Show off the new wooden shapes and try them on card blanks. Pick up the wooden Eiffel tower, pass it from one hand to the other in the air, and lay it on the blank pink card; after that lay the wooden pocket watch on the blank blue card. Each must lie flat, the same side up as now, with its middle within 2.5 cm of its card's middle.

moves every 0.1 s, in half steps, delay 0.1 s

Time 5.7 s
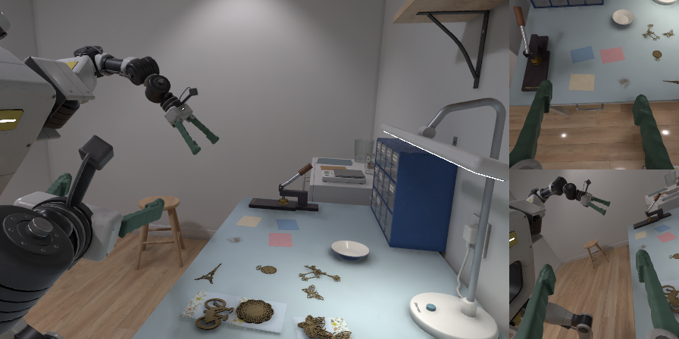C511 R447535373490507599596528508124e380537273 L460538535567573488468514406124e344466579

hold
R500496500 L500496500
R500486500e498482499 L500486500e498484499
R500472500e497462498 L500472500e498468499
R498460499e497452498 L498460499e498460499
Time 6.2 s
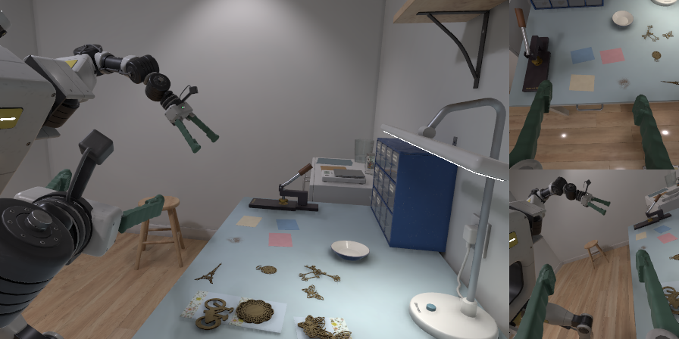C511 R448532373490507599596528508124e380535273 L460536535567573488468514406124e344464579

R500450500e497452498 L498452499e497458498
R500454500e497456501 L500456500e496460500
R500462500e497458501 L502462501e499464502
R500464500e497458501 L502462501e499466502
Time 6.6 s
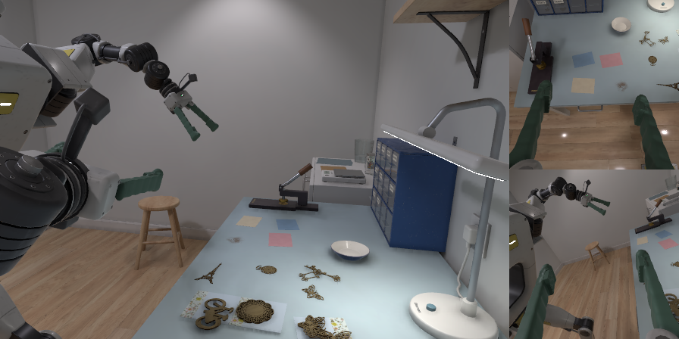C511 R447522373490507599596528508124e380525272 L460526534567573488468514406124e343455579

R500464500e497460501 L500464500e498468503
R500466500e499462502 L500466500e500470504
R500464500e499460502 L500464500e499468502
R500464500499500497500e497460501 L500464500501500498500e499466502
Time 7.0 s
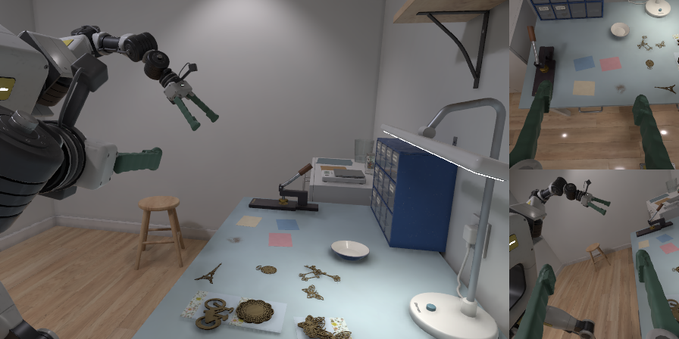C511 R447514373490507599596528508124e379516272 L460517535567573488468514406124e343448579

R500464500e497458501 L500462500e498466503
R500464500500500500500e497456501 L500462500e501466503
R500464500e497458501 L500464500e502466504
R500464500e496458502 L500466500e502468504
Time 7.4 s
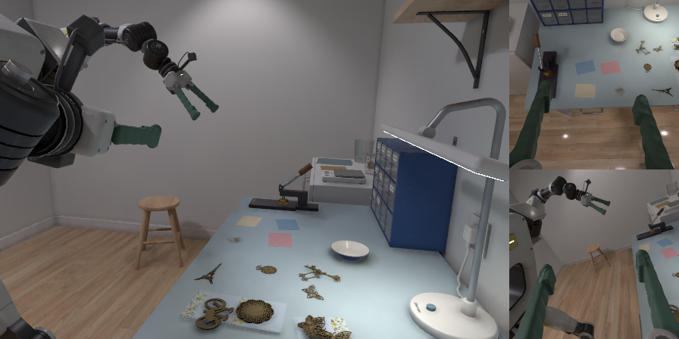C511 R447506373490507599596527508124e379507273 L460509535568573489468515406124e343440580

R500464500e496456502 L500464500e502466504
R500464500e496452502 L500464500e504466505
R500474500e496452502 L500474500499500502500e508468507
R502488501499500502500e496468502 L500488500e509478505
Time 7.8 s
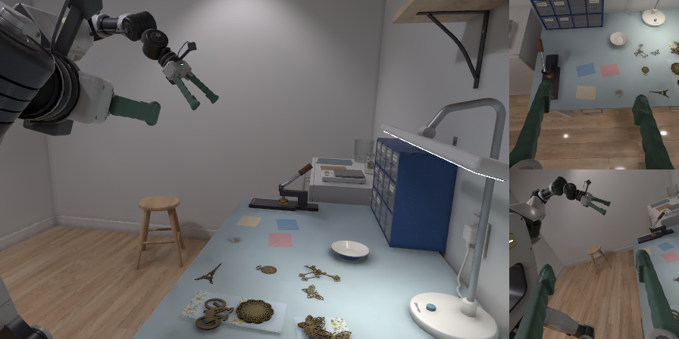C511 R447498373490507599596527508124e378497273 L460501535568573488468515406124e344433581

R502500501501500503500e497488501 L503500499
hold
L500496500
hold
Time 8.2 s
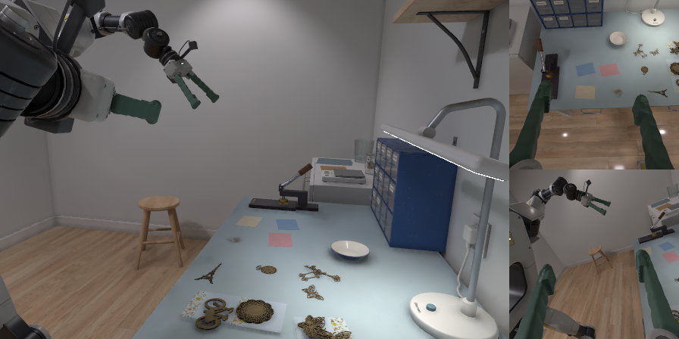C511 R448498373490507599596528508124e378492273 L460501534567573488468514406124e345430582

hold
L500500500
Le504522509
Le507538516
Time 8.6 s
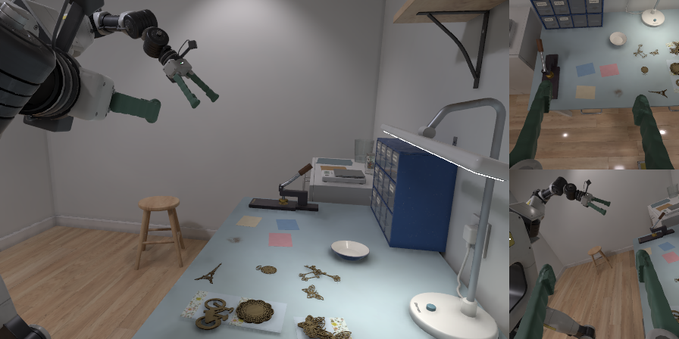C511 R447498373490507599596528508124e378492273 L460501535567573488468514406124e345430581

Le508540514
Le509538512
Le512536512
Le510534511
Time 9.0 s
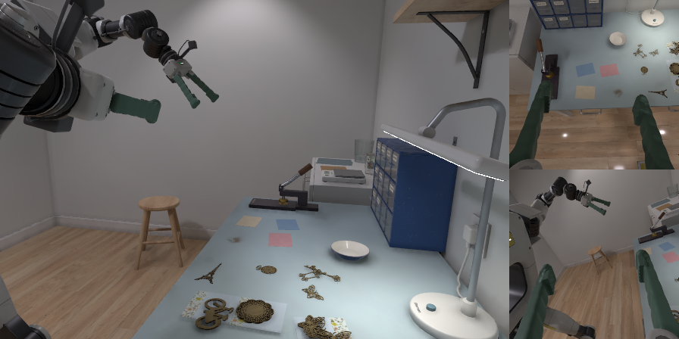C511 R447498373490507599596528508124e378493273 L460501535567573488468514406124e346439585

L502506497500500500460e516532508
L510522483500498500460e535532507
L525538470499498502460
L541554466497498501460
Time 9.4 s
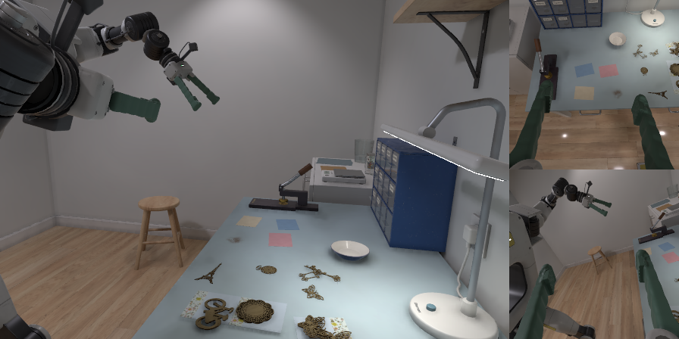C511 R447498373490507599596528508124e378492273 L462504532567573488468514406116e351446587

L554564465498496499460
L560568466498496499460
L566570467497496498460
L567570466497494498462
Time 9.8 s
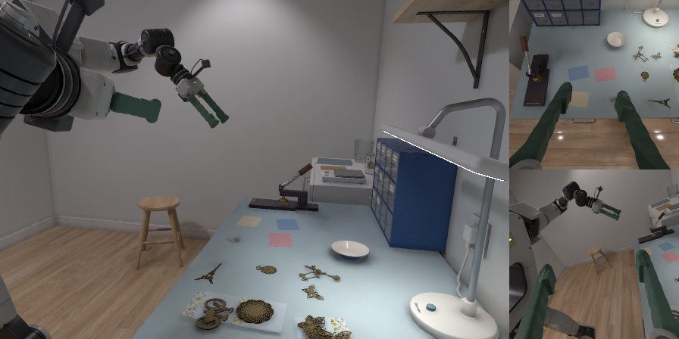C511 R448498373490507599596528508124e378493273 L474518524567573488470512405061e369461587

L567570463497494501500
L562572458498496499500e566588467
L556574454497496498500e555574463
L544574447497496498500e550570460
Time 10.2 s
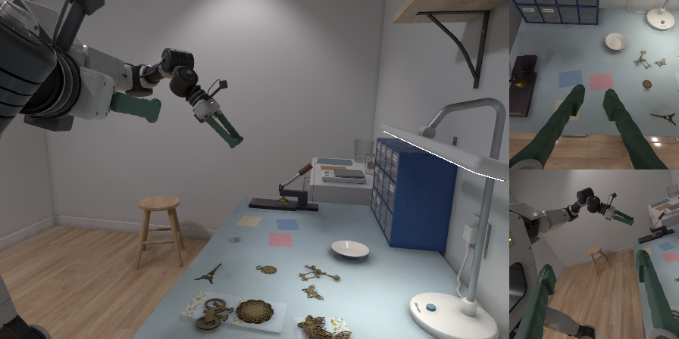C511 R448497373490507599596528508124e378492273 L488534516568573489474509404030e387483581

L533574438498496499500
L519572430498494499500
L508570425497494498500
L496566421497496498500
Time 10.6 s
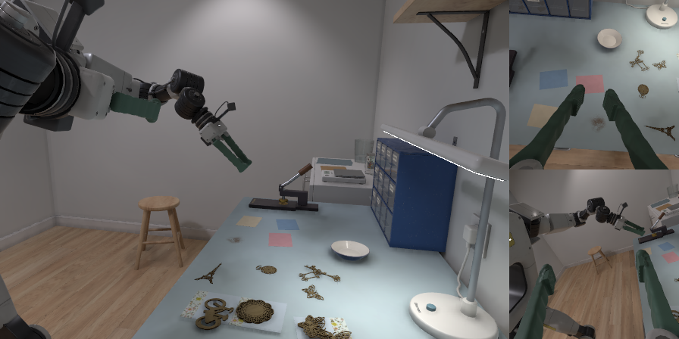C511 R448498373490507599596528508124e378492273 L494551501568572489477507403030e397499571

L487562420497496498500
L479560418497496498500
L475558417498496499500
L472558418497496501500
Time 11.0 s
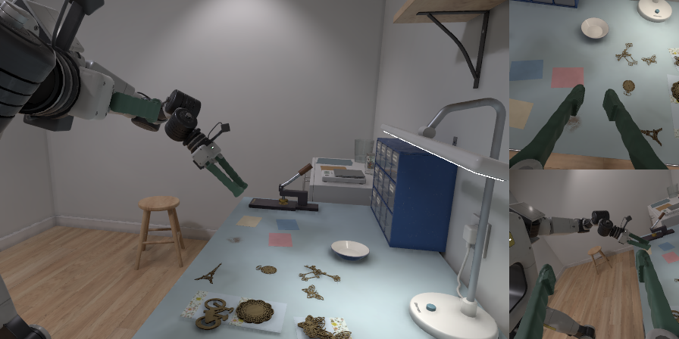C511 R447498373490507599596528508124e378492273 L491565483569572490480505402030e402513561

L468560420496496500500
L466562424
L465562426497498498500
L468562429496496500500
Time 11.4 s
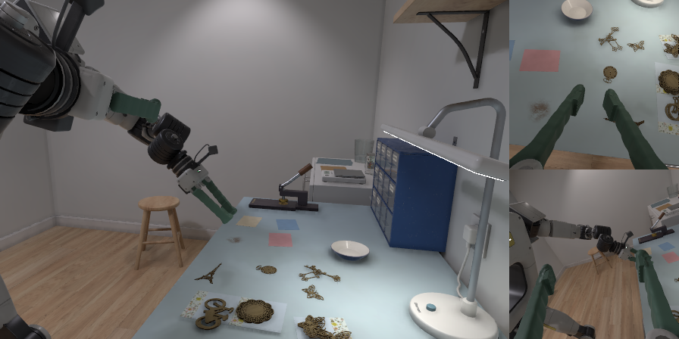C511 R447498373490507599596528508124e378492273 L484578466569571490483503402030e403525550

L470564438496496500500
L475560445497498498500
L481554458497498498500
L490544471
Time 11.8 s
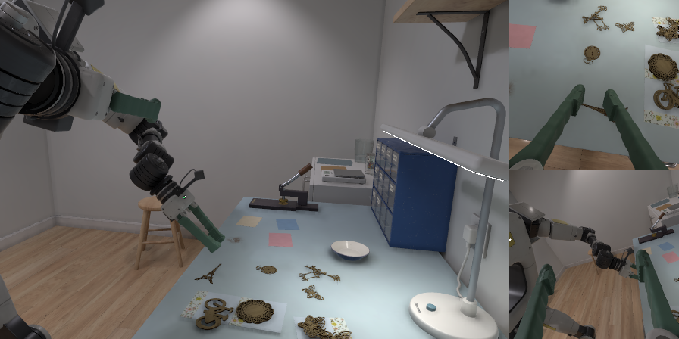C511 R447498373490507599596528508124e378492273 L478592452570571491486501401030e407528543

L495534481498498499500
L499518490
hold
hold
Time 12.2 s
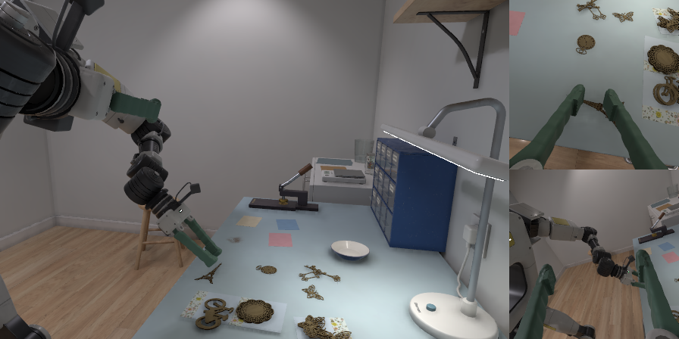C511 R448498373490507599596528508124e378492273 L477599449570571491487501401030e410528538

L498502499
L498512496
L499522495500498500500
L500524496
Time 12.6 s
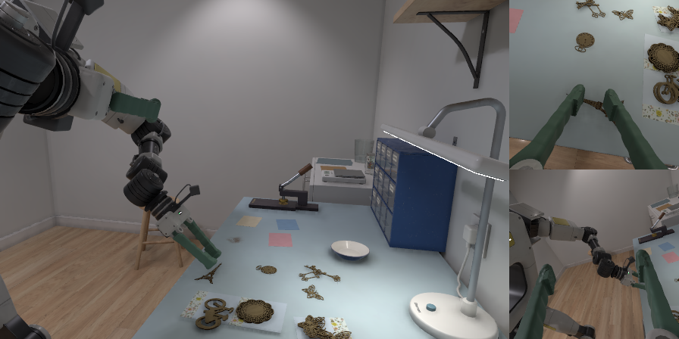C511 R447497373490507599596528508124e378492273 L477600448570571491487500401030e411528537

L499520497
L498516499
L500514500
L500508500
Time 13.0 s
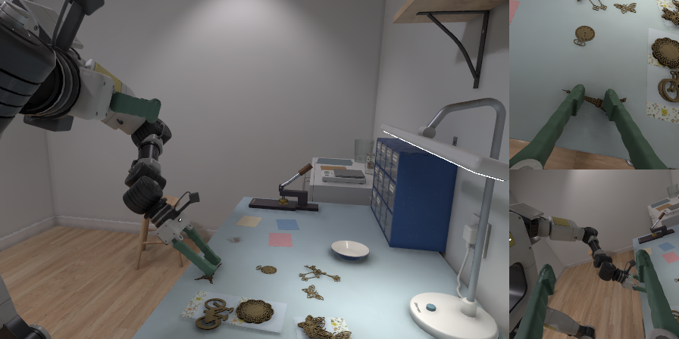C511 R447497373490507599596528508124e378492273 L477604448570570491488500401030e412529535

hold
L497508501
hold
L497508501502502501500
L495506501502506501500
L490506501502512501500
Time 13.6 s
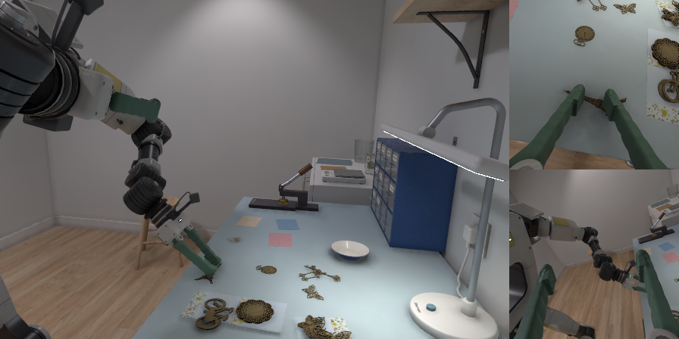C511 R447497373490507599596528508124e378492273 L477605448571570491488500401030e412529535

L486506501502518501500
L484506504502522501500
L481506505502526501500
L479506504502530501500
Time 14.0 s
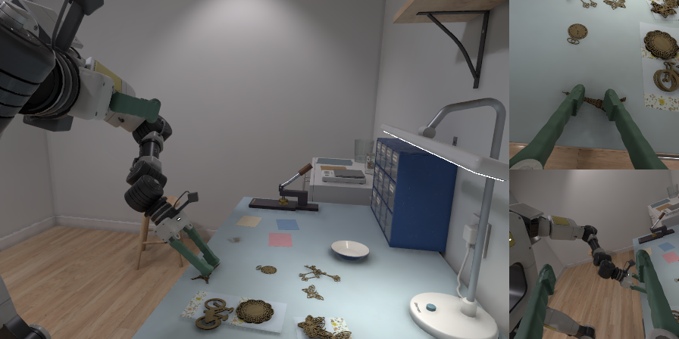C511 R447498373490507599596528508124e378492273 L475604448569570483476500403030e411526540

L480506502502532501500
L481506500502532501500
L480506502502532501500
L480506502500532500500
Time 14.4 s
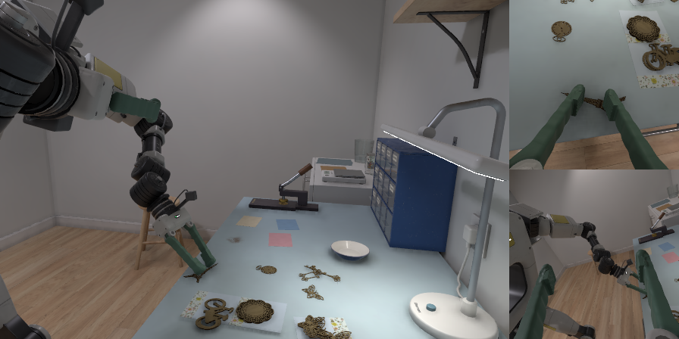C511 R447497373490507599596528508124e378492273 L471604448564570468455500411030e410521547

L478506501500532500500
L477506503502530501500
L478508501502528501500
L481508500502524501500e504480509
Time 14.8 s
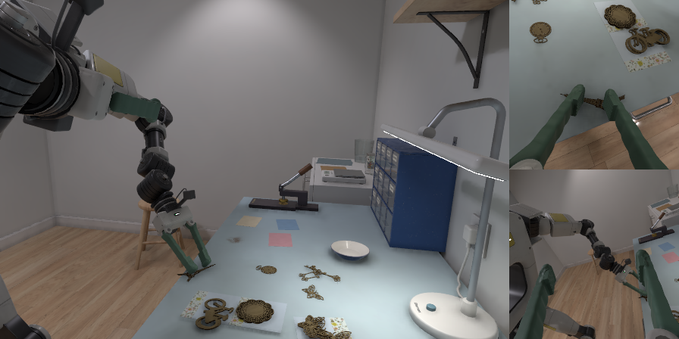C511 R447497373490507599596528508124e378492273 L467604448555570454436500423030e409516552

L483508501501518503500
L486506503501512503500
L491494504502508501500
L495480501
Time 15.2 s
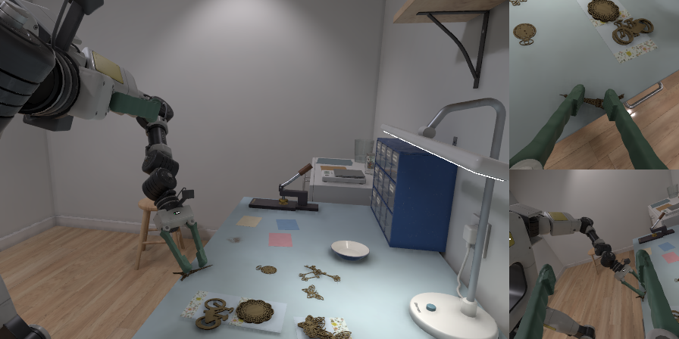C511 R447498373490507599596528508124e378492273 L464604448548570447426500432030e409512555

L501468498
L500466500
L500478500
hold
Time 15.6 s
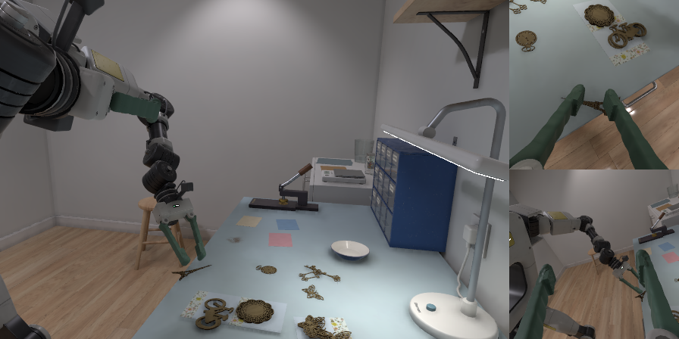C511 R447497373490507599596528508124e378492273 L464599448547570447425500434030e409509557

hold
R502520515495508501460 L500482516500496500500
R504540533491516504460 L501462538500490500500
R501552545488522504460 L501454564500486500500
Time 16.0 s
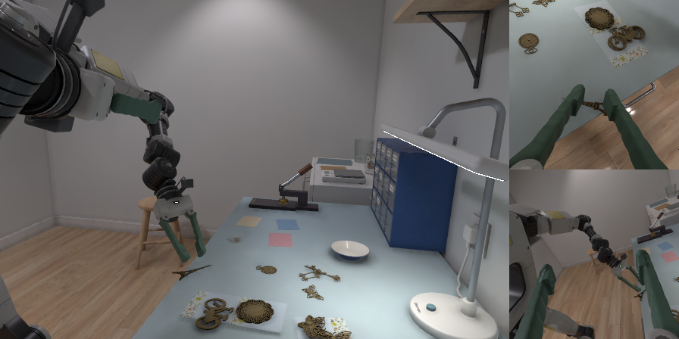C511 R448499374492508599596529505124e377493273 L464596449548570447426500433030e409508558

R503562553485528505460 L501458580500484500500
R504570559484530504460 L502464594500484500500
R508574561483532506460 L502470602500484500500
R507576562483534506460 L502472606500482500500
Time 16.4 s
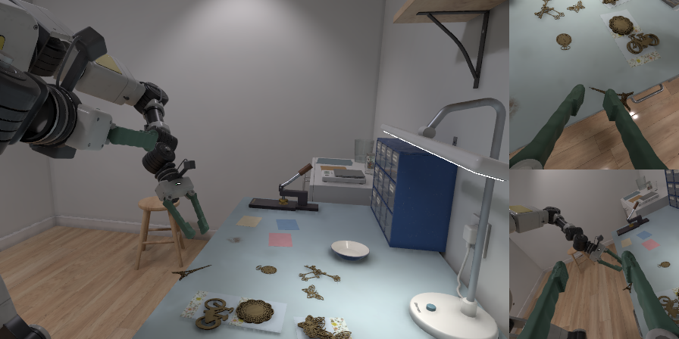C511 R449513386510519598593532484084e372502273 L464587466554570454434500425030e400498569

R505576561483534506460 L500474605500482500500
R504576563483532506460 L501476599500482500500
R504578563483532506500 L503478593500484500500
R505578561481534508460 L503482581500486500500
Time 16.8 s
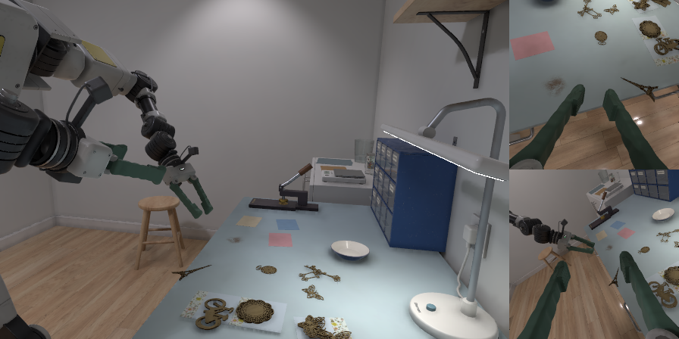C511 R450529400532533589585532457073e371511278 L464581489559571461445500416030e387487580

R505578561481534508460 L502486562500488500500
R505576561483532506471 L501492533
R506576560481532505500
R504576559480532507500
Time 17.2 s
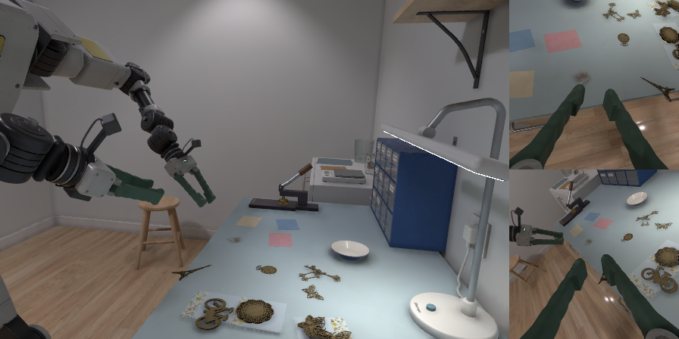C511 R451546413551545573570529434017e376523290 L464577503562570466452500412030e380481584

R504576559481534508500
R506578560483534506500e519554600
R503578560481532505500e522542604 L499500502
R502580555480532507500e529524604
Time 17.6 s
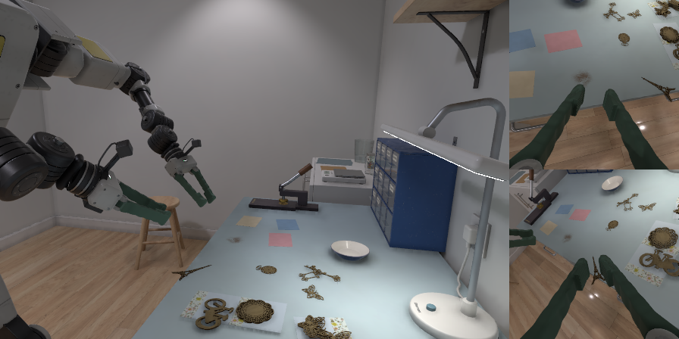C511 R452563427563557552550522416016e381535310 L464578503562571466452500412030e380481584

R501584552481534508500 L500500500
R503586546483532506500
R504584540481530505500
R504574533484528504500
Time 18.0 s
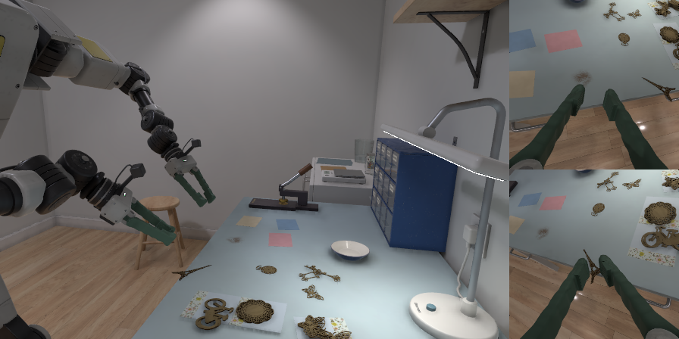C511 R452582438570566528527512404016e388538333 L464578503562571466452500412030e380481584

R501564529486526503500
R500552519489520503500
R497538512492514505500
R499520506496506502500
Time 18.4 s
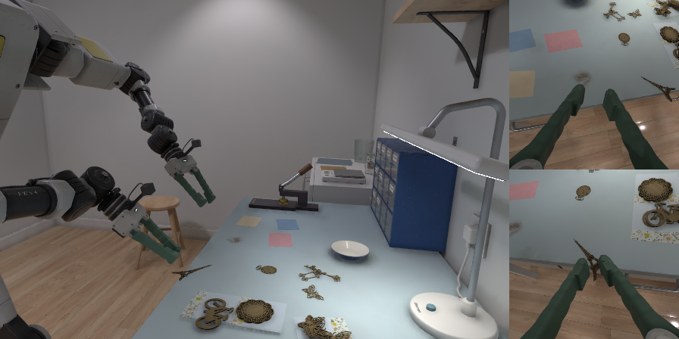C511 R453596445571570506508501400016e391537354 L464578503562571466452500412030e380481584

hold
hold
hold
R500520500
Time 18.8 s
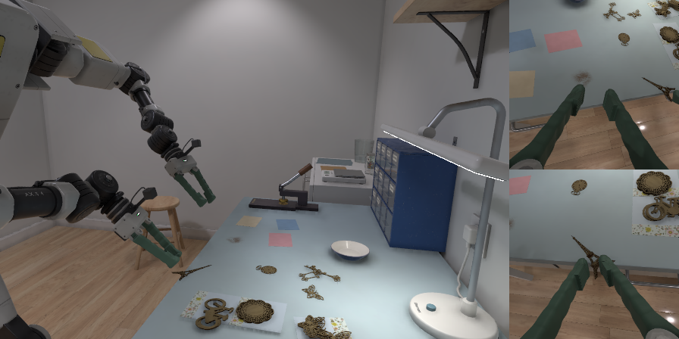C511 R453599445571571503505500400016e390538357 L464578503562571466452500412030e380481584

R502538501
R502536501
R499526502
R499514502
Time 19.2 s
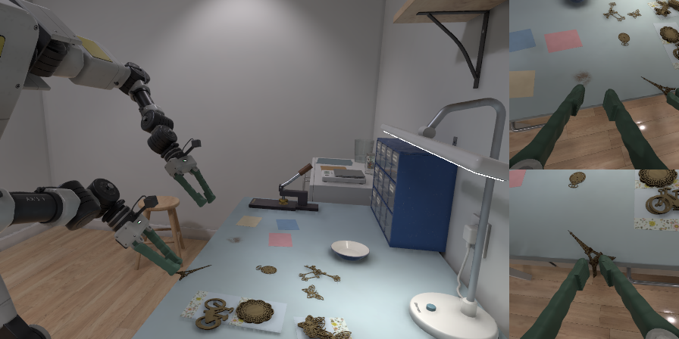C511 R453605445571571503505500400016e390538358 L464578503562571466452500412030e380481584

hold
hold
R498500499500500500484
hold
hold
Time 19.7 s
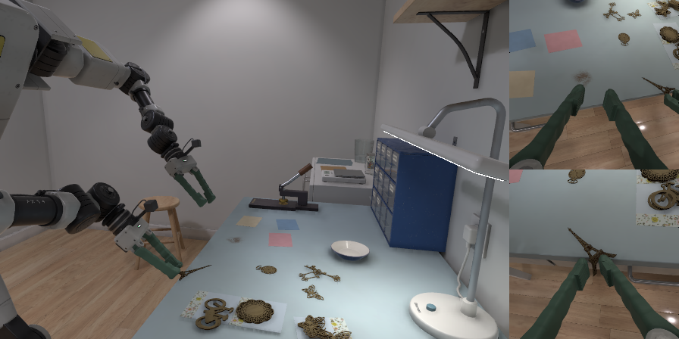C511 R453606446571571503505500400016e389539359 L464578503562571466452500412030e380481584

hold
hold
hold
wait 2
R503486499 L504496493500506500490
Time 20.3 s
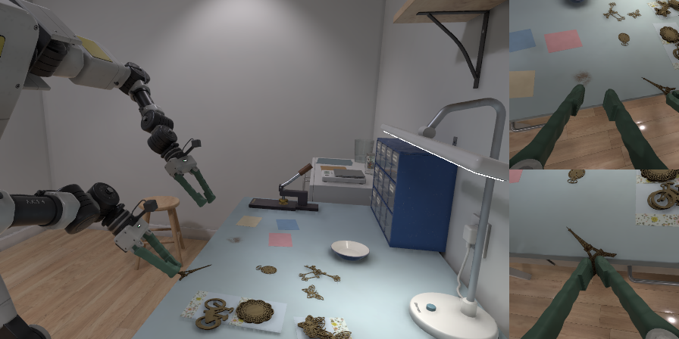C511 R453606446571571503505500400005e389539359 L464578503562571466452500412030e380481584

R504472500500498500500 L509490485500512500500
R512464500499496502500 L513486478500516500500
R517460499500492500500 L514486476500518500500
R520464498500482500500 L516484473500520500500
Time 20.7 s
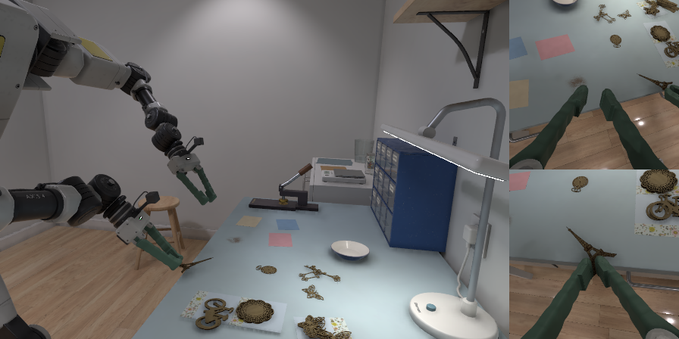C511 R455600446570571505507499400005e390538357 L466575499559570460444500417020e381481583

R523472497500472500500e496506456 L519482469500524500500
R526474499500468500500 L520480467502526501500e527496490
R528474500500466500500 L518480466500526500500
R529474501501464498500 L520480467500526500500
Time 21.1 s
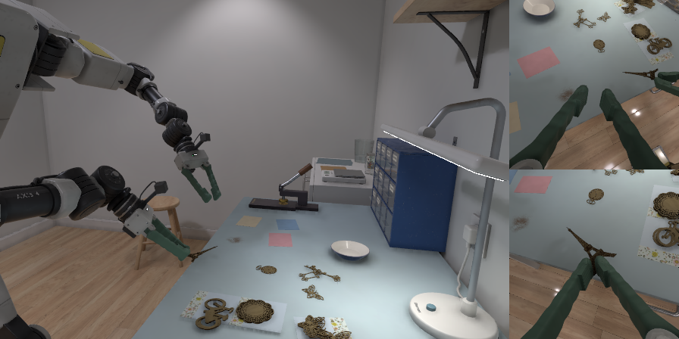C511 R460593445568571519528499404005e390539349 L471571492551570451430501429020e385481582

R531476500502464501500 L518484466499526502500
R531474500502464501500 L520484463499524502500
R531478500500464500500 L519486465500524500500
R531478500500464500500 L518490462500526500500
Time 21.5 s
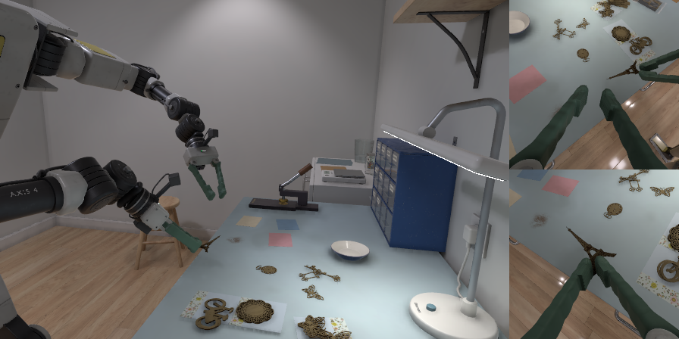C511 R466588445560571537553499415005e390538342 L475568484540571441417500444020e392482578

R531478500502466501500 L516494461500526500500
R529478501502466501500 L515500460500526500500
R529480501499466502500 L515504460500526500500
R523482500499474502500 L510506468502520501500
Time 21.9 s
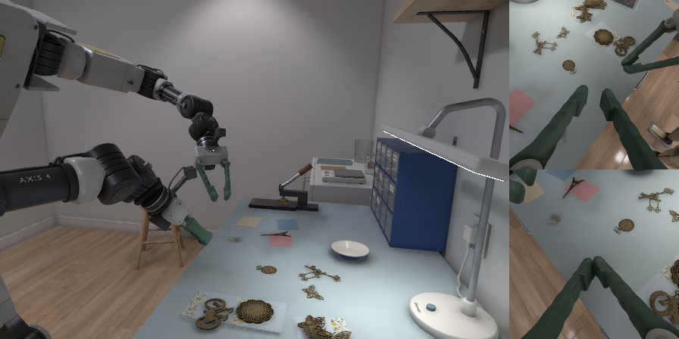C511 R473583445548571552573499432000e396532338 L478567476527570434408500462020e401484573

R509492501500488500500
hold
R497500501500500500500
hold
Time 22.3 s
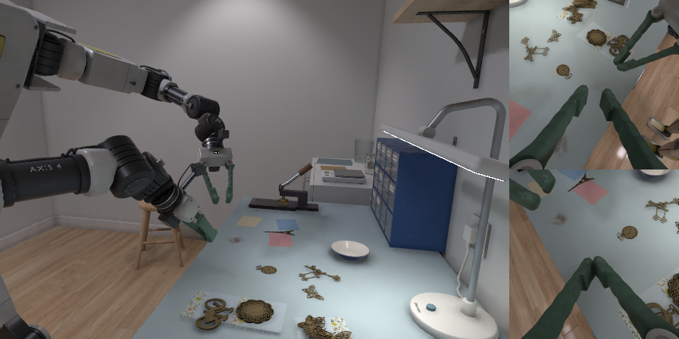C511 R475582446544571556579499439000e399527339 L479567473523571433405500468020e406486569

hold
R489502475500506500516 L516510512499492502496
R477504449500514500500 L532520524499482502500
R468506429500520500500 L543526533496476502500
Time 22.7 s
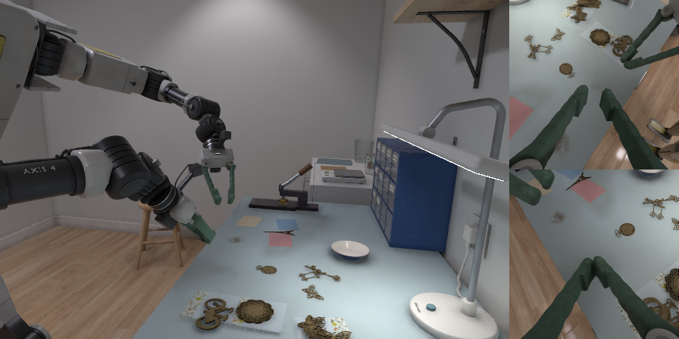C511 R473582442545571554577499436000e398528336 L482569475525571434407499463017e406486569

R463506417500522500500 L554530539496470502500
R459508405500524500500 L559536545496466502500
R456508402502526501500 L562538549495466504500
R456508402502528501500 L563540550495464504500
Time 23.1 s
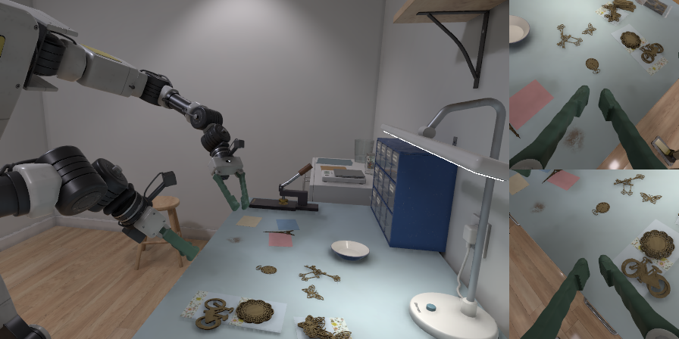C511 R465583423554571545564499424016e388534321 L493576484538570439418495443016e405490569

R457508404500526500500e433518432 L563540550496464502500
R461508414500524500500 L562540549498464503500
R467508427500520500500 L562542549498464503500
R475506441500516500500 L559546545496464502500
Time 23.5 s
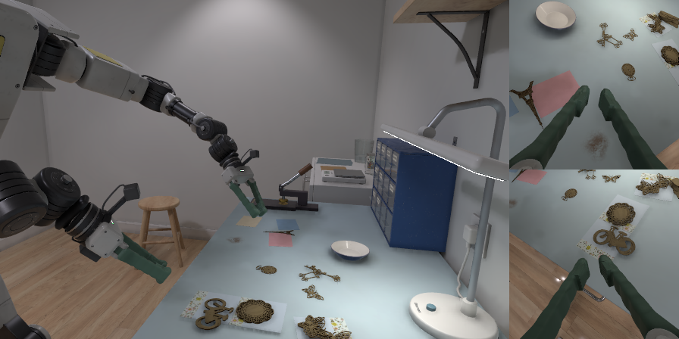C511 R456585402562571535549500413016e374537305 L507585494550569449436490424016e407495565

R482504456500512500500 L555548545496464502500
R490502478 L546546539498468503500
L540542531498474503500
L529536522499478502500
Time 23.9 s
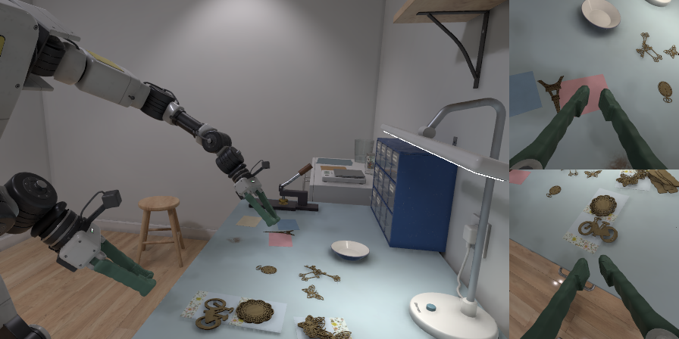C511 R452585394564571530542500409016e368537298 L519595504559570460457486411016e410502560

L521526515497484501500
R500500500 L511514509500492500500
R500500500500502500500
hold
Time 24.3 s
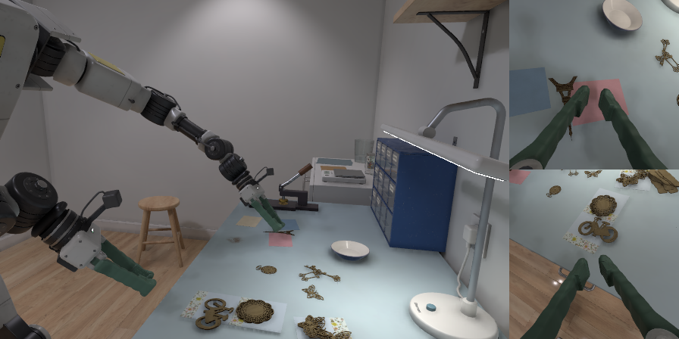C511 R452585394564571530542500409016e368537298 L523600507562570465465485407016e412506556

hold
L516504516
L531508530
L528516526
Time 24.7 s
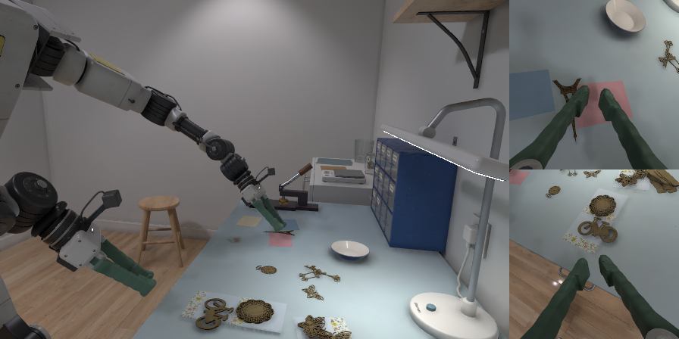C511 R452585395564571530542500409016e368537299 L525600509563570466465485407016e413507555

L519522516
L508520510
L501514503
L499508502
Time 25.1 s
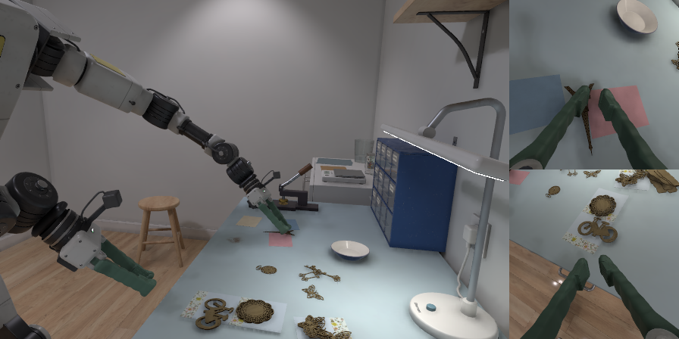C511 R452585395564571530542500409016e368537299 L529604512563570465465485407016e416509550

hold
hold
L487508499
L475506499
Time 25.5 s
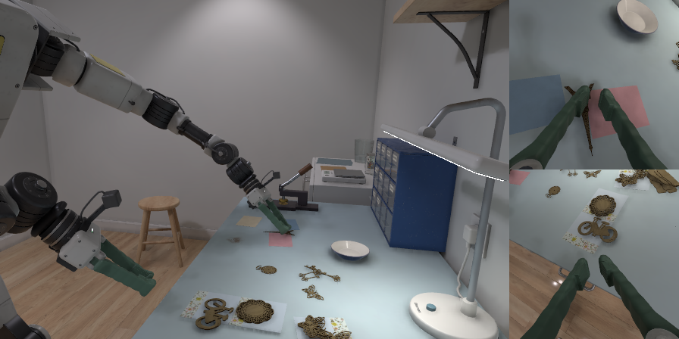C511 R452585395564571530542500409016e368537299 L528604512563570466465485407016e416509550

L468508499
L468508499
L479508499
L491508499499500502500
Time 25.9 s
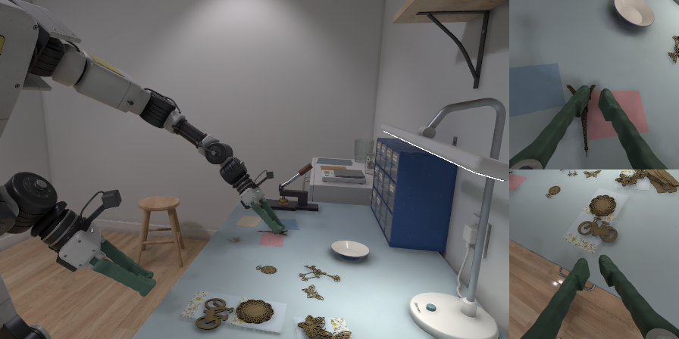C511 R452585394564571530542500409016e368537299 L523604512563570466465486407016e412508554

hold
hold
L501508491504500500500
L506508483508500498500
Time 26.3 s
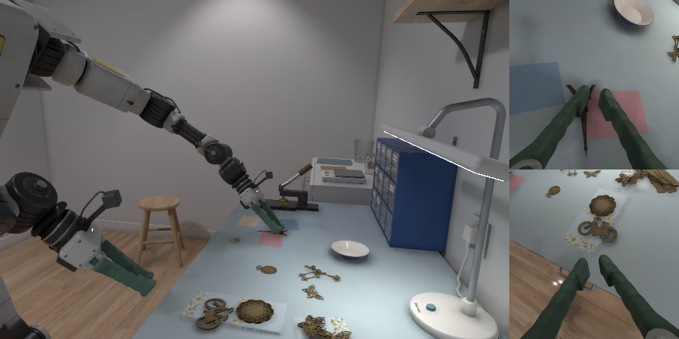C511 R452585394564571530542500409016e368537299 L523604512563570466466486407015e411508555

L512508472512500496500
L513510471515500495500e519500481
L510510471514500497500e519500481
L505508480513500498506
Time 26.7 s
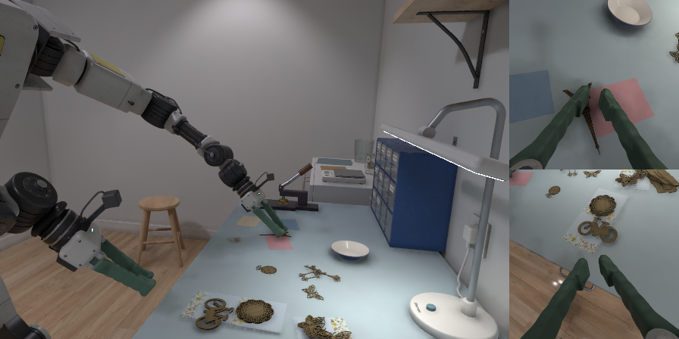C511 R452585395564571530542500409016e368537299 L525604507566570473465496406016e414509552

L504508489
L503506499503500499513
L501506505500500500500
L501506510500500500520
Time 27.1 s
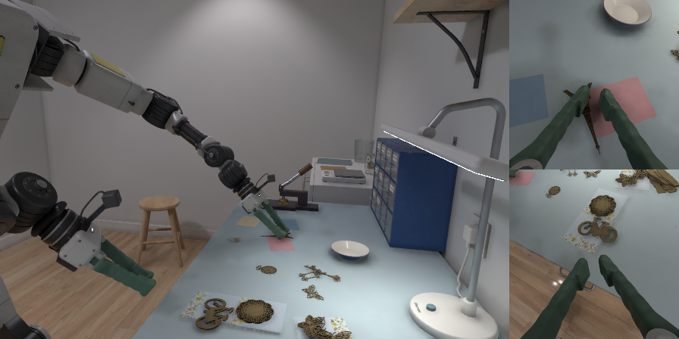C511 R452585394564571530542500409016e368537299 L526605505567571476465501406016e416509550

L503506511
L503506511500500500525
L500506507499500502500
L499508506
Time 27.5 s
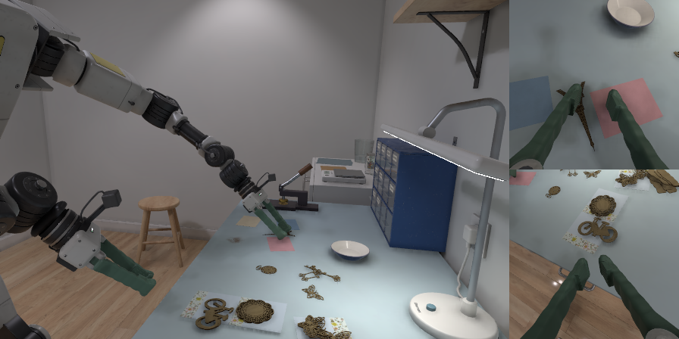C511 R452585395564571530542500409016e368537299 L527604507567570476465501406041e416509551

hold
L500508504
hold
hold
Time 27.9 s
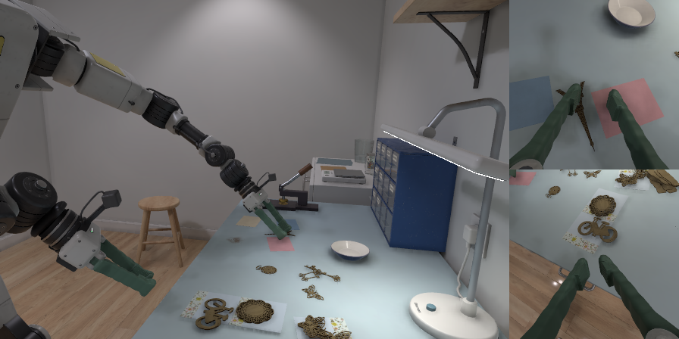C511 R452585394564571530542500409016e368537299 L527604507567570476465501406041e416508551

L498504503490500505500
L496502502481500508500
L485504502487500506500
L468506499493500503500
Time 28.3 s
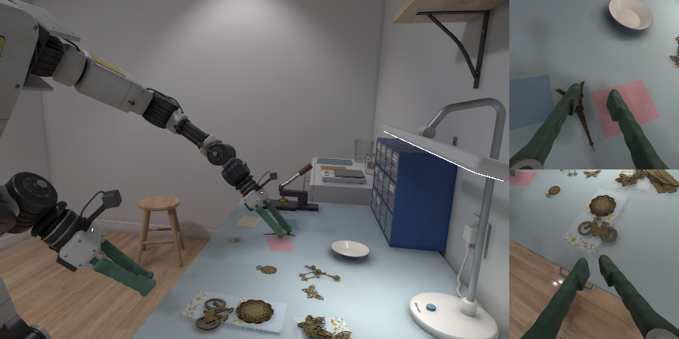C511 R452585395564571530542500409016e368537299 L527604508565570470465492406042e415508551

L450506498
L438506498
L429506497498500503500
L423506496
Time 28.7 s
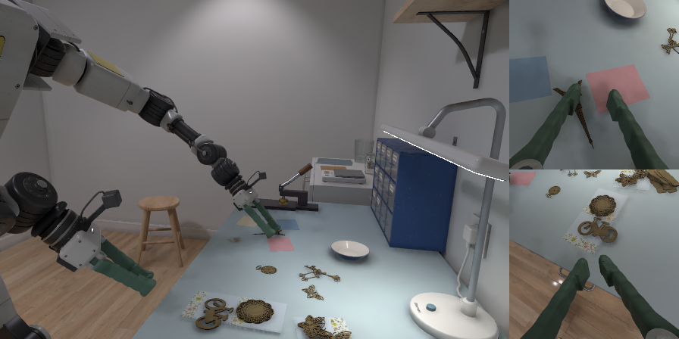C511 R452585395564571530542500409016e368537298 L516604507565570470466491407042e410507558

L418506493496500502500
L418506488
L425506474
L434506458497502505500
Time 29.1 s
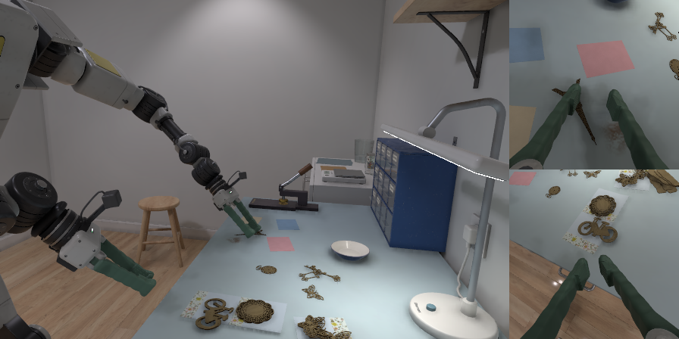C511 R452585395564571530542500409016e368537298 L500603505565569469466490406042e400505566

L446508442
L455508431498500503500
L458508426
L461508425e513516482
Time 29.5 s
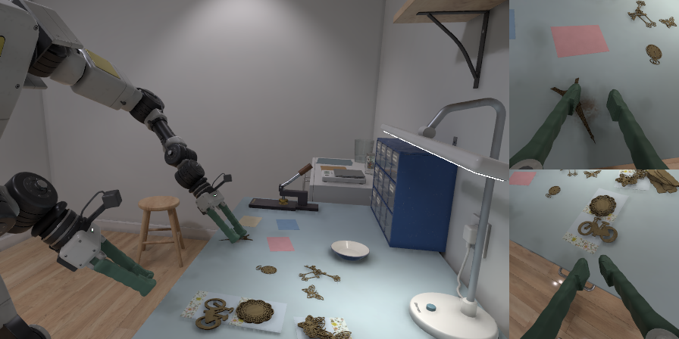C511 R452585395564571530542500409016e368537299 L489603493565569469466489406042e398506568

L461508425
L459508424
R500502500 L458508426
L458508426
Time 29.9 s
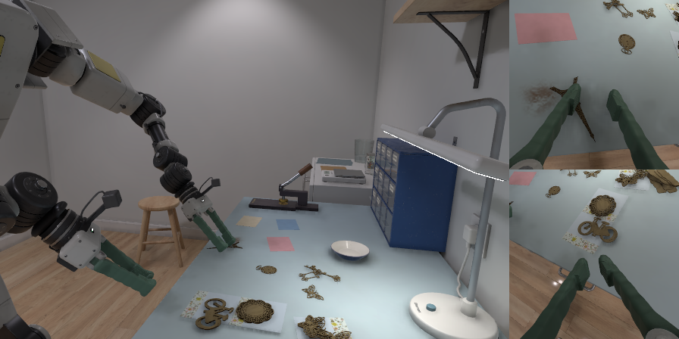C511 R452585395564571530542500409016e368537299 L481603477564570469466489407042e400510564

L460508427
L457508428
L460508427
L460508427e514530464
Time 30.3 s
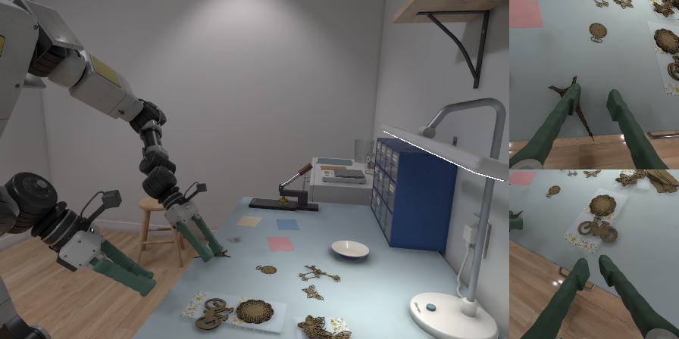C511 R452585395564571530542500409016e368537299 L473603462565570469466489407042e402517558

L460508427
L461508430
L465508437
L470508445
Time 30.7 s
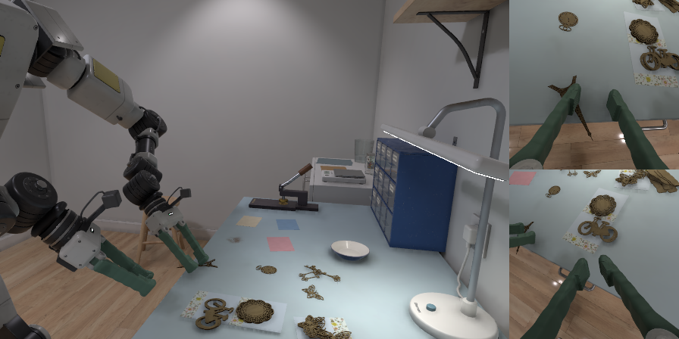C511 R452585395564571530542500409016e368537299 L465603447564570468466489407042e404524549

L473508456
L480508467
L487508483
hold
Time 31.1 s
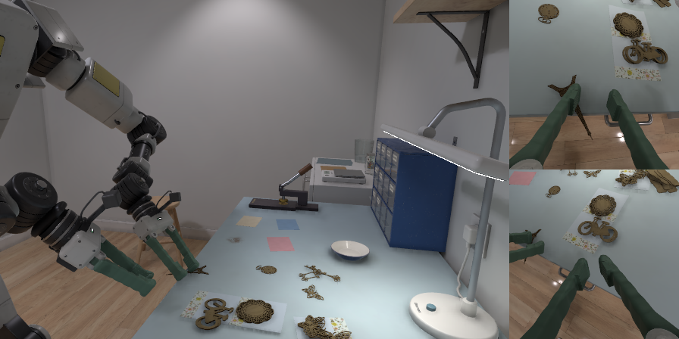C511 R452585395564571530542500409016e368537299 L461603439564570468466489407042e405529543

hold
hold
L497494498
L497478501
L503456507
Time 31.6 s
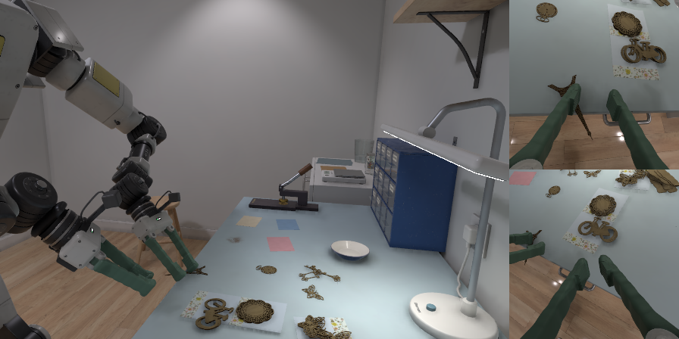C511 R452585395564571530542500409016e368537299 L461603439564570468466489407042e405529543

L504446516500502500478
L512452542500506500500
R500500504 L521464571503510499500
R501504526 L526474588504514498500e485428572
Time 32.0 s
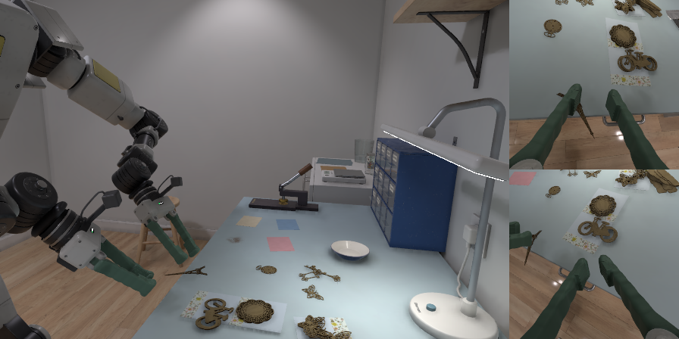C511 R452585395564571530542500409016e368537299 L462593444563570467464489407034e405523550

R501506552500504500500 L530478595504516498500
R502508571498506499500 L530480595505518499500
R501510587498508499500 L530480595505518499500
R501512596500508500500 L530480595504518498500
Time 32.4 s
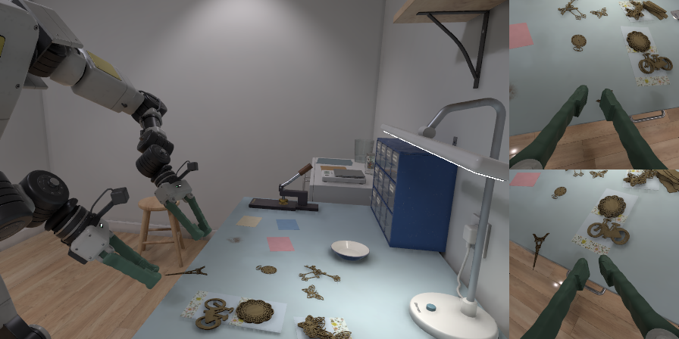C511 R452587405565571528540500408016e371540307 L468587464560570462453493412020e400507565

R500514600500508500500 L530480595505518496500
R503518600500508500500 L525480590507518497500
R501526596500508500500 L526482581505516499500
R501530584500506500500 L522484569504512498500
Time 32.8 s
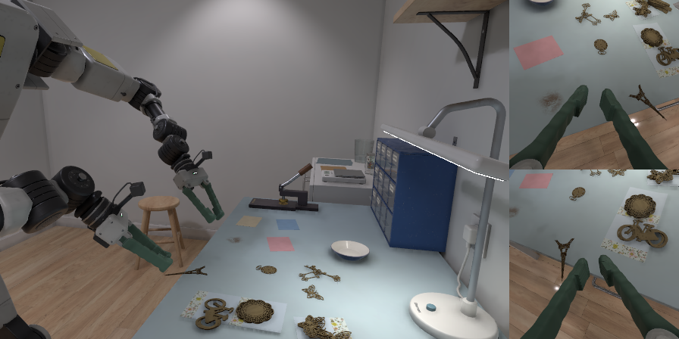C511 R453590427566571524534500406016e382542326 L475583484557570457441498419020e392494575

R501534568500506500500 L516488554503510499500
R501532549 L509494528
R499528532500502500500 L504498509
R500516516 L501500498501500498500
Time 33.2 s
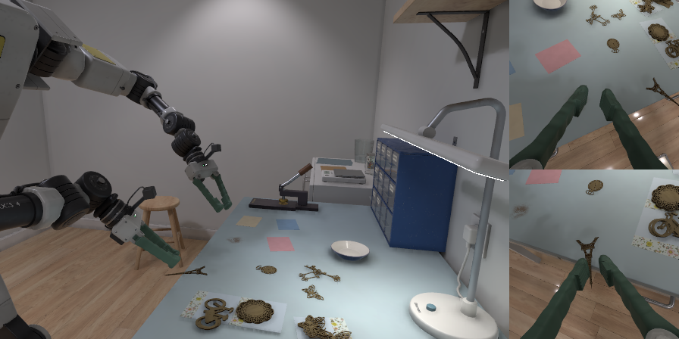C511 R453597442568571520529499404016e387541343 L478580496554571454435499424020e389489579

hold
hold
hold
hold
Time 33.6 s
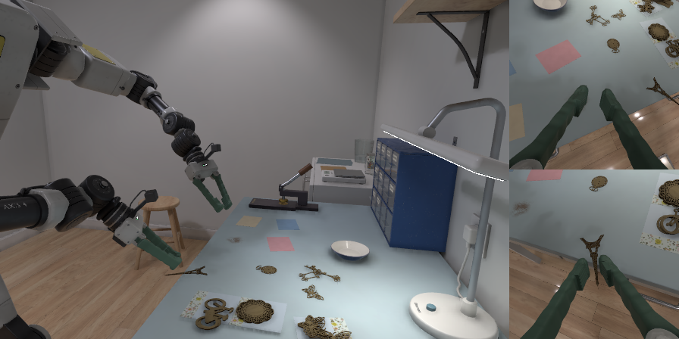C511 R453599444568571520529500404016e388541346 L478580496554571455435500424020e389489579

L500500500
R498512499
R498530499
R497536501500502500500
R499532502
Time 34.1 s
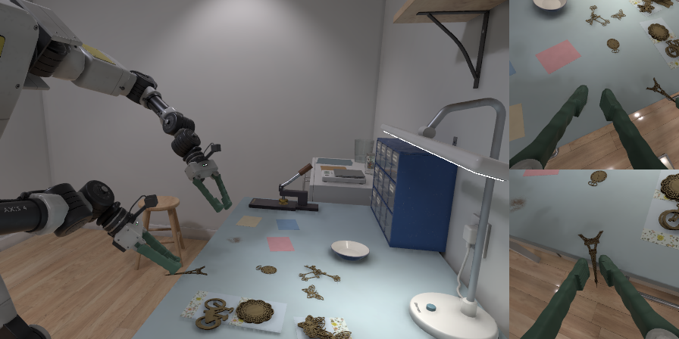C511 R453603444568571520529499404016e387541346 L478580496554571455435500424020e389489579

R499520502
R498508499
hold
hold
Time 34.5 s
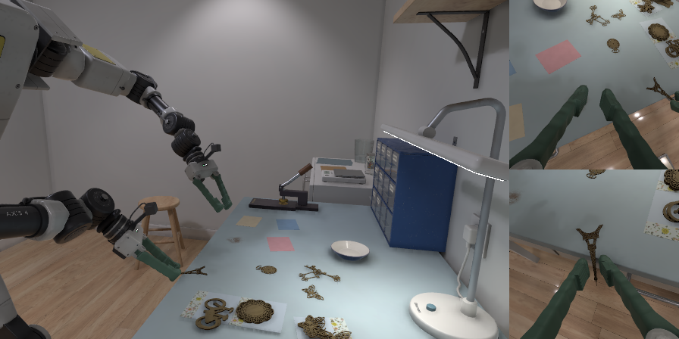C511 R453607444568571520528500404016e387541347 L478580496554571455435500424020e389489579

hold
R500500500500500500484
hold
hold
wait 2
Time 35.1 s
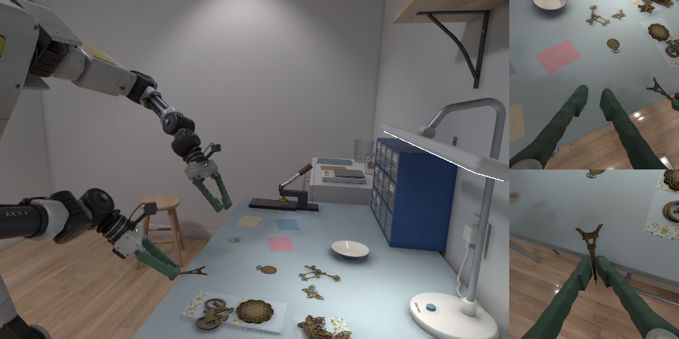C511 R453607444568571520528500404005e387541347 L478580496554571455435500424020e389489579

hold
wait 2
R502488501e495504497 L500494496500504500500
R504472500 L500488493500510500500
R510462499500496500500 L501484491500512500500
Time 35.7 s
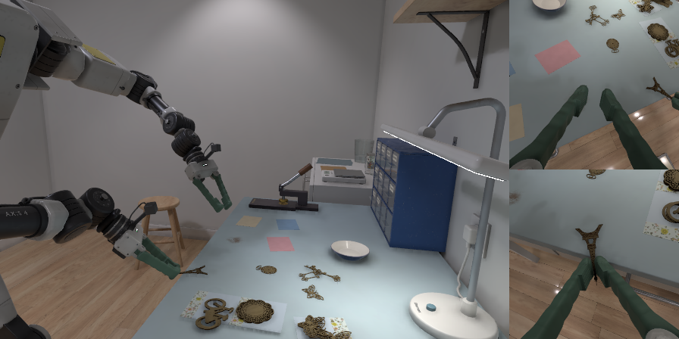C511 R453606444568571520528500404004e387541347 L478580496554571454435500424020e389489579

R517458499501492498500 L502482489500514500500
R522462502500482500500 L504480486500516500500
R527468502500472500500 L505478484499518502500
R533470503502468501500 L504478481499520502500
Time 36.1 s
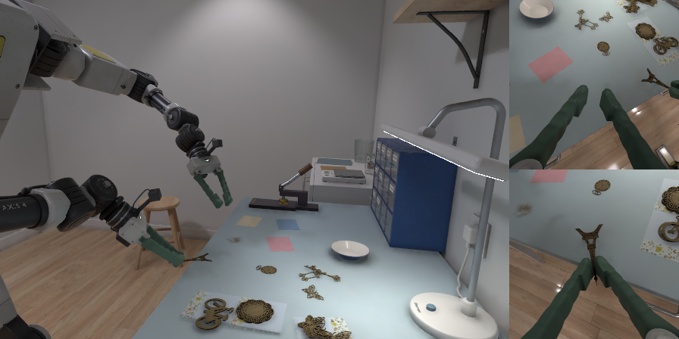C511 R456597444566571524535499406004e387541343 L479576493549570448427500432020e390487579

R535470504502466501500 L503478479500522500500
R534470509500464500500 L504478477500522500500e522494490
R535472512500464500500 L504482474500520500500e526494488
R537474513500466500500 L505486473500520500500
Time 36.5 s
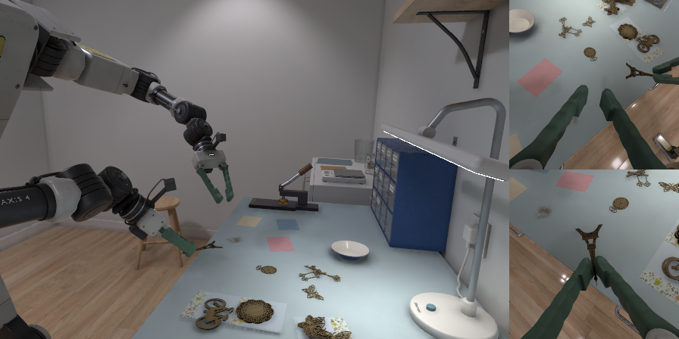C511 R464590446558570541558500418004e389539339 L479571489539571441417500445020e393487577

R537474513502466501500 L504490470500522500500
R536474514501466503500e537460513 L505496468500522500500
R534474513499466502500e538456518 L505502468500522500500
R531478511500468500500 L505506473500520500500
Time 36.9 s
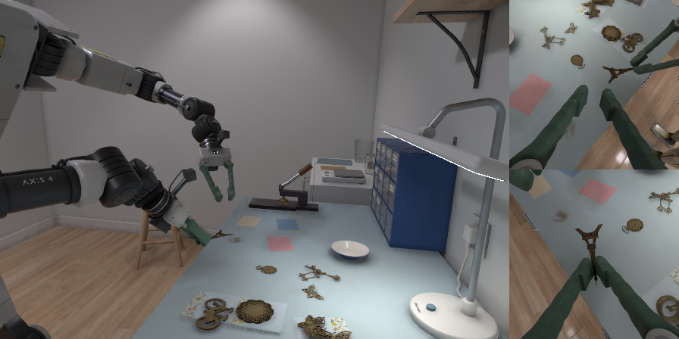C511 R472585449545570555577500436004e396531340 L480569482529570435409500459020e400487573

R527480509500472500500 L503512476502518501500
R523484509500478500500 L502514478502516501500
R516488508500484500500 L502512480500516500500
R510494503 L500512484500514500500
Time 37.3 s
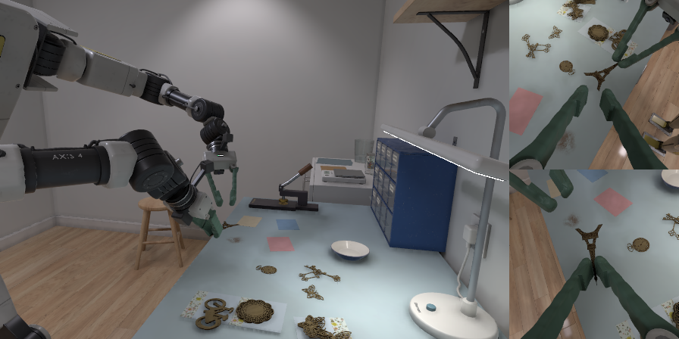C511 R478580451532570563589500454004e404522345 L481571476520571432404500472020e406490568

R503498499500498500500 L501510487500510500500
L502510489500508500500
R500500500 L502508492500508500500
L500504496
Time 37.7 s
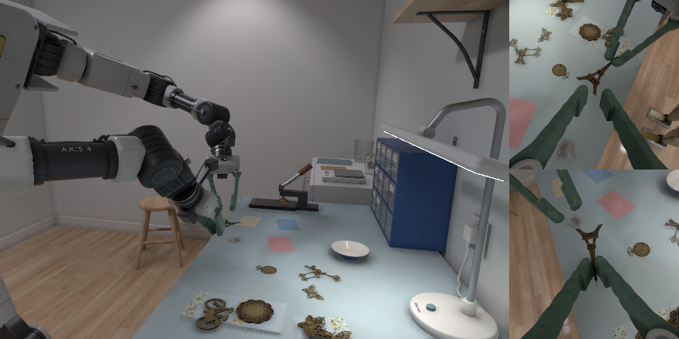C511 R479579451530571564591500458004e405520346 L482573473513571431402500481020e411491564

hold
hold
L500508493
L500516484
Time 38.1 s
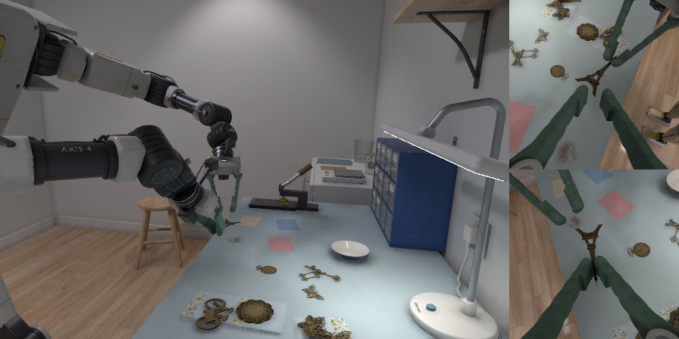C511 R479579451530571564590500457004e405520346 L482574472512571430401500483020e412492563

L501520479503498499500
L502518480
L503516483
L503512488
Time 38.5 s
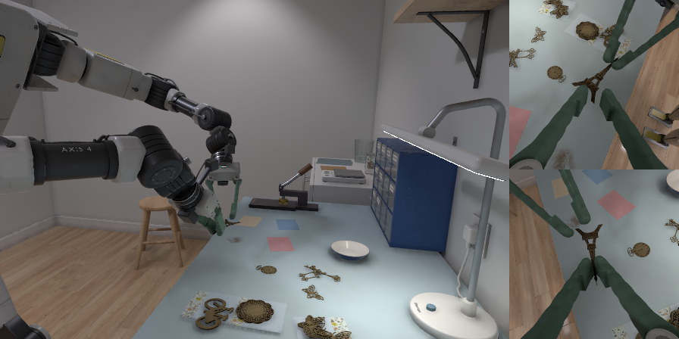C511 R479580451530571564591500457004e405520346 L482578468513571431402500482020e413494561

L501506494
L501502498
hold
L498500499500498500480
hold
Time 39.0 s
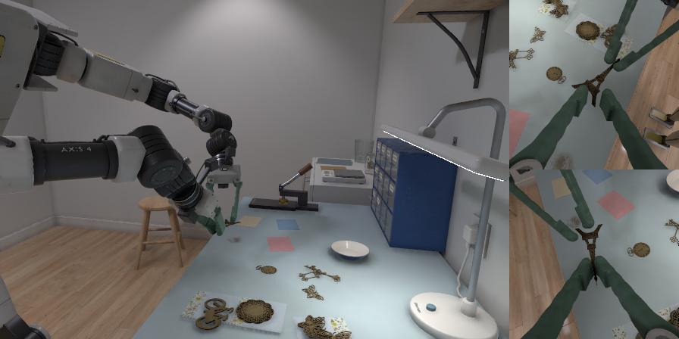C511 R479579451530571564590500457004e405520346 L482579467513571431402500482020e414495560

L500500500
hold
hold
hold
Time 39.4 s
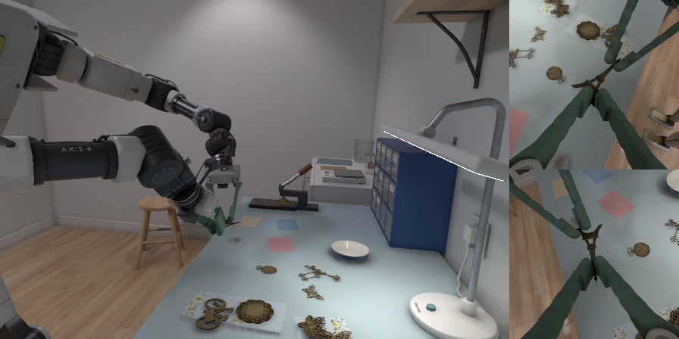C511 R479580451530571564590500457004e405520346 L482579467513571431402500481006e414495560

hold
hold
R500500500500500500514
hold
hold
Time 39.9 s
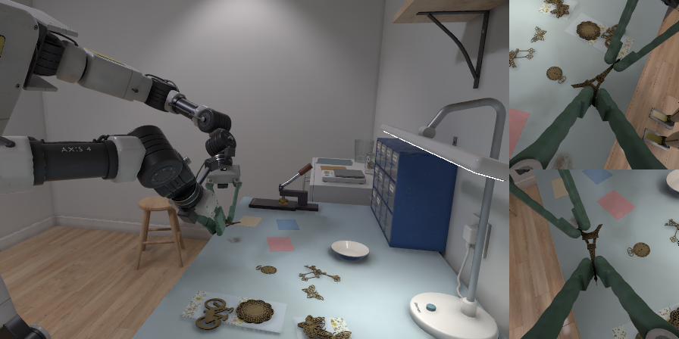C511 R479579451530570564590500457005e405520346 L482579467513571431402500481005e414495560

hold
R497494493
R493484484
R489474475
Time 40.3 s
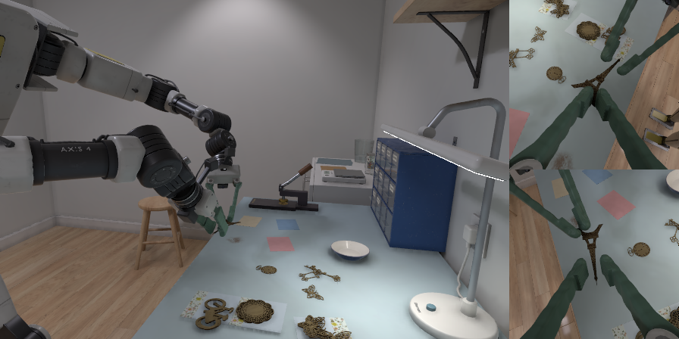C511 R479579451530571564590500457020e405520345 L482579467513571431402500481005e414495560

R484466465
R479464453 L506502506502498501500
R474468438500502500500 L516508516502492501500
R475476429500504500500 L526514527502486501500
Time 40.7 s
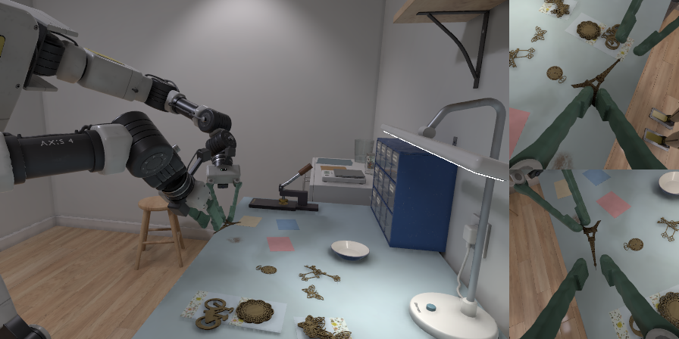C511 R475572443531570564590500457020e404519335 L483579468514572432402500481005e414495560

R476488427499506502500 L536518538502480501500
R478498436499508502500 L547520547503474502500
R482500445500506500500 L553526555503468502500
R488500462502504501500e479512469 L556528562504466500500
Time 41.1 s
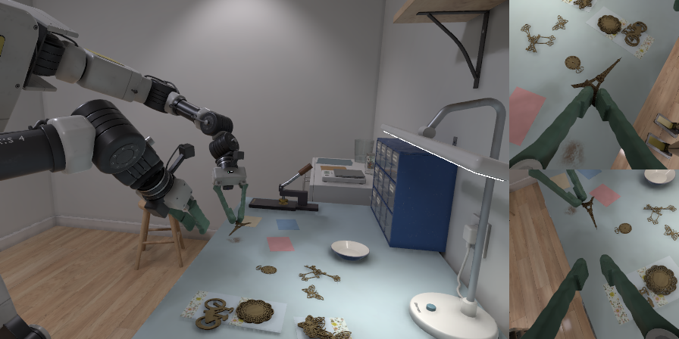C511 R470569428534571562588500453020e399521320 L490583475522573435406499467005e413496560

R495500485 L560528564506466501500
L560530564505464503500
L558532563503464502500
R500502500 L554530558504468500500
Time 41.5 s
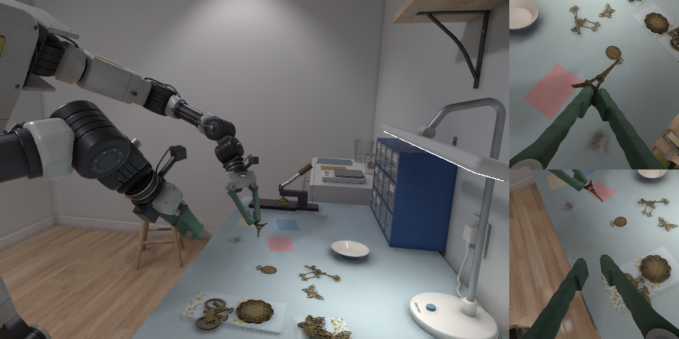C511 R468569423535570562587500451020e396523316 L503590489536576445418499443005e412499559

L547526549504472500500
L536524538504476500500
R500500500 L528520531504482500500
L520512521502488501500
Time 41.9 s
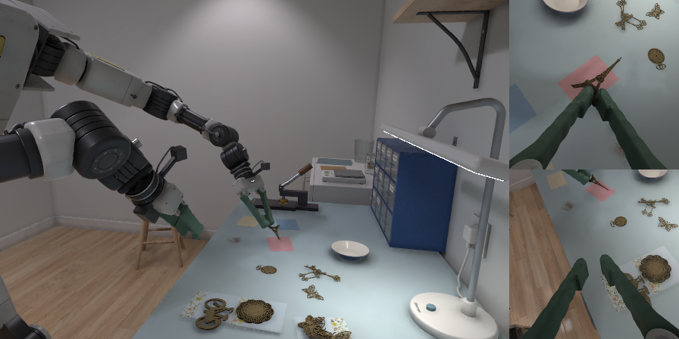C511 R468569423535571562587500451020e396523316 L514596500546577456431499427005e414502557

hold
L500502500
hold
hold
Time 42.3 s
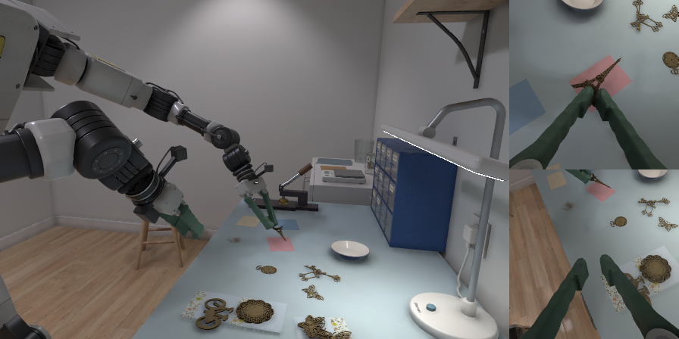C511 R468569423534571562587500451020e396523316 L516597503548578459435500424005e414503555

L500512500
L500526500
L500530500
L500524500
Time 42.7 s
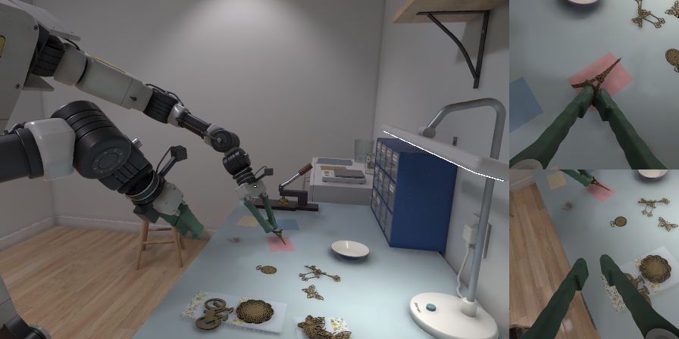C511 R468569423534571562587500451020e396523316 L516601503548578459435499424005e415505554

L500518500
L500512500
L500506500
hold
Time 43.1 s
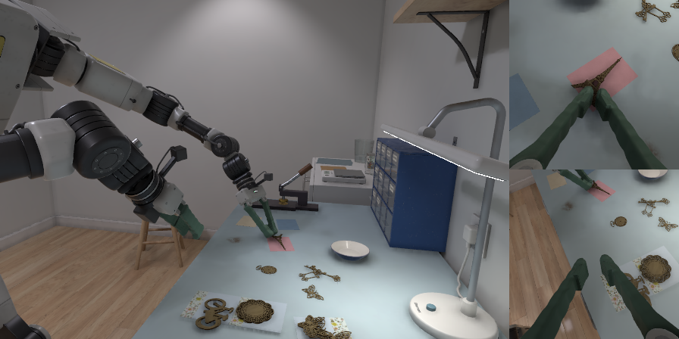C511 R468569423534571562587500451020e396523316 L516605503548578459435500424005e415507552

hold
L500500500500500500510
hold
hold
hold
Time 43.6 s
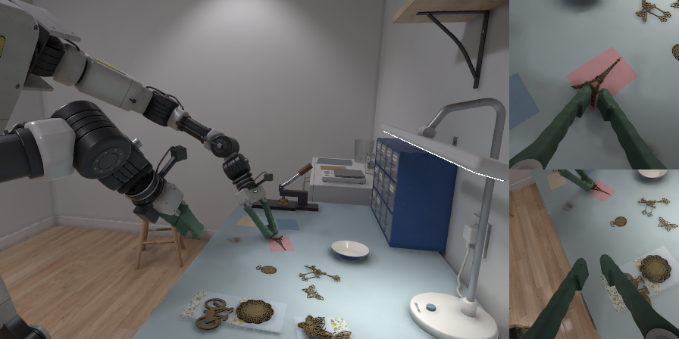C511 R468569423534571562587500451020e396523316 L516605503548578459435500424015e415507552

L500498500
L500490500
L499478502
L495466504
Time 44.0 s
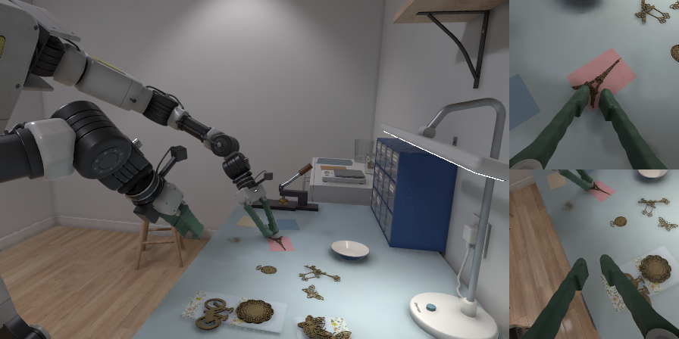C511 R468569423534571562587500451020e396523316 L516603503548578459435500424016e415506553

L491458507
L490456508
L490460508
L494476506
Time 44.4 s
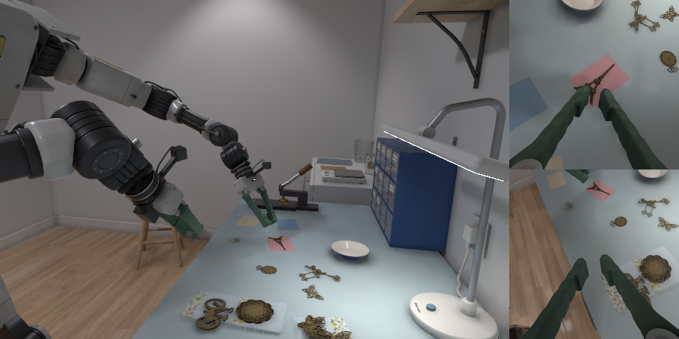C511 R468569423534571562587500451020e396523316 L514594504548578459436500424016e413502558

L499492502
hold
L500500500
L498496499502500501528
L499476495503500502500
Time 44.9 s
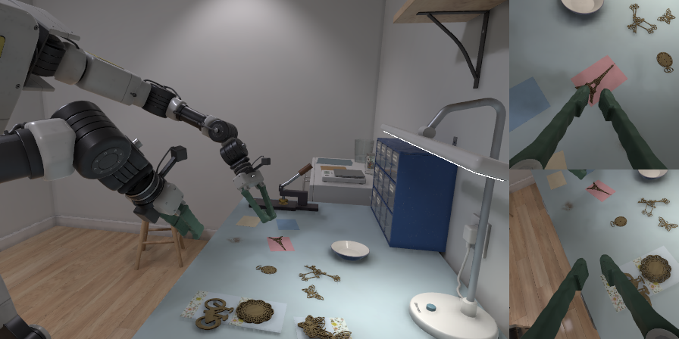C511 R468569423534571562587500451020e396523316 L514592505548578459435500424016e412500560

L500454488506500506500
L500436481508498510500
L496424472507498511500
L496418460509500512500e534454483
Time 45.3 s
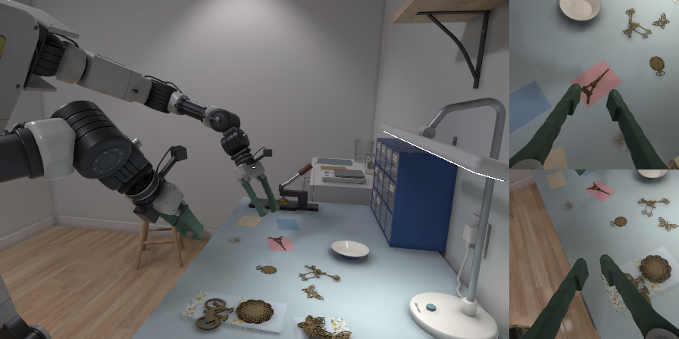C511 R468569423535571562587500451020e396523316 L514583503545581463436500423044e414495560

L497416451511500513500
L496418441512500514500
L495424434511500516500
L496428430510498515500
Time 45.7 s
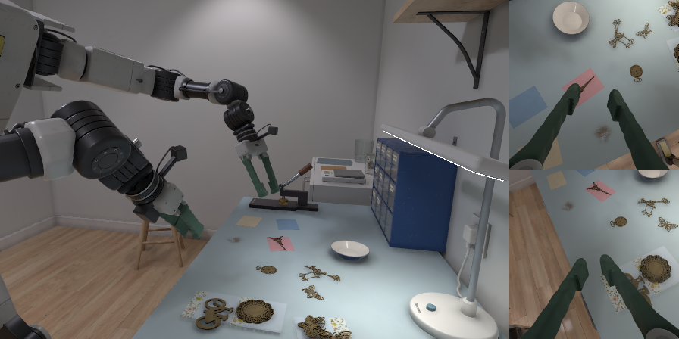C511 R468569423534571562587500451020e396523316 L512565492538587469436500423044e422486555

L495432427511498513500
L494434424512500514500e558440418
L494432424512500514500e554420414
L495430427511498513500e547408409
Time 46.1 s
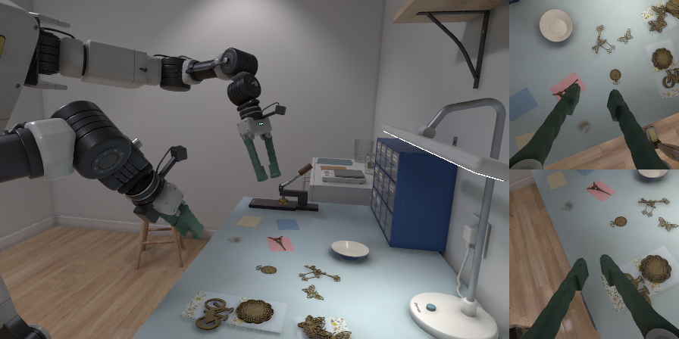C511 R468569423534571562587500451020e396523316 L511549476528593476437500422044e434476540

L495432427511498513500e537406403
L494436431511498513500e526406399
L493442438509500512500e514410403
L495450446508500510500e507426411
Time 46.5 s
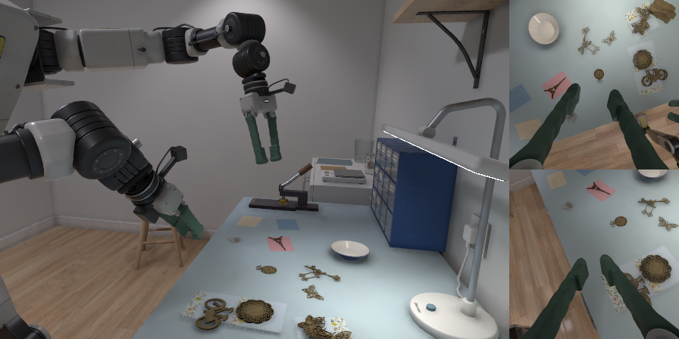C511 R468569423534571562587500451020e396523316 L510535460519597485438500421044e442456519

L497462458508500507500e502446427
L499480478e499470460
L501490494
hold
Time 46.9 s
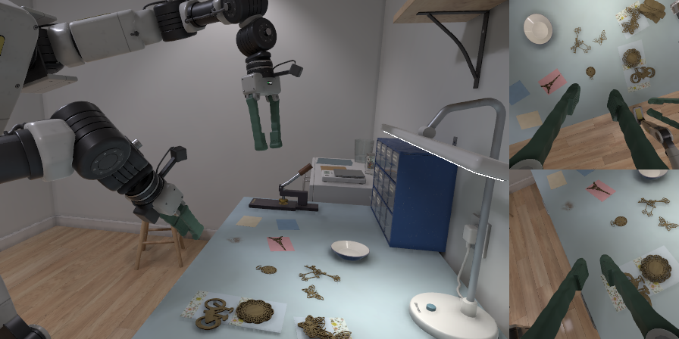C511 R468569422534570562587500451020e396523316 L509526451514598489438500421044e442443504

hold
hold
hold
R500498500 L500504500
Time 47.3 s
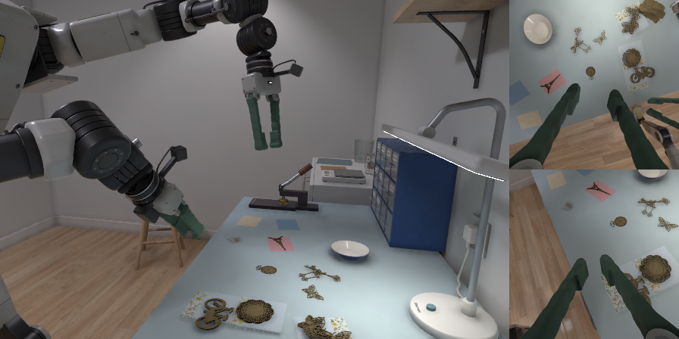C511 R468569423535571562587500451020e396523316 L509526451514598489438500422044e442443504

L500508500
Re504506500 L500510500e504516498
Re507512500 L500514500e505522499
Re508514498 L500518500499498502500e504524500
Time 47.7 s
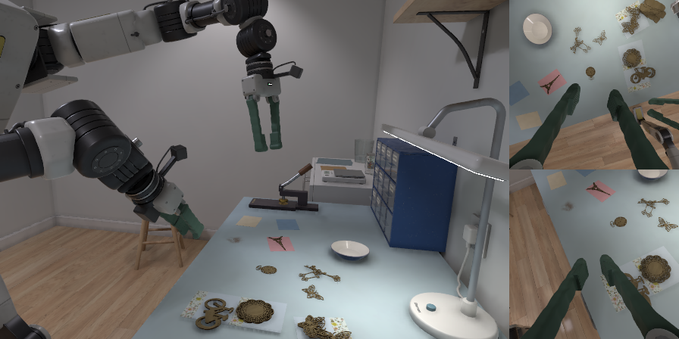C511 R468569423534571562587500451020e396523316 L509527451514598489438500422044e442445504

R503496499e511510497 L500516500e503522502
Re510512499 L500522500500500500500e505526503
R500498500e510516499 L500524500e505530503
Re513518498 L500528500e505534503
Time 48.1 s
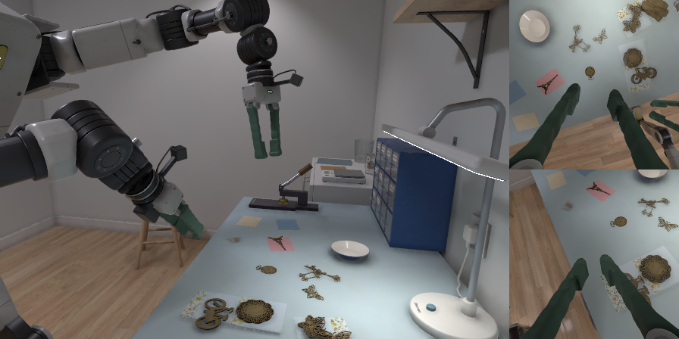C511 R468569423534571562587500451020e398526316 L509532451513598489439500421044e444450505

Re514518499 L500530500e505536503
Re516518500 L500532500e505536503
Re517518499 L500534500e506538506
Re517520499 L500538500e506542506
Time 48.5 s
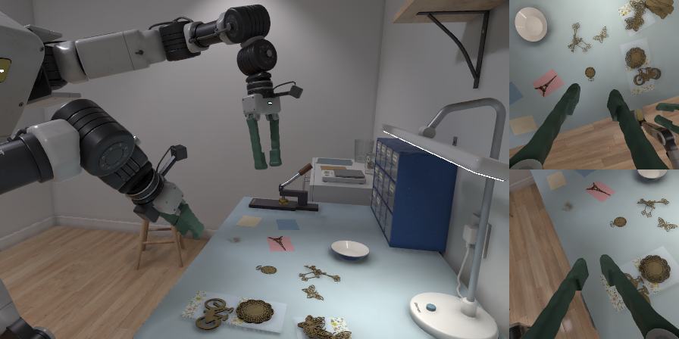C511 R468569422535571562587500451020e401530315 L509539451513599489438500421044e445458506

Re518520501 L500538500e507544504
Re518520501 L500540500e507546504
Re518518501 L500540500e507546504
Re518516501 L500542500e507544504
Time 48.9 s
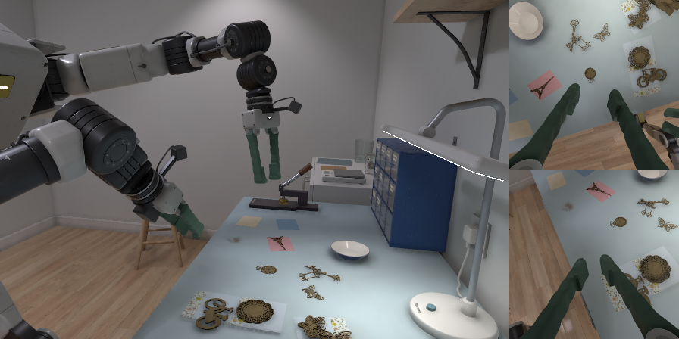C511 R468569423535571562587500451020e405535315 L509547451513598489438500421044e446468507

Re518516501 L500544500e507544504
Re518516501 L500544500e506546506
Re520516502 L500542500e506544506
Re520516502 L500544500e507542504
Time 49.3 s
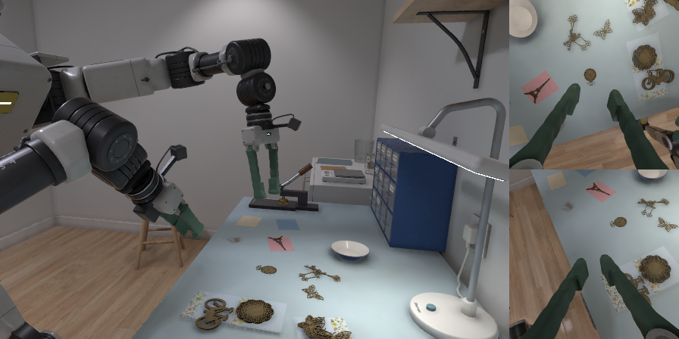C511 R468568423535571562587500451020e408539315 L509557451513599489438500421044e448478509

Re520516502 L500540500e507540504
Re520514502 L500538500e507538504
Re520514502 L500538500e507538504
Re521514503 L500538500e507538504
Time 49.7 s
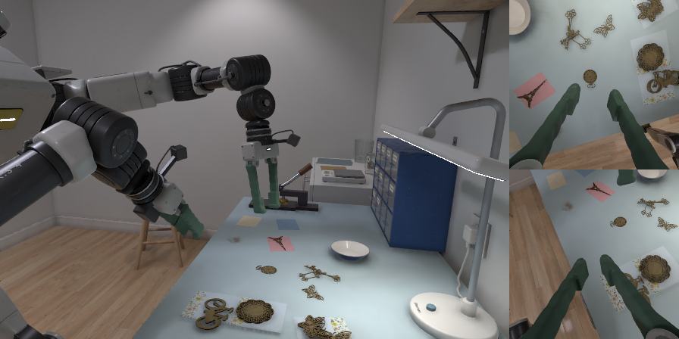C511 R468568422535571562587500451020e413543316 L509566451513599489438500421044e449487510

Re523516504 L500540500e507540504
Re523516504 L500540500e508540507
Re523514504 L500538500e508540507
Re523514504 L500536500e509540505
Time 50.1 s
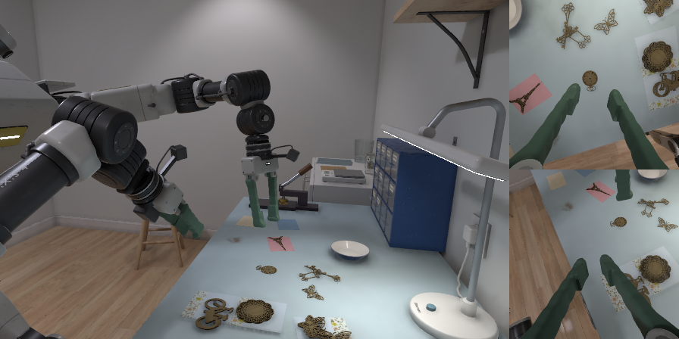C511 R468569423535571562587500451020e417547316 L509575451513599489439500421044e451496511

Re523514504 L500534500e509538505
Re520510505 L500532500e507534504
R499502502e516506500 L500528500e507528504
Re514500497 L500524500e505524503
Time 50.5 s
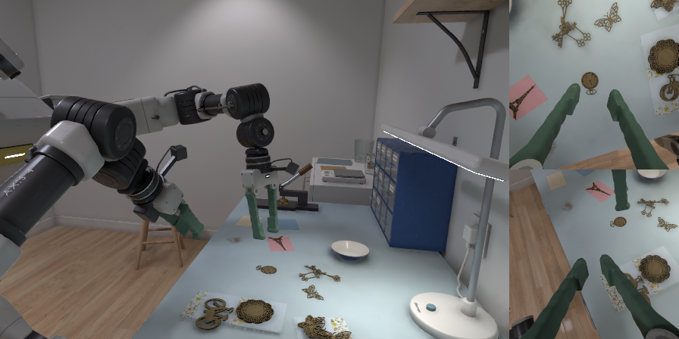C511 R468568422535571562587500451020e422550317 L509583451513599489438500421044e452504513

Re512500496 L499524502e505524503
R501502498e511500497 L499522502e505520503
Re508500498 L500518500e503518502
Re507500497 L500514500e503514502
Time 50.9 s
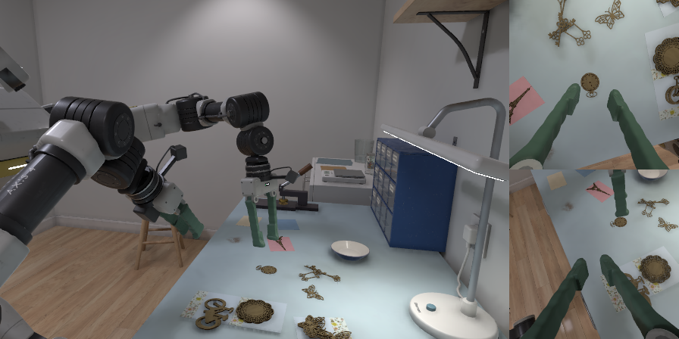C511 R468569423535571562587500451020e425550316 L509588451513598489438500421044e453509514

L500510500e504510500
hold
hold
hold
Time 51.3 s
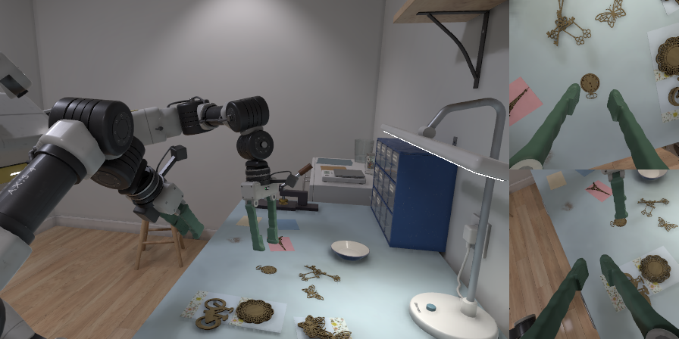C511 R468569423535571562587500451020e426550316 L509590451513598489439500421044e454512514

hold
hold
L509526496e501500494
L519546495e504498486
L522548495e504494481
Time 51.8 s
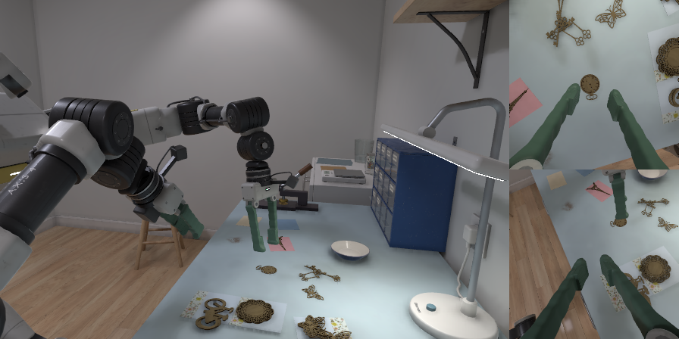C511 R468569423535571562587500451020e426550316 L510592451513598489438500421044e454511513

L519538495501500498500e500496484
L509522496e501502491
Le501502498
L502500501
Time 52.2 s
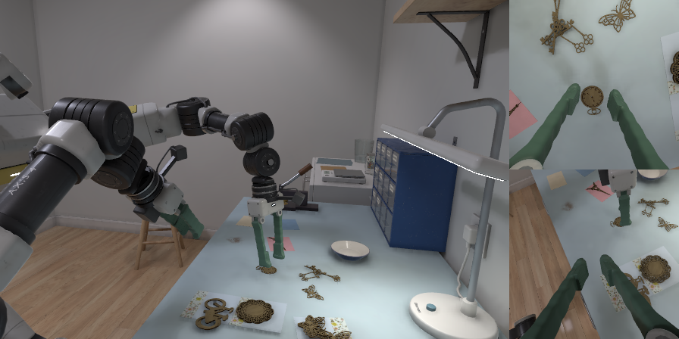C511 R468569423534571562587500451020e426550316 L514600450514599490438500421044e455511510

hold
R500502500 L500504500
L499514502e499496502
L498524503500498500500e499496502
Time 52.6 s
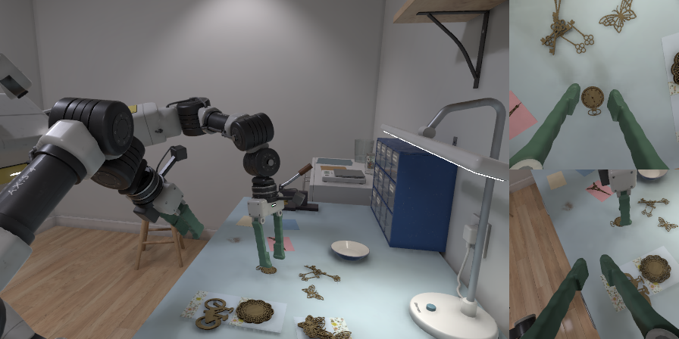C511 R468569423534571562587500451020e426550316 L514600450514599490438500421044e455511510

L496522502500496500500e499500502
L497520501
L500522500
L499522502
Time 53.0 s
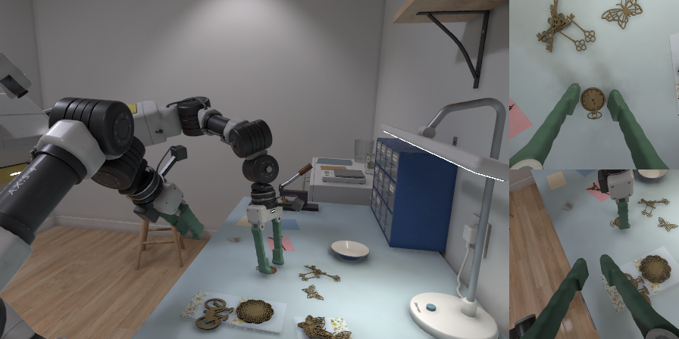C511 R468569423534571562587500451020e426550316 L514605450514598490440500420044e455511510

L499516502
hold
hold
L499516502500500500490
hold
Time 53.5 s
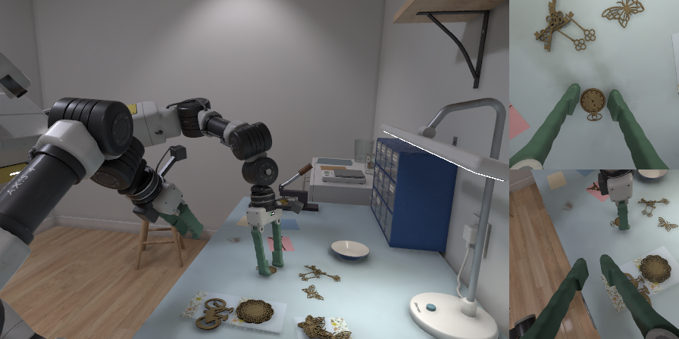C511 R468569423535571562587500451020e426550316 L513606450514598490440500420044e455512510

hold
hold
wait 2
L501512503
L501504503
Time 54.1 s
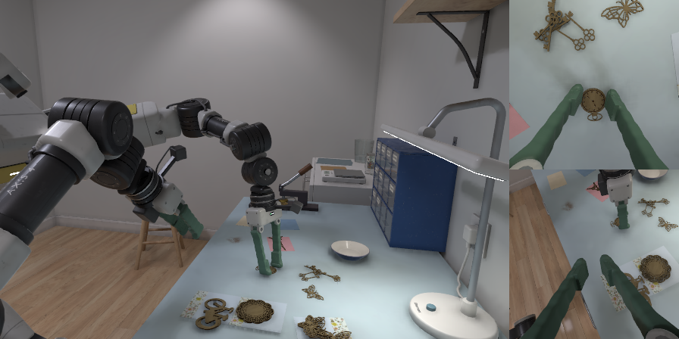C511 R468569423535571562587500451020e426550316 L513606450514598489440500420035e455512511

L501496503
L502488501
L500486500
L500492500
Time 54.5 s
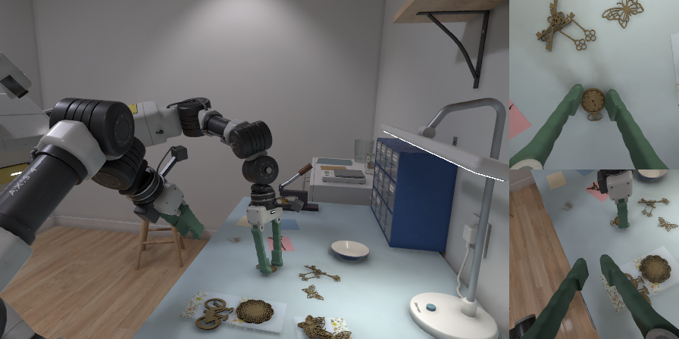C511 R468569423534571562587500451020e426550316 L513605451514598489440500420035e455511511

hold
hold
hold
L501486505500496500500
L503474514500494500500
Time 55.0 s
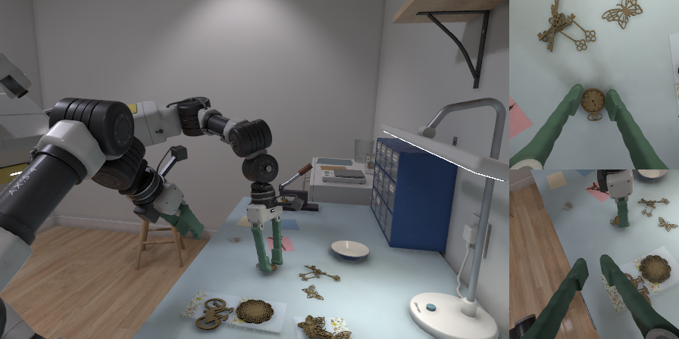C511 R468569423534571562587500451020e426550316 L513604451514598490440500420035e454511511

L507470527500492500500
L510470538502490501500
L512472549500488500500
L515480560500486500500
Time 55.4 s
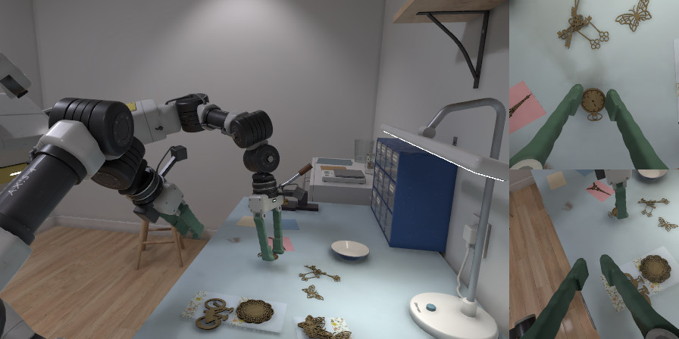C511 R468569423534571562587500451020e426550316 L515598456515598491445500417035e453508513

L517486569500486500500
L518492571500486500500
L517496573502486501500
L519498574502484501500e490498524
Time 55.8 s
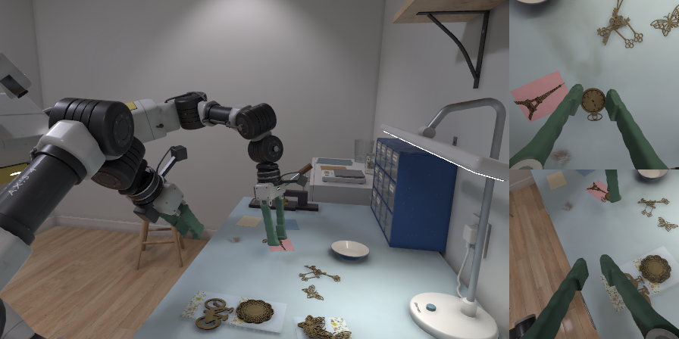C511 R468569423534571562587500451020e426550316 L518594471516598492454500411035e450507521

L519500574500484500500e488498528
L519502574500486500500e489498526
L519500574501486498500e489500526
L520498572501484498500
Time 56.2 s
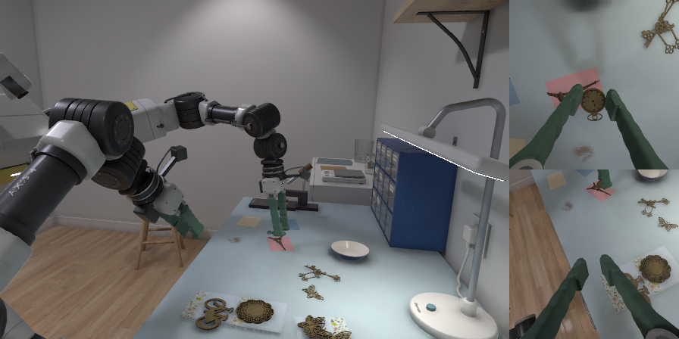C511 R468569423534571562587500451020e426550316 L523594487516599494465500407035e448507527

L517500573502484501500
L517502573502486501500
L520502572500486500500
L519500574501486498500
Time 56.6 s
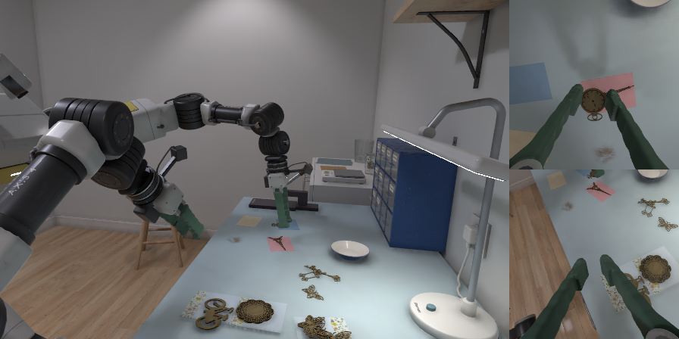C511 R468569423534571562587500451020e426550316 L527594504517599496476500403035e447508531

L519502574501484498500
L520504572500484500500
L519508570500486500500
L516510566503486499500
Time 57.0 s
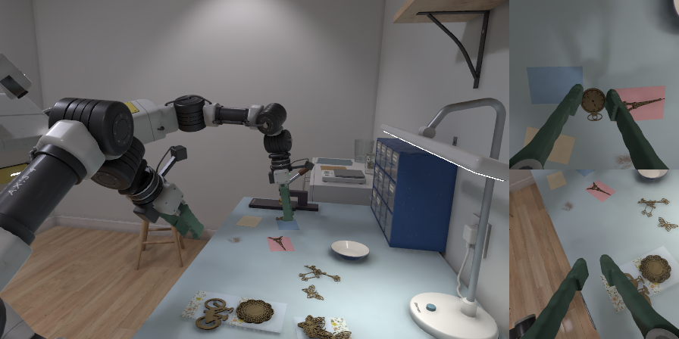C511 R468569423535571562587500451020e426550316 L531595520517599498487500401035e447510532

L514512558503488499500
L512512549501490498500
L510516541501492498500
L509516531500494500500
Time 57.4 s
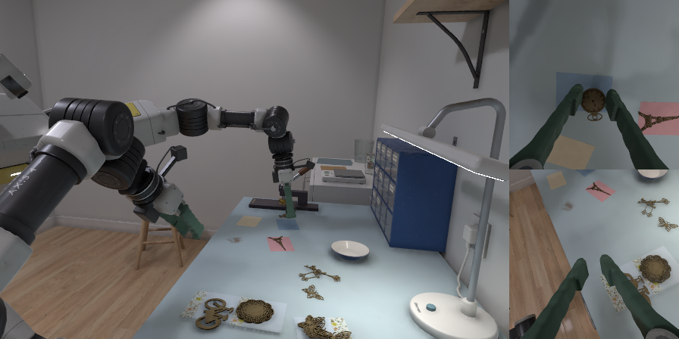C511 R468569423534571562587500451020e426550316 L534597533517598500496500400035e448513530

L504510516500496500500
hold
hold
hold
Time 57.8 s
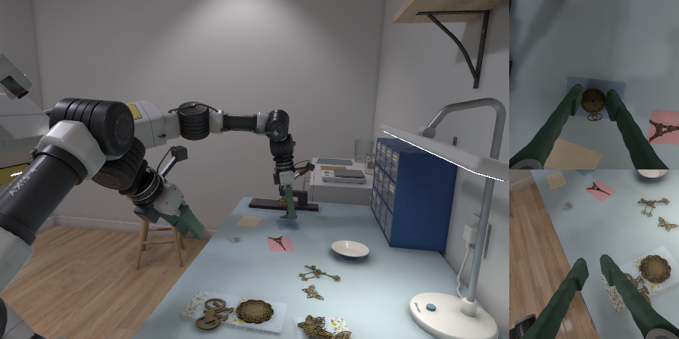C511 R468569423534571562587500451020e426550316 L535599537517598500499500400035e449515529

hold
L501512498
L502524497
L501526498
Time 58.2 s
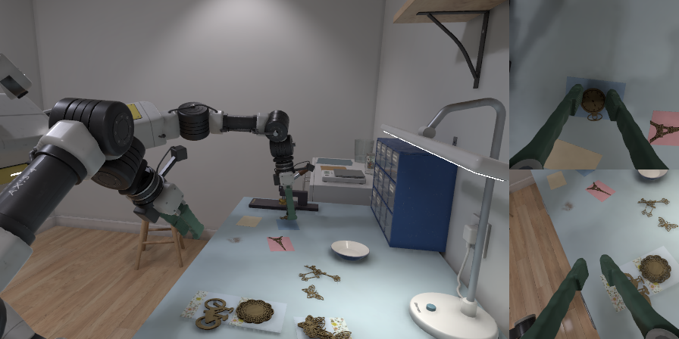C511 R468569423534571562587500451020e426550316 L535601537518598500499500400035e449516529

L501522498
L500518500
L500512500
hold
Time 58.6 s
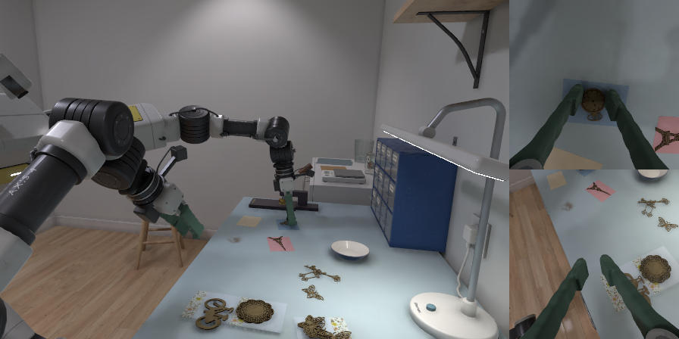C511 R468569423534571562587500451020e426550316 L535606537517598500499500400035e450519530

hold
hold
L500500500500500500513
hold
hold
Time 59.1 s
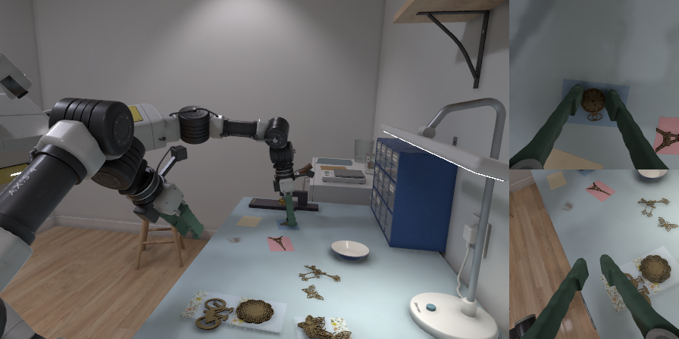C511 R468569423534571562587500451020e426550316 L535606537518598500499500400038e450519530

hold
L501494498
L501484498
L498470499
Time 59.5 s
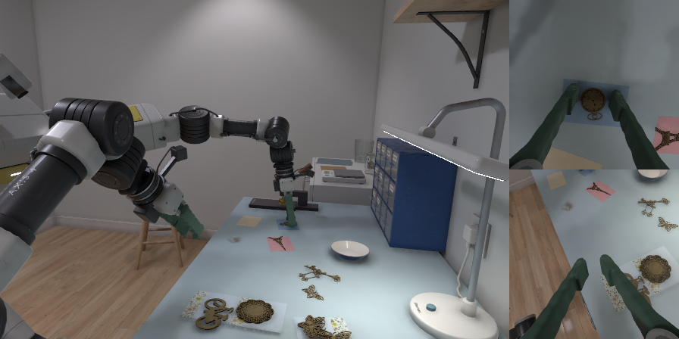C511 R468569423534571562587500451020e426550316 L535605537518598500499500400048e450519530

L497458501
L496452500
L496452500
L496464500
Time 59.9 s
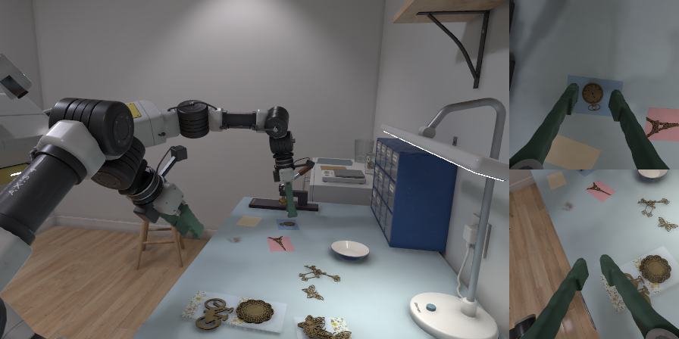C511 R468569423534571562587500451020e426550316 L535596537518598500499500400048e449514529

hold
L499498502
hold
hold
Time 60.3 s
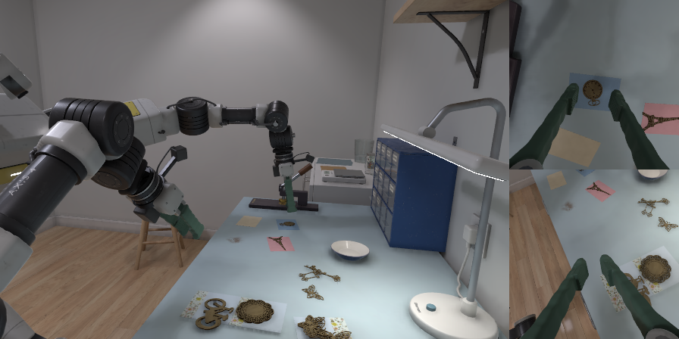C511 R468569423534571562587500451020e426550316 L534592537518598500499500400048e449512529

L500492500499504495500
L503480499498510487500
L502468501497514482500
L503462499496516479500
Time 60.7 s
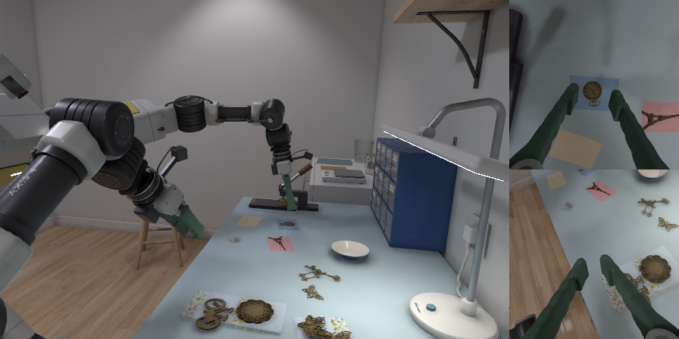C511 R468569423534571562587500451020e426550316 L535589537524597499494500400048e445510535

L504460498495518478500
L504458498496520476500
L503458499496520476500
L501460498495518478500
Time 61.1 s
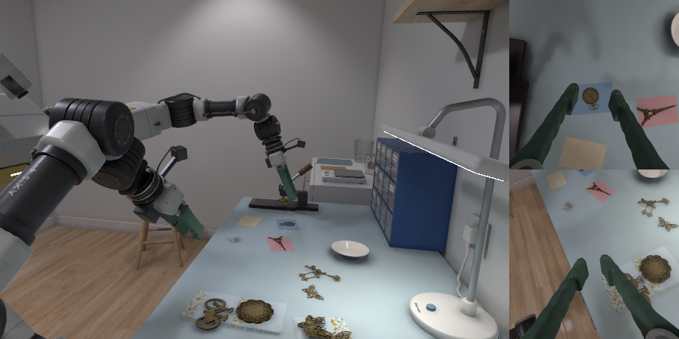C511 R468569423534571562587500451020e426550316 L535580537540591492480499402048e434508551

L502468497495514481500
L501476498498512485500
L502488501
hold
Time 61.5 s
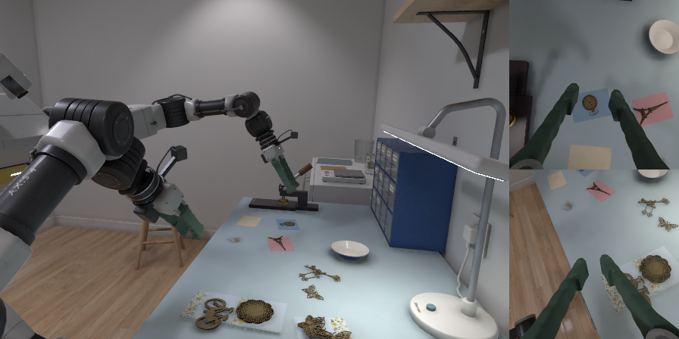C511 R468569423534571562587500451020e426550316 L535574536550585485470501405048e425510561

hold
L500500500
hold
hold
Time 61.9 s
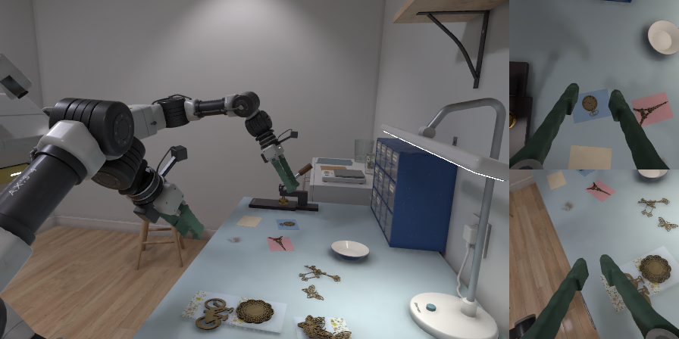C511 R468569423534571562587500451020e426550316 L536574536550585485470500405048e425510561

hold
hold
hold
hold
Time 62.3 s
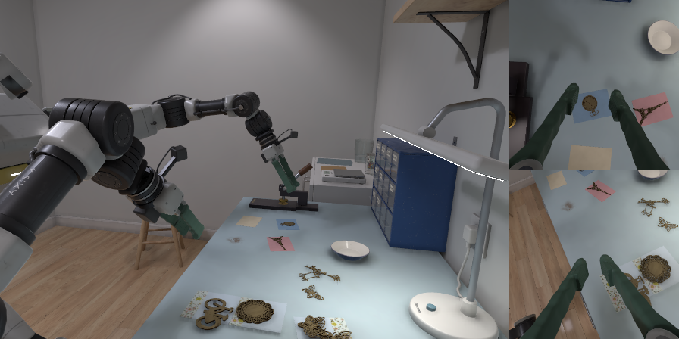C511 R468569423534571562587500451020e426550316 L536574536550585485470500405048e425510561

done
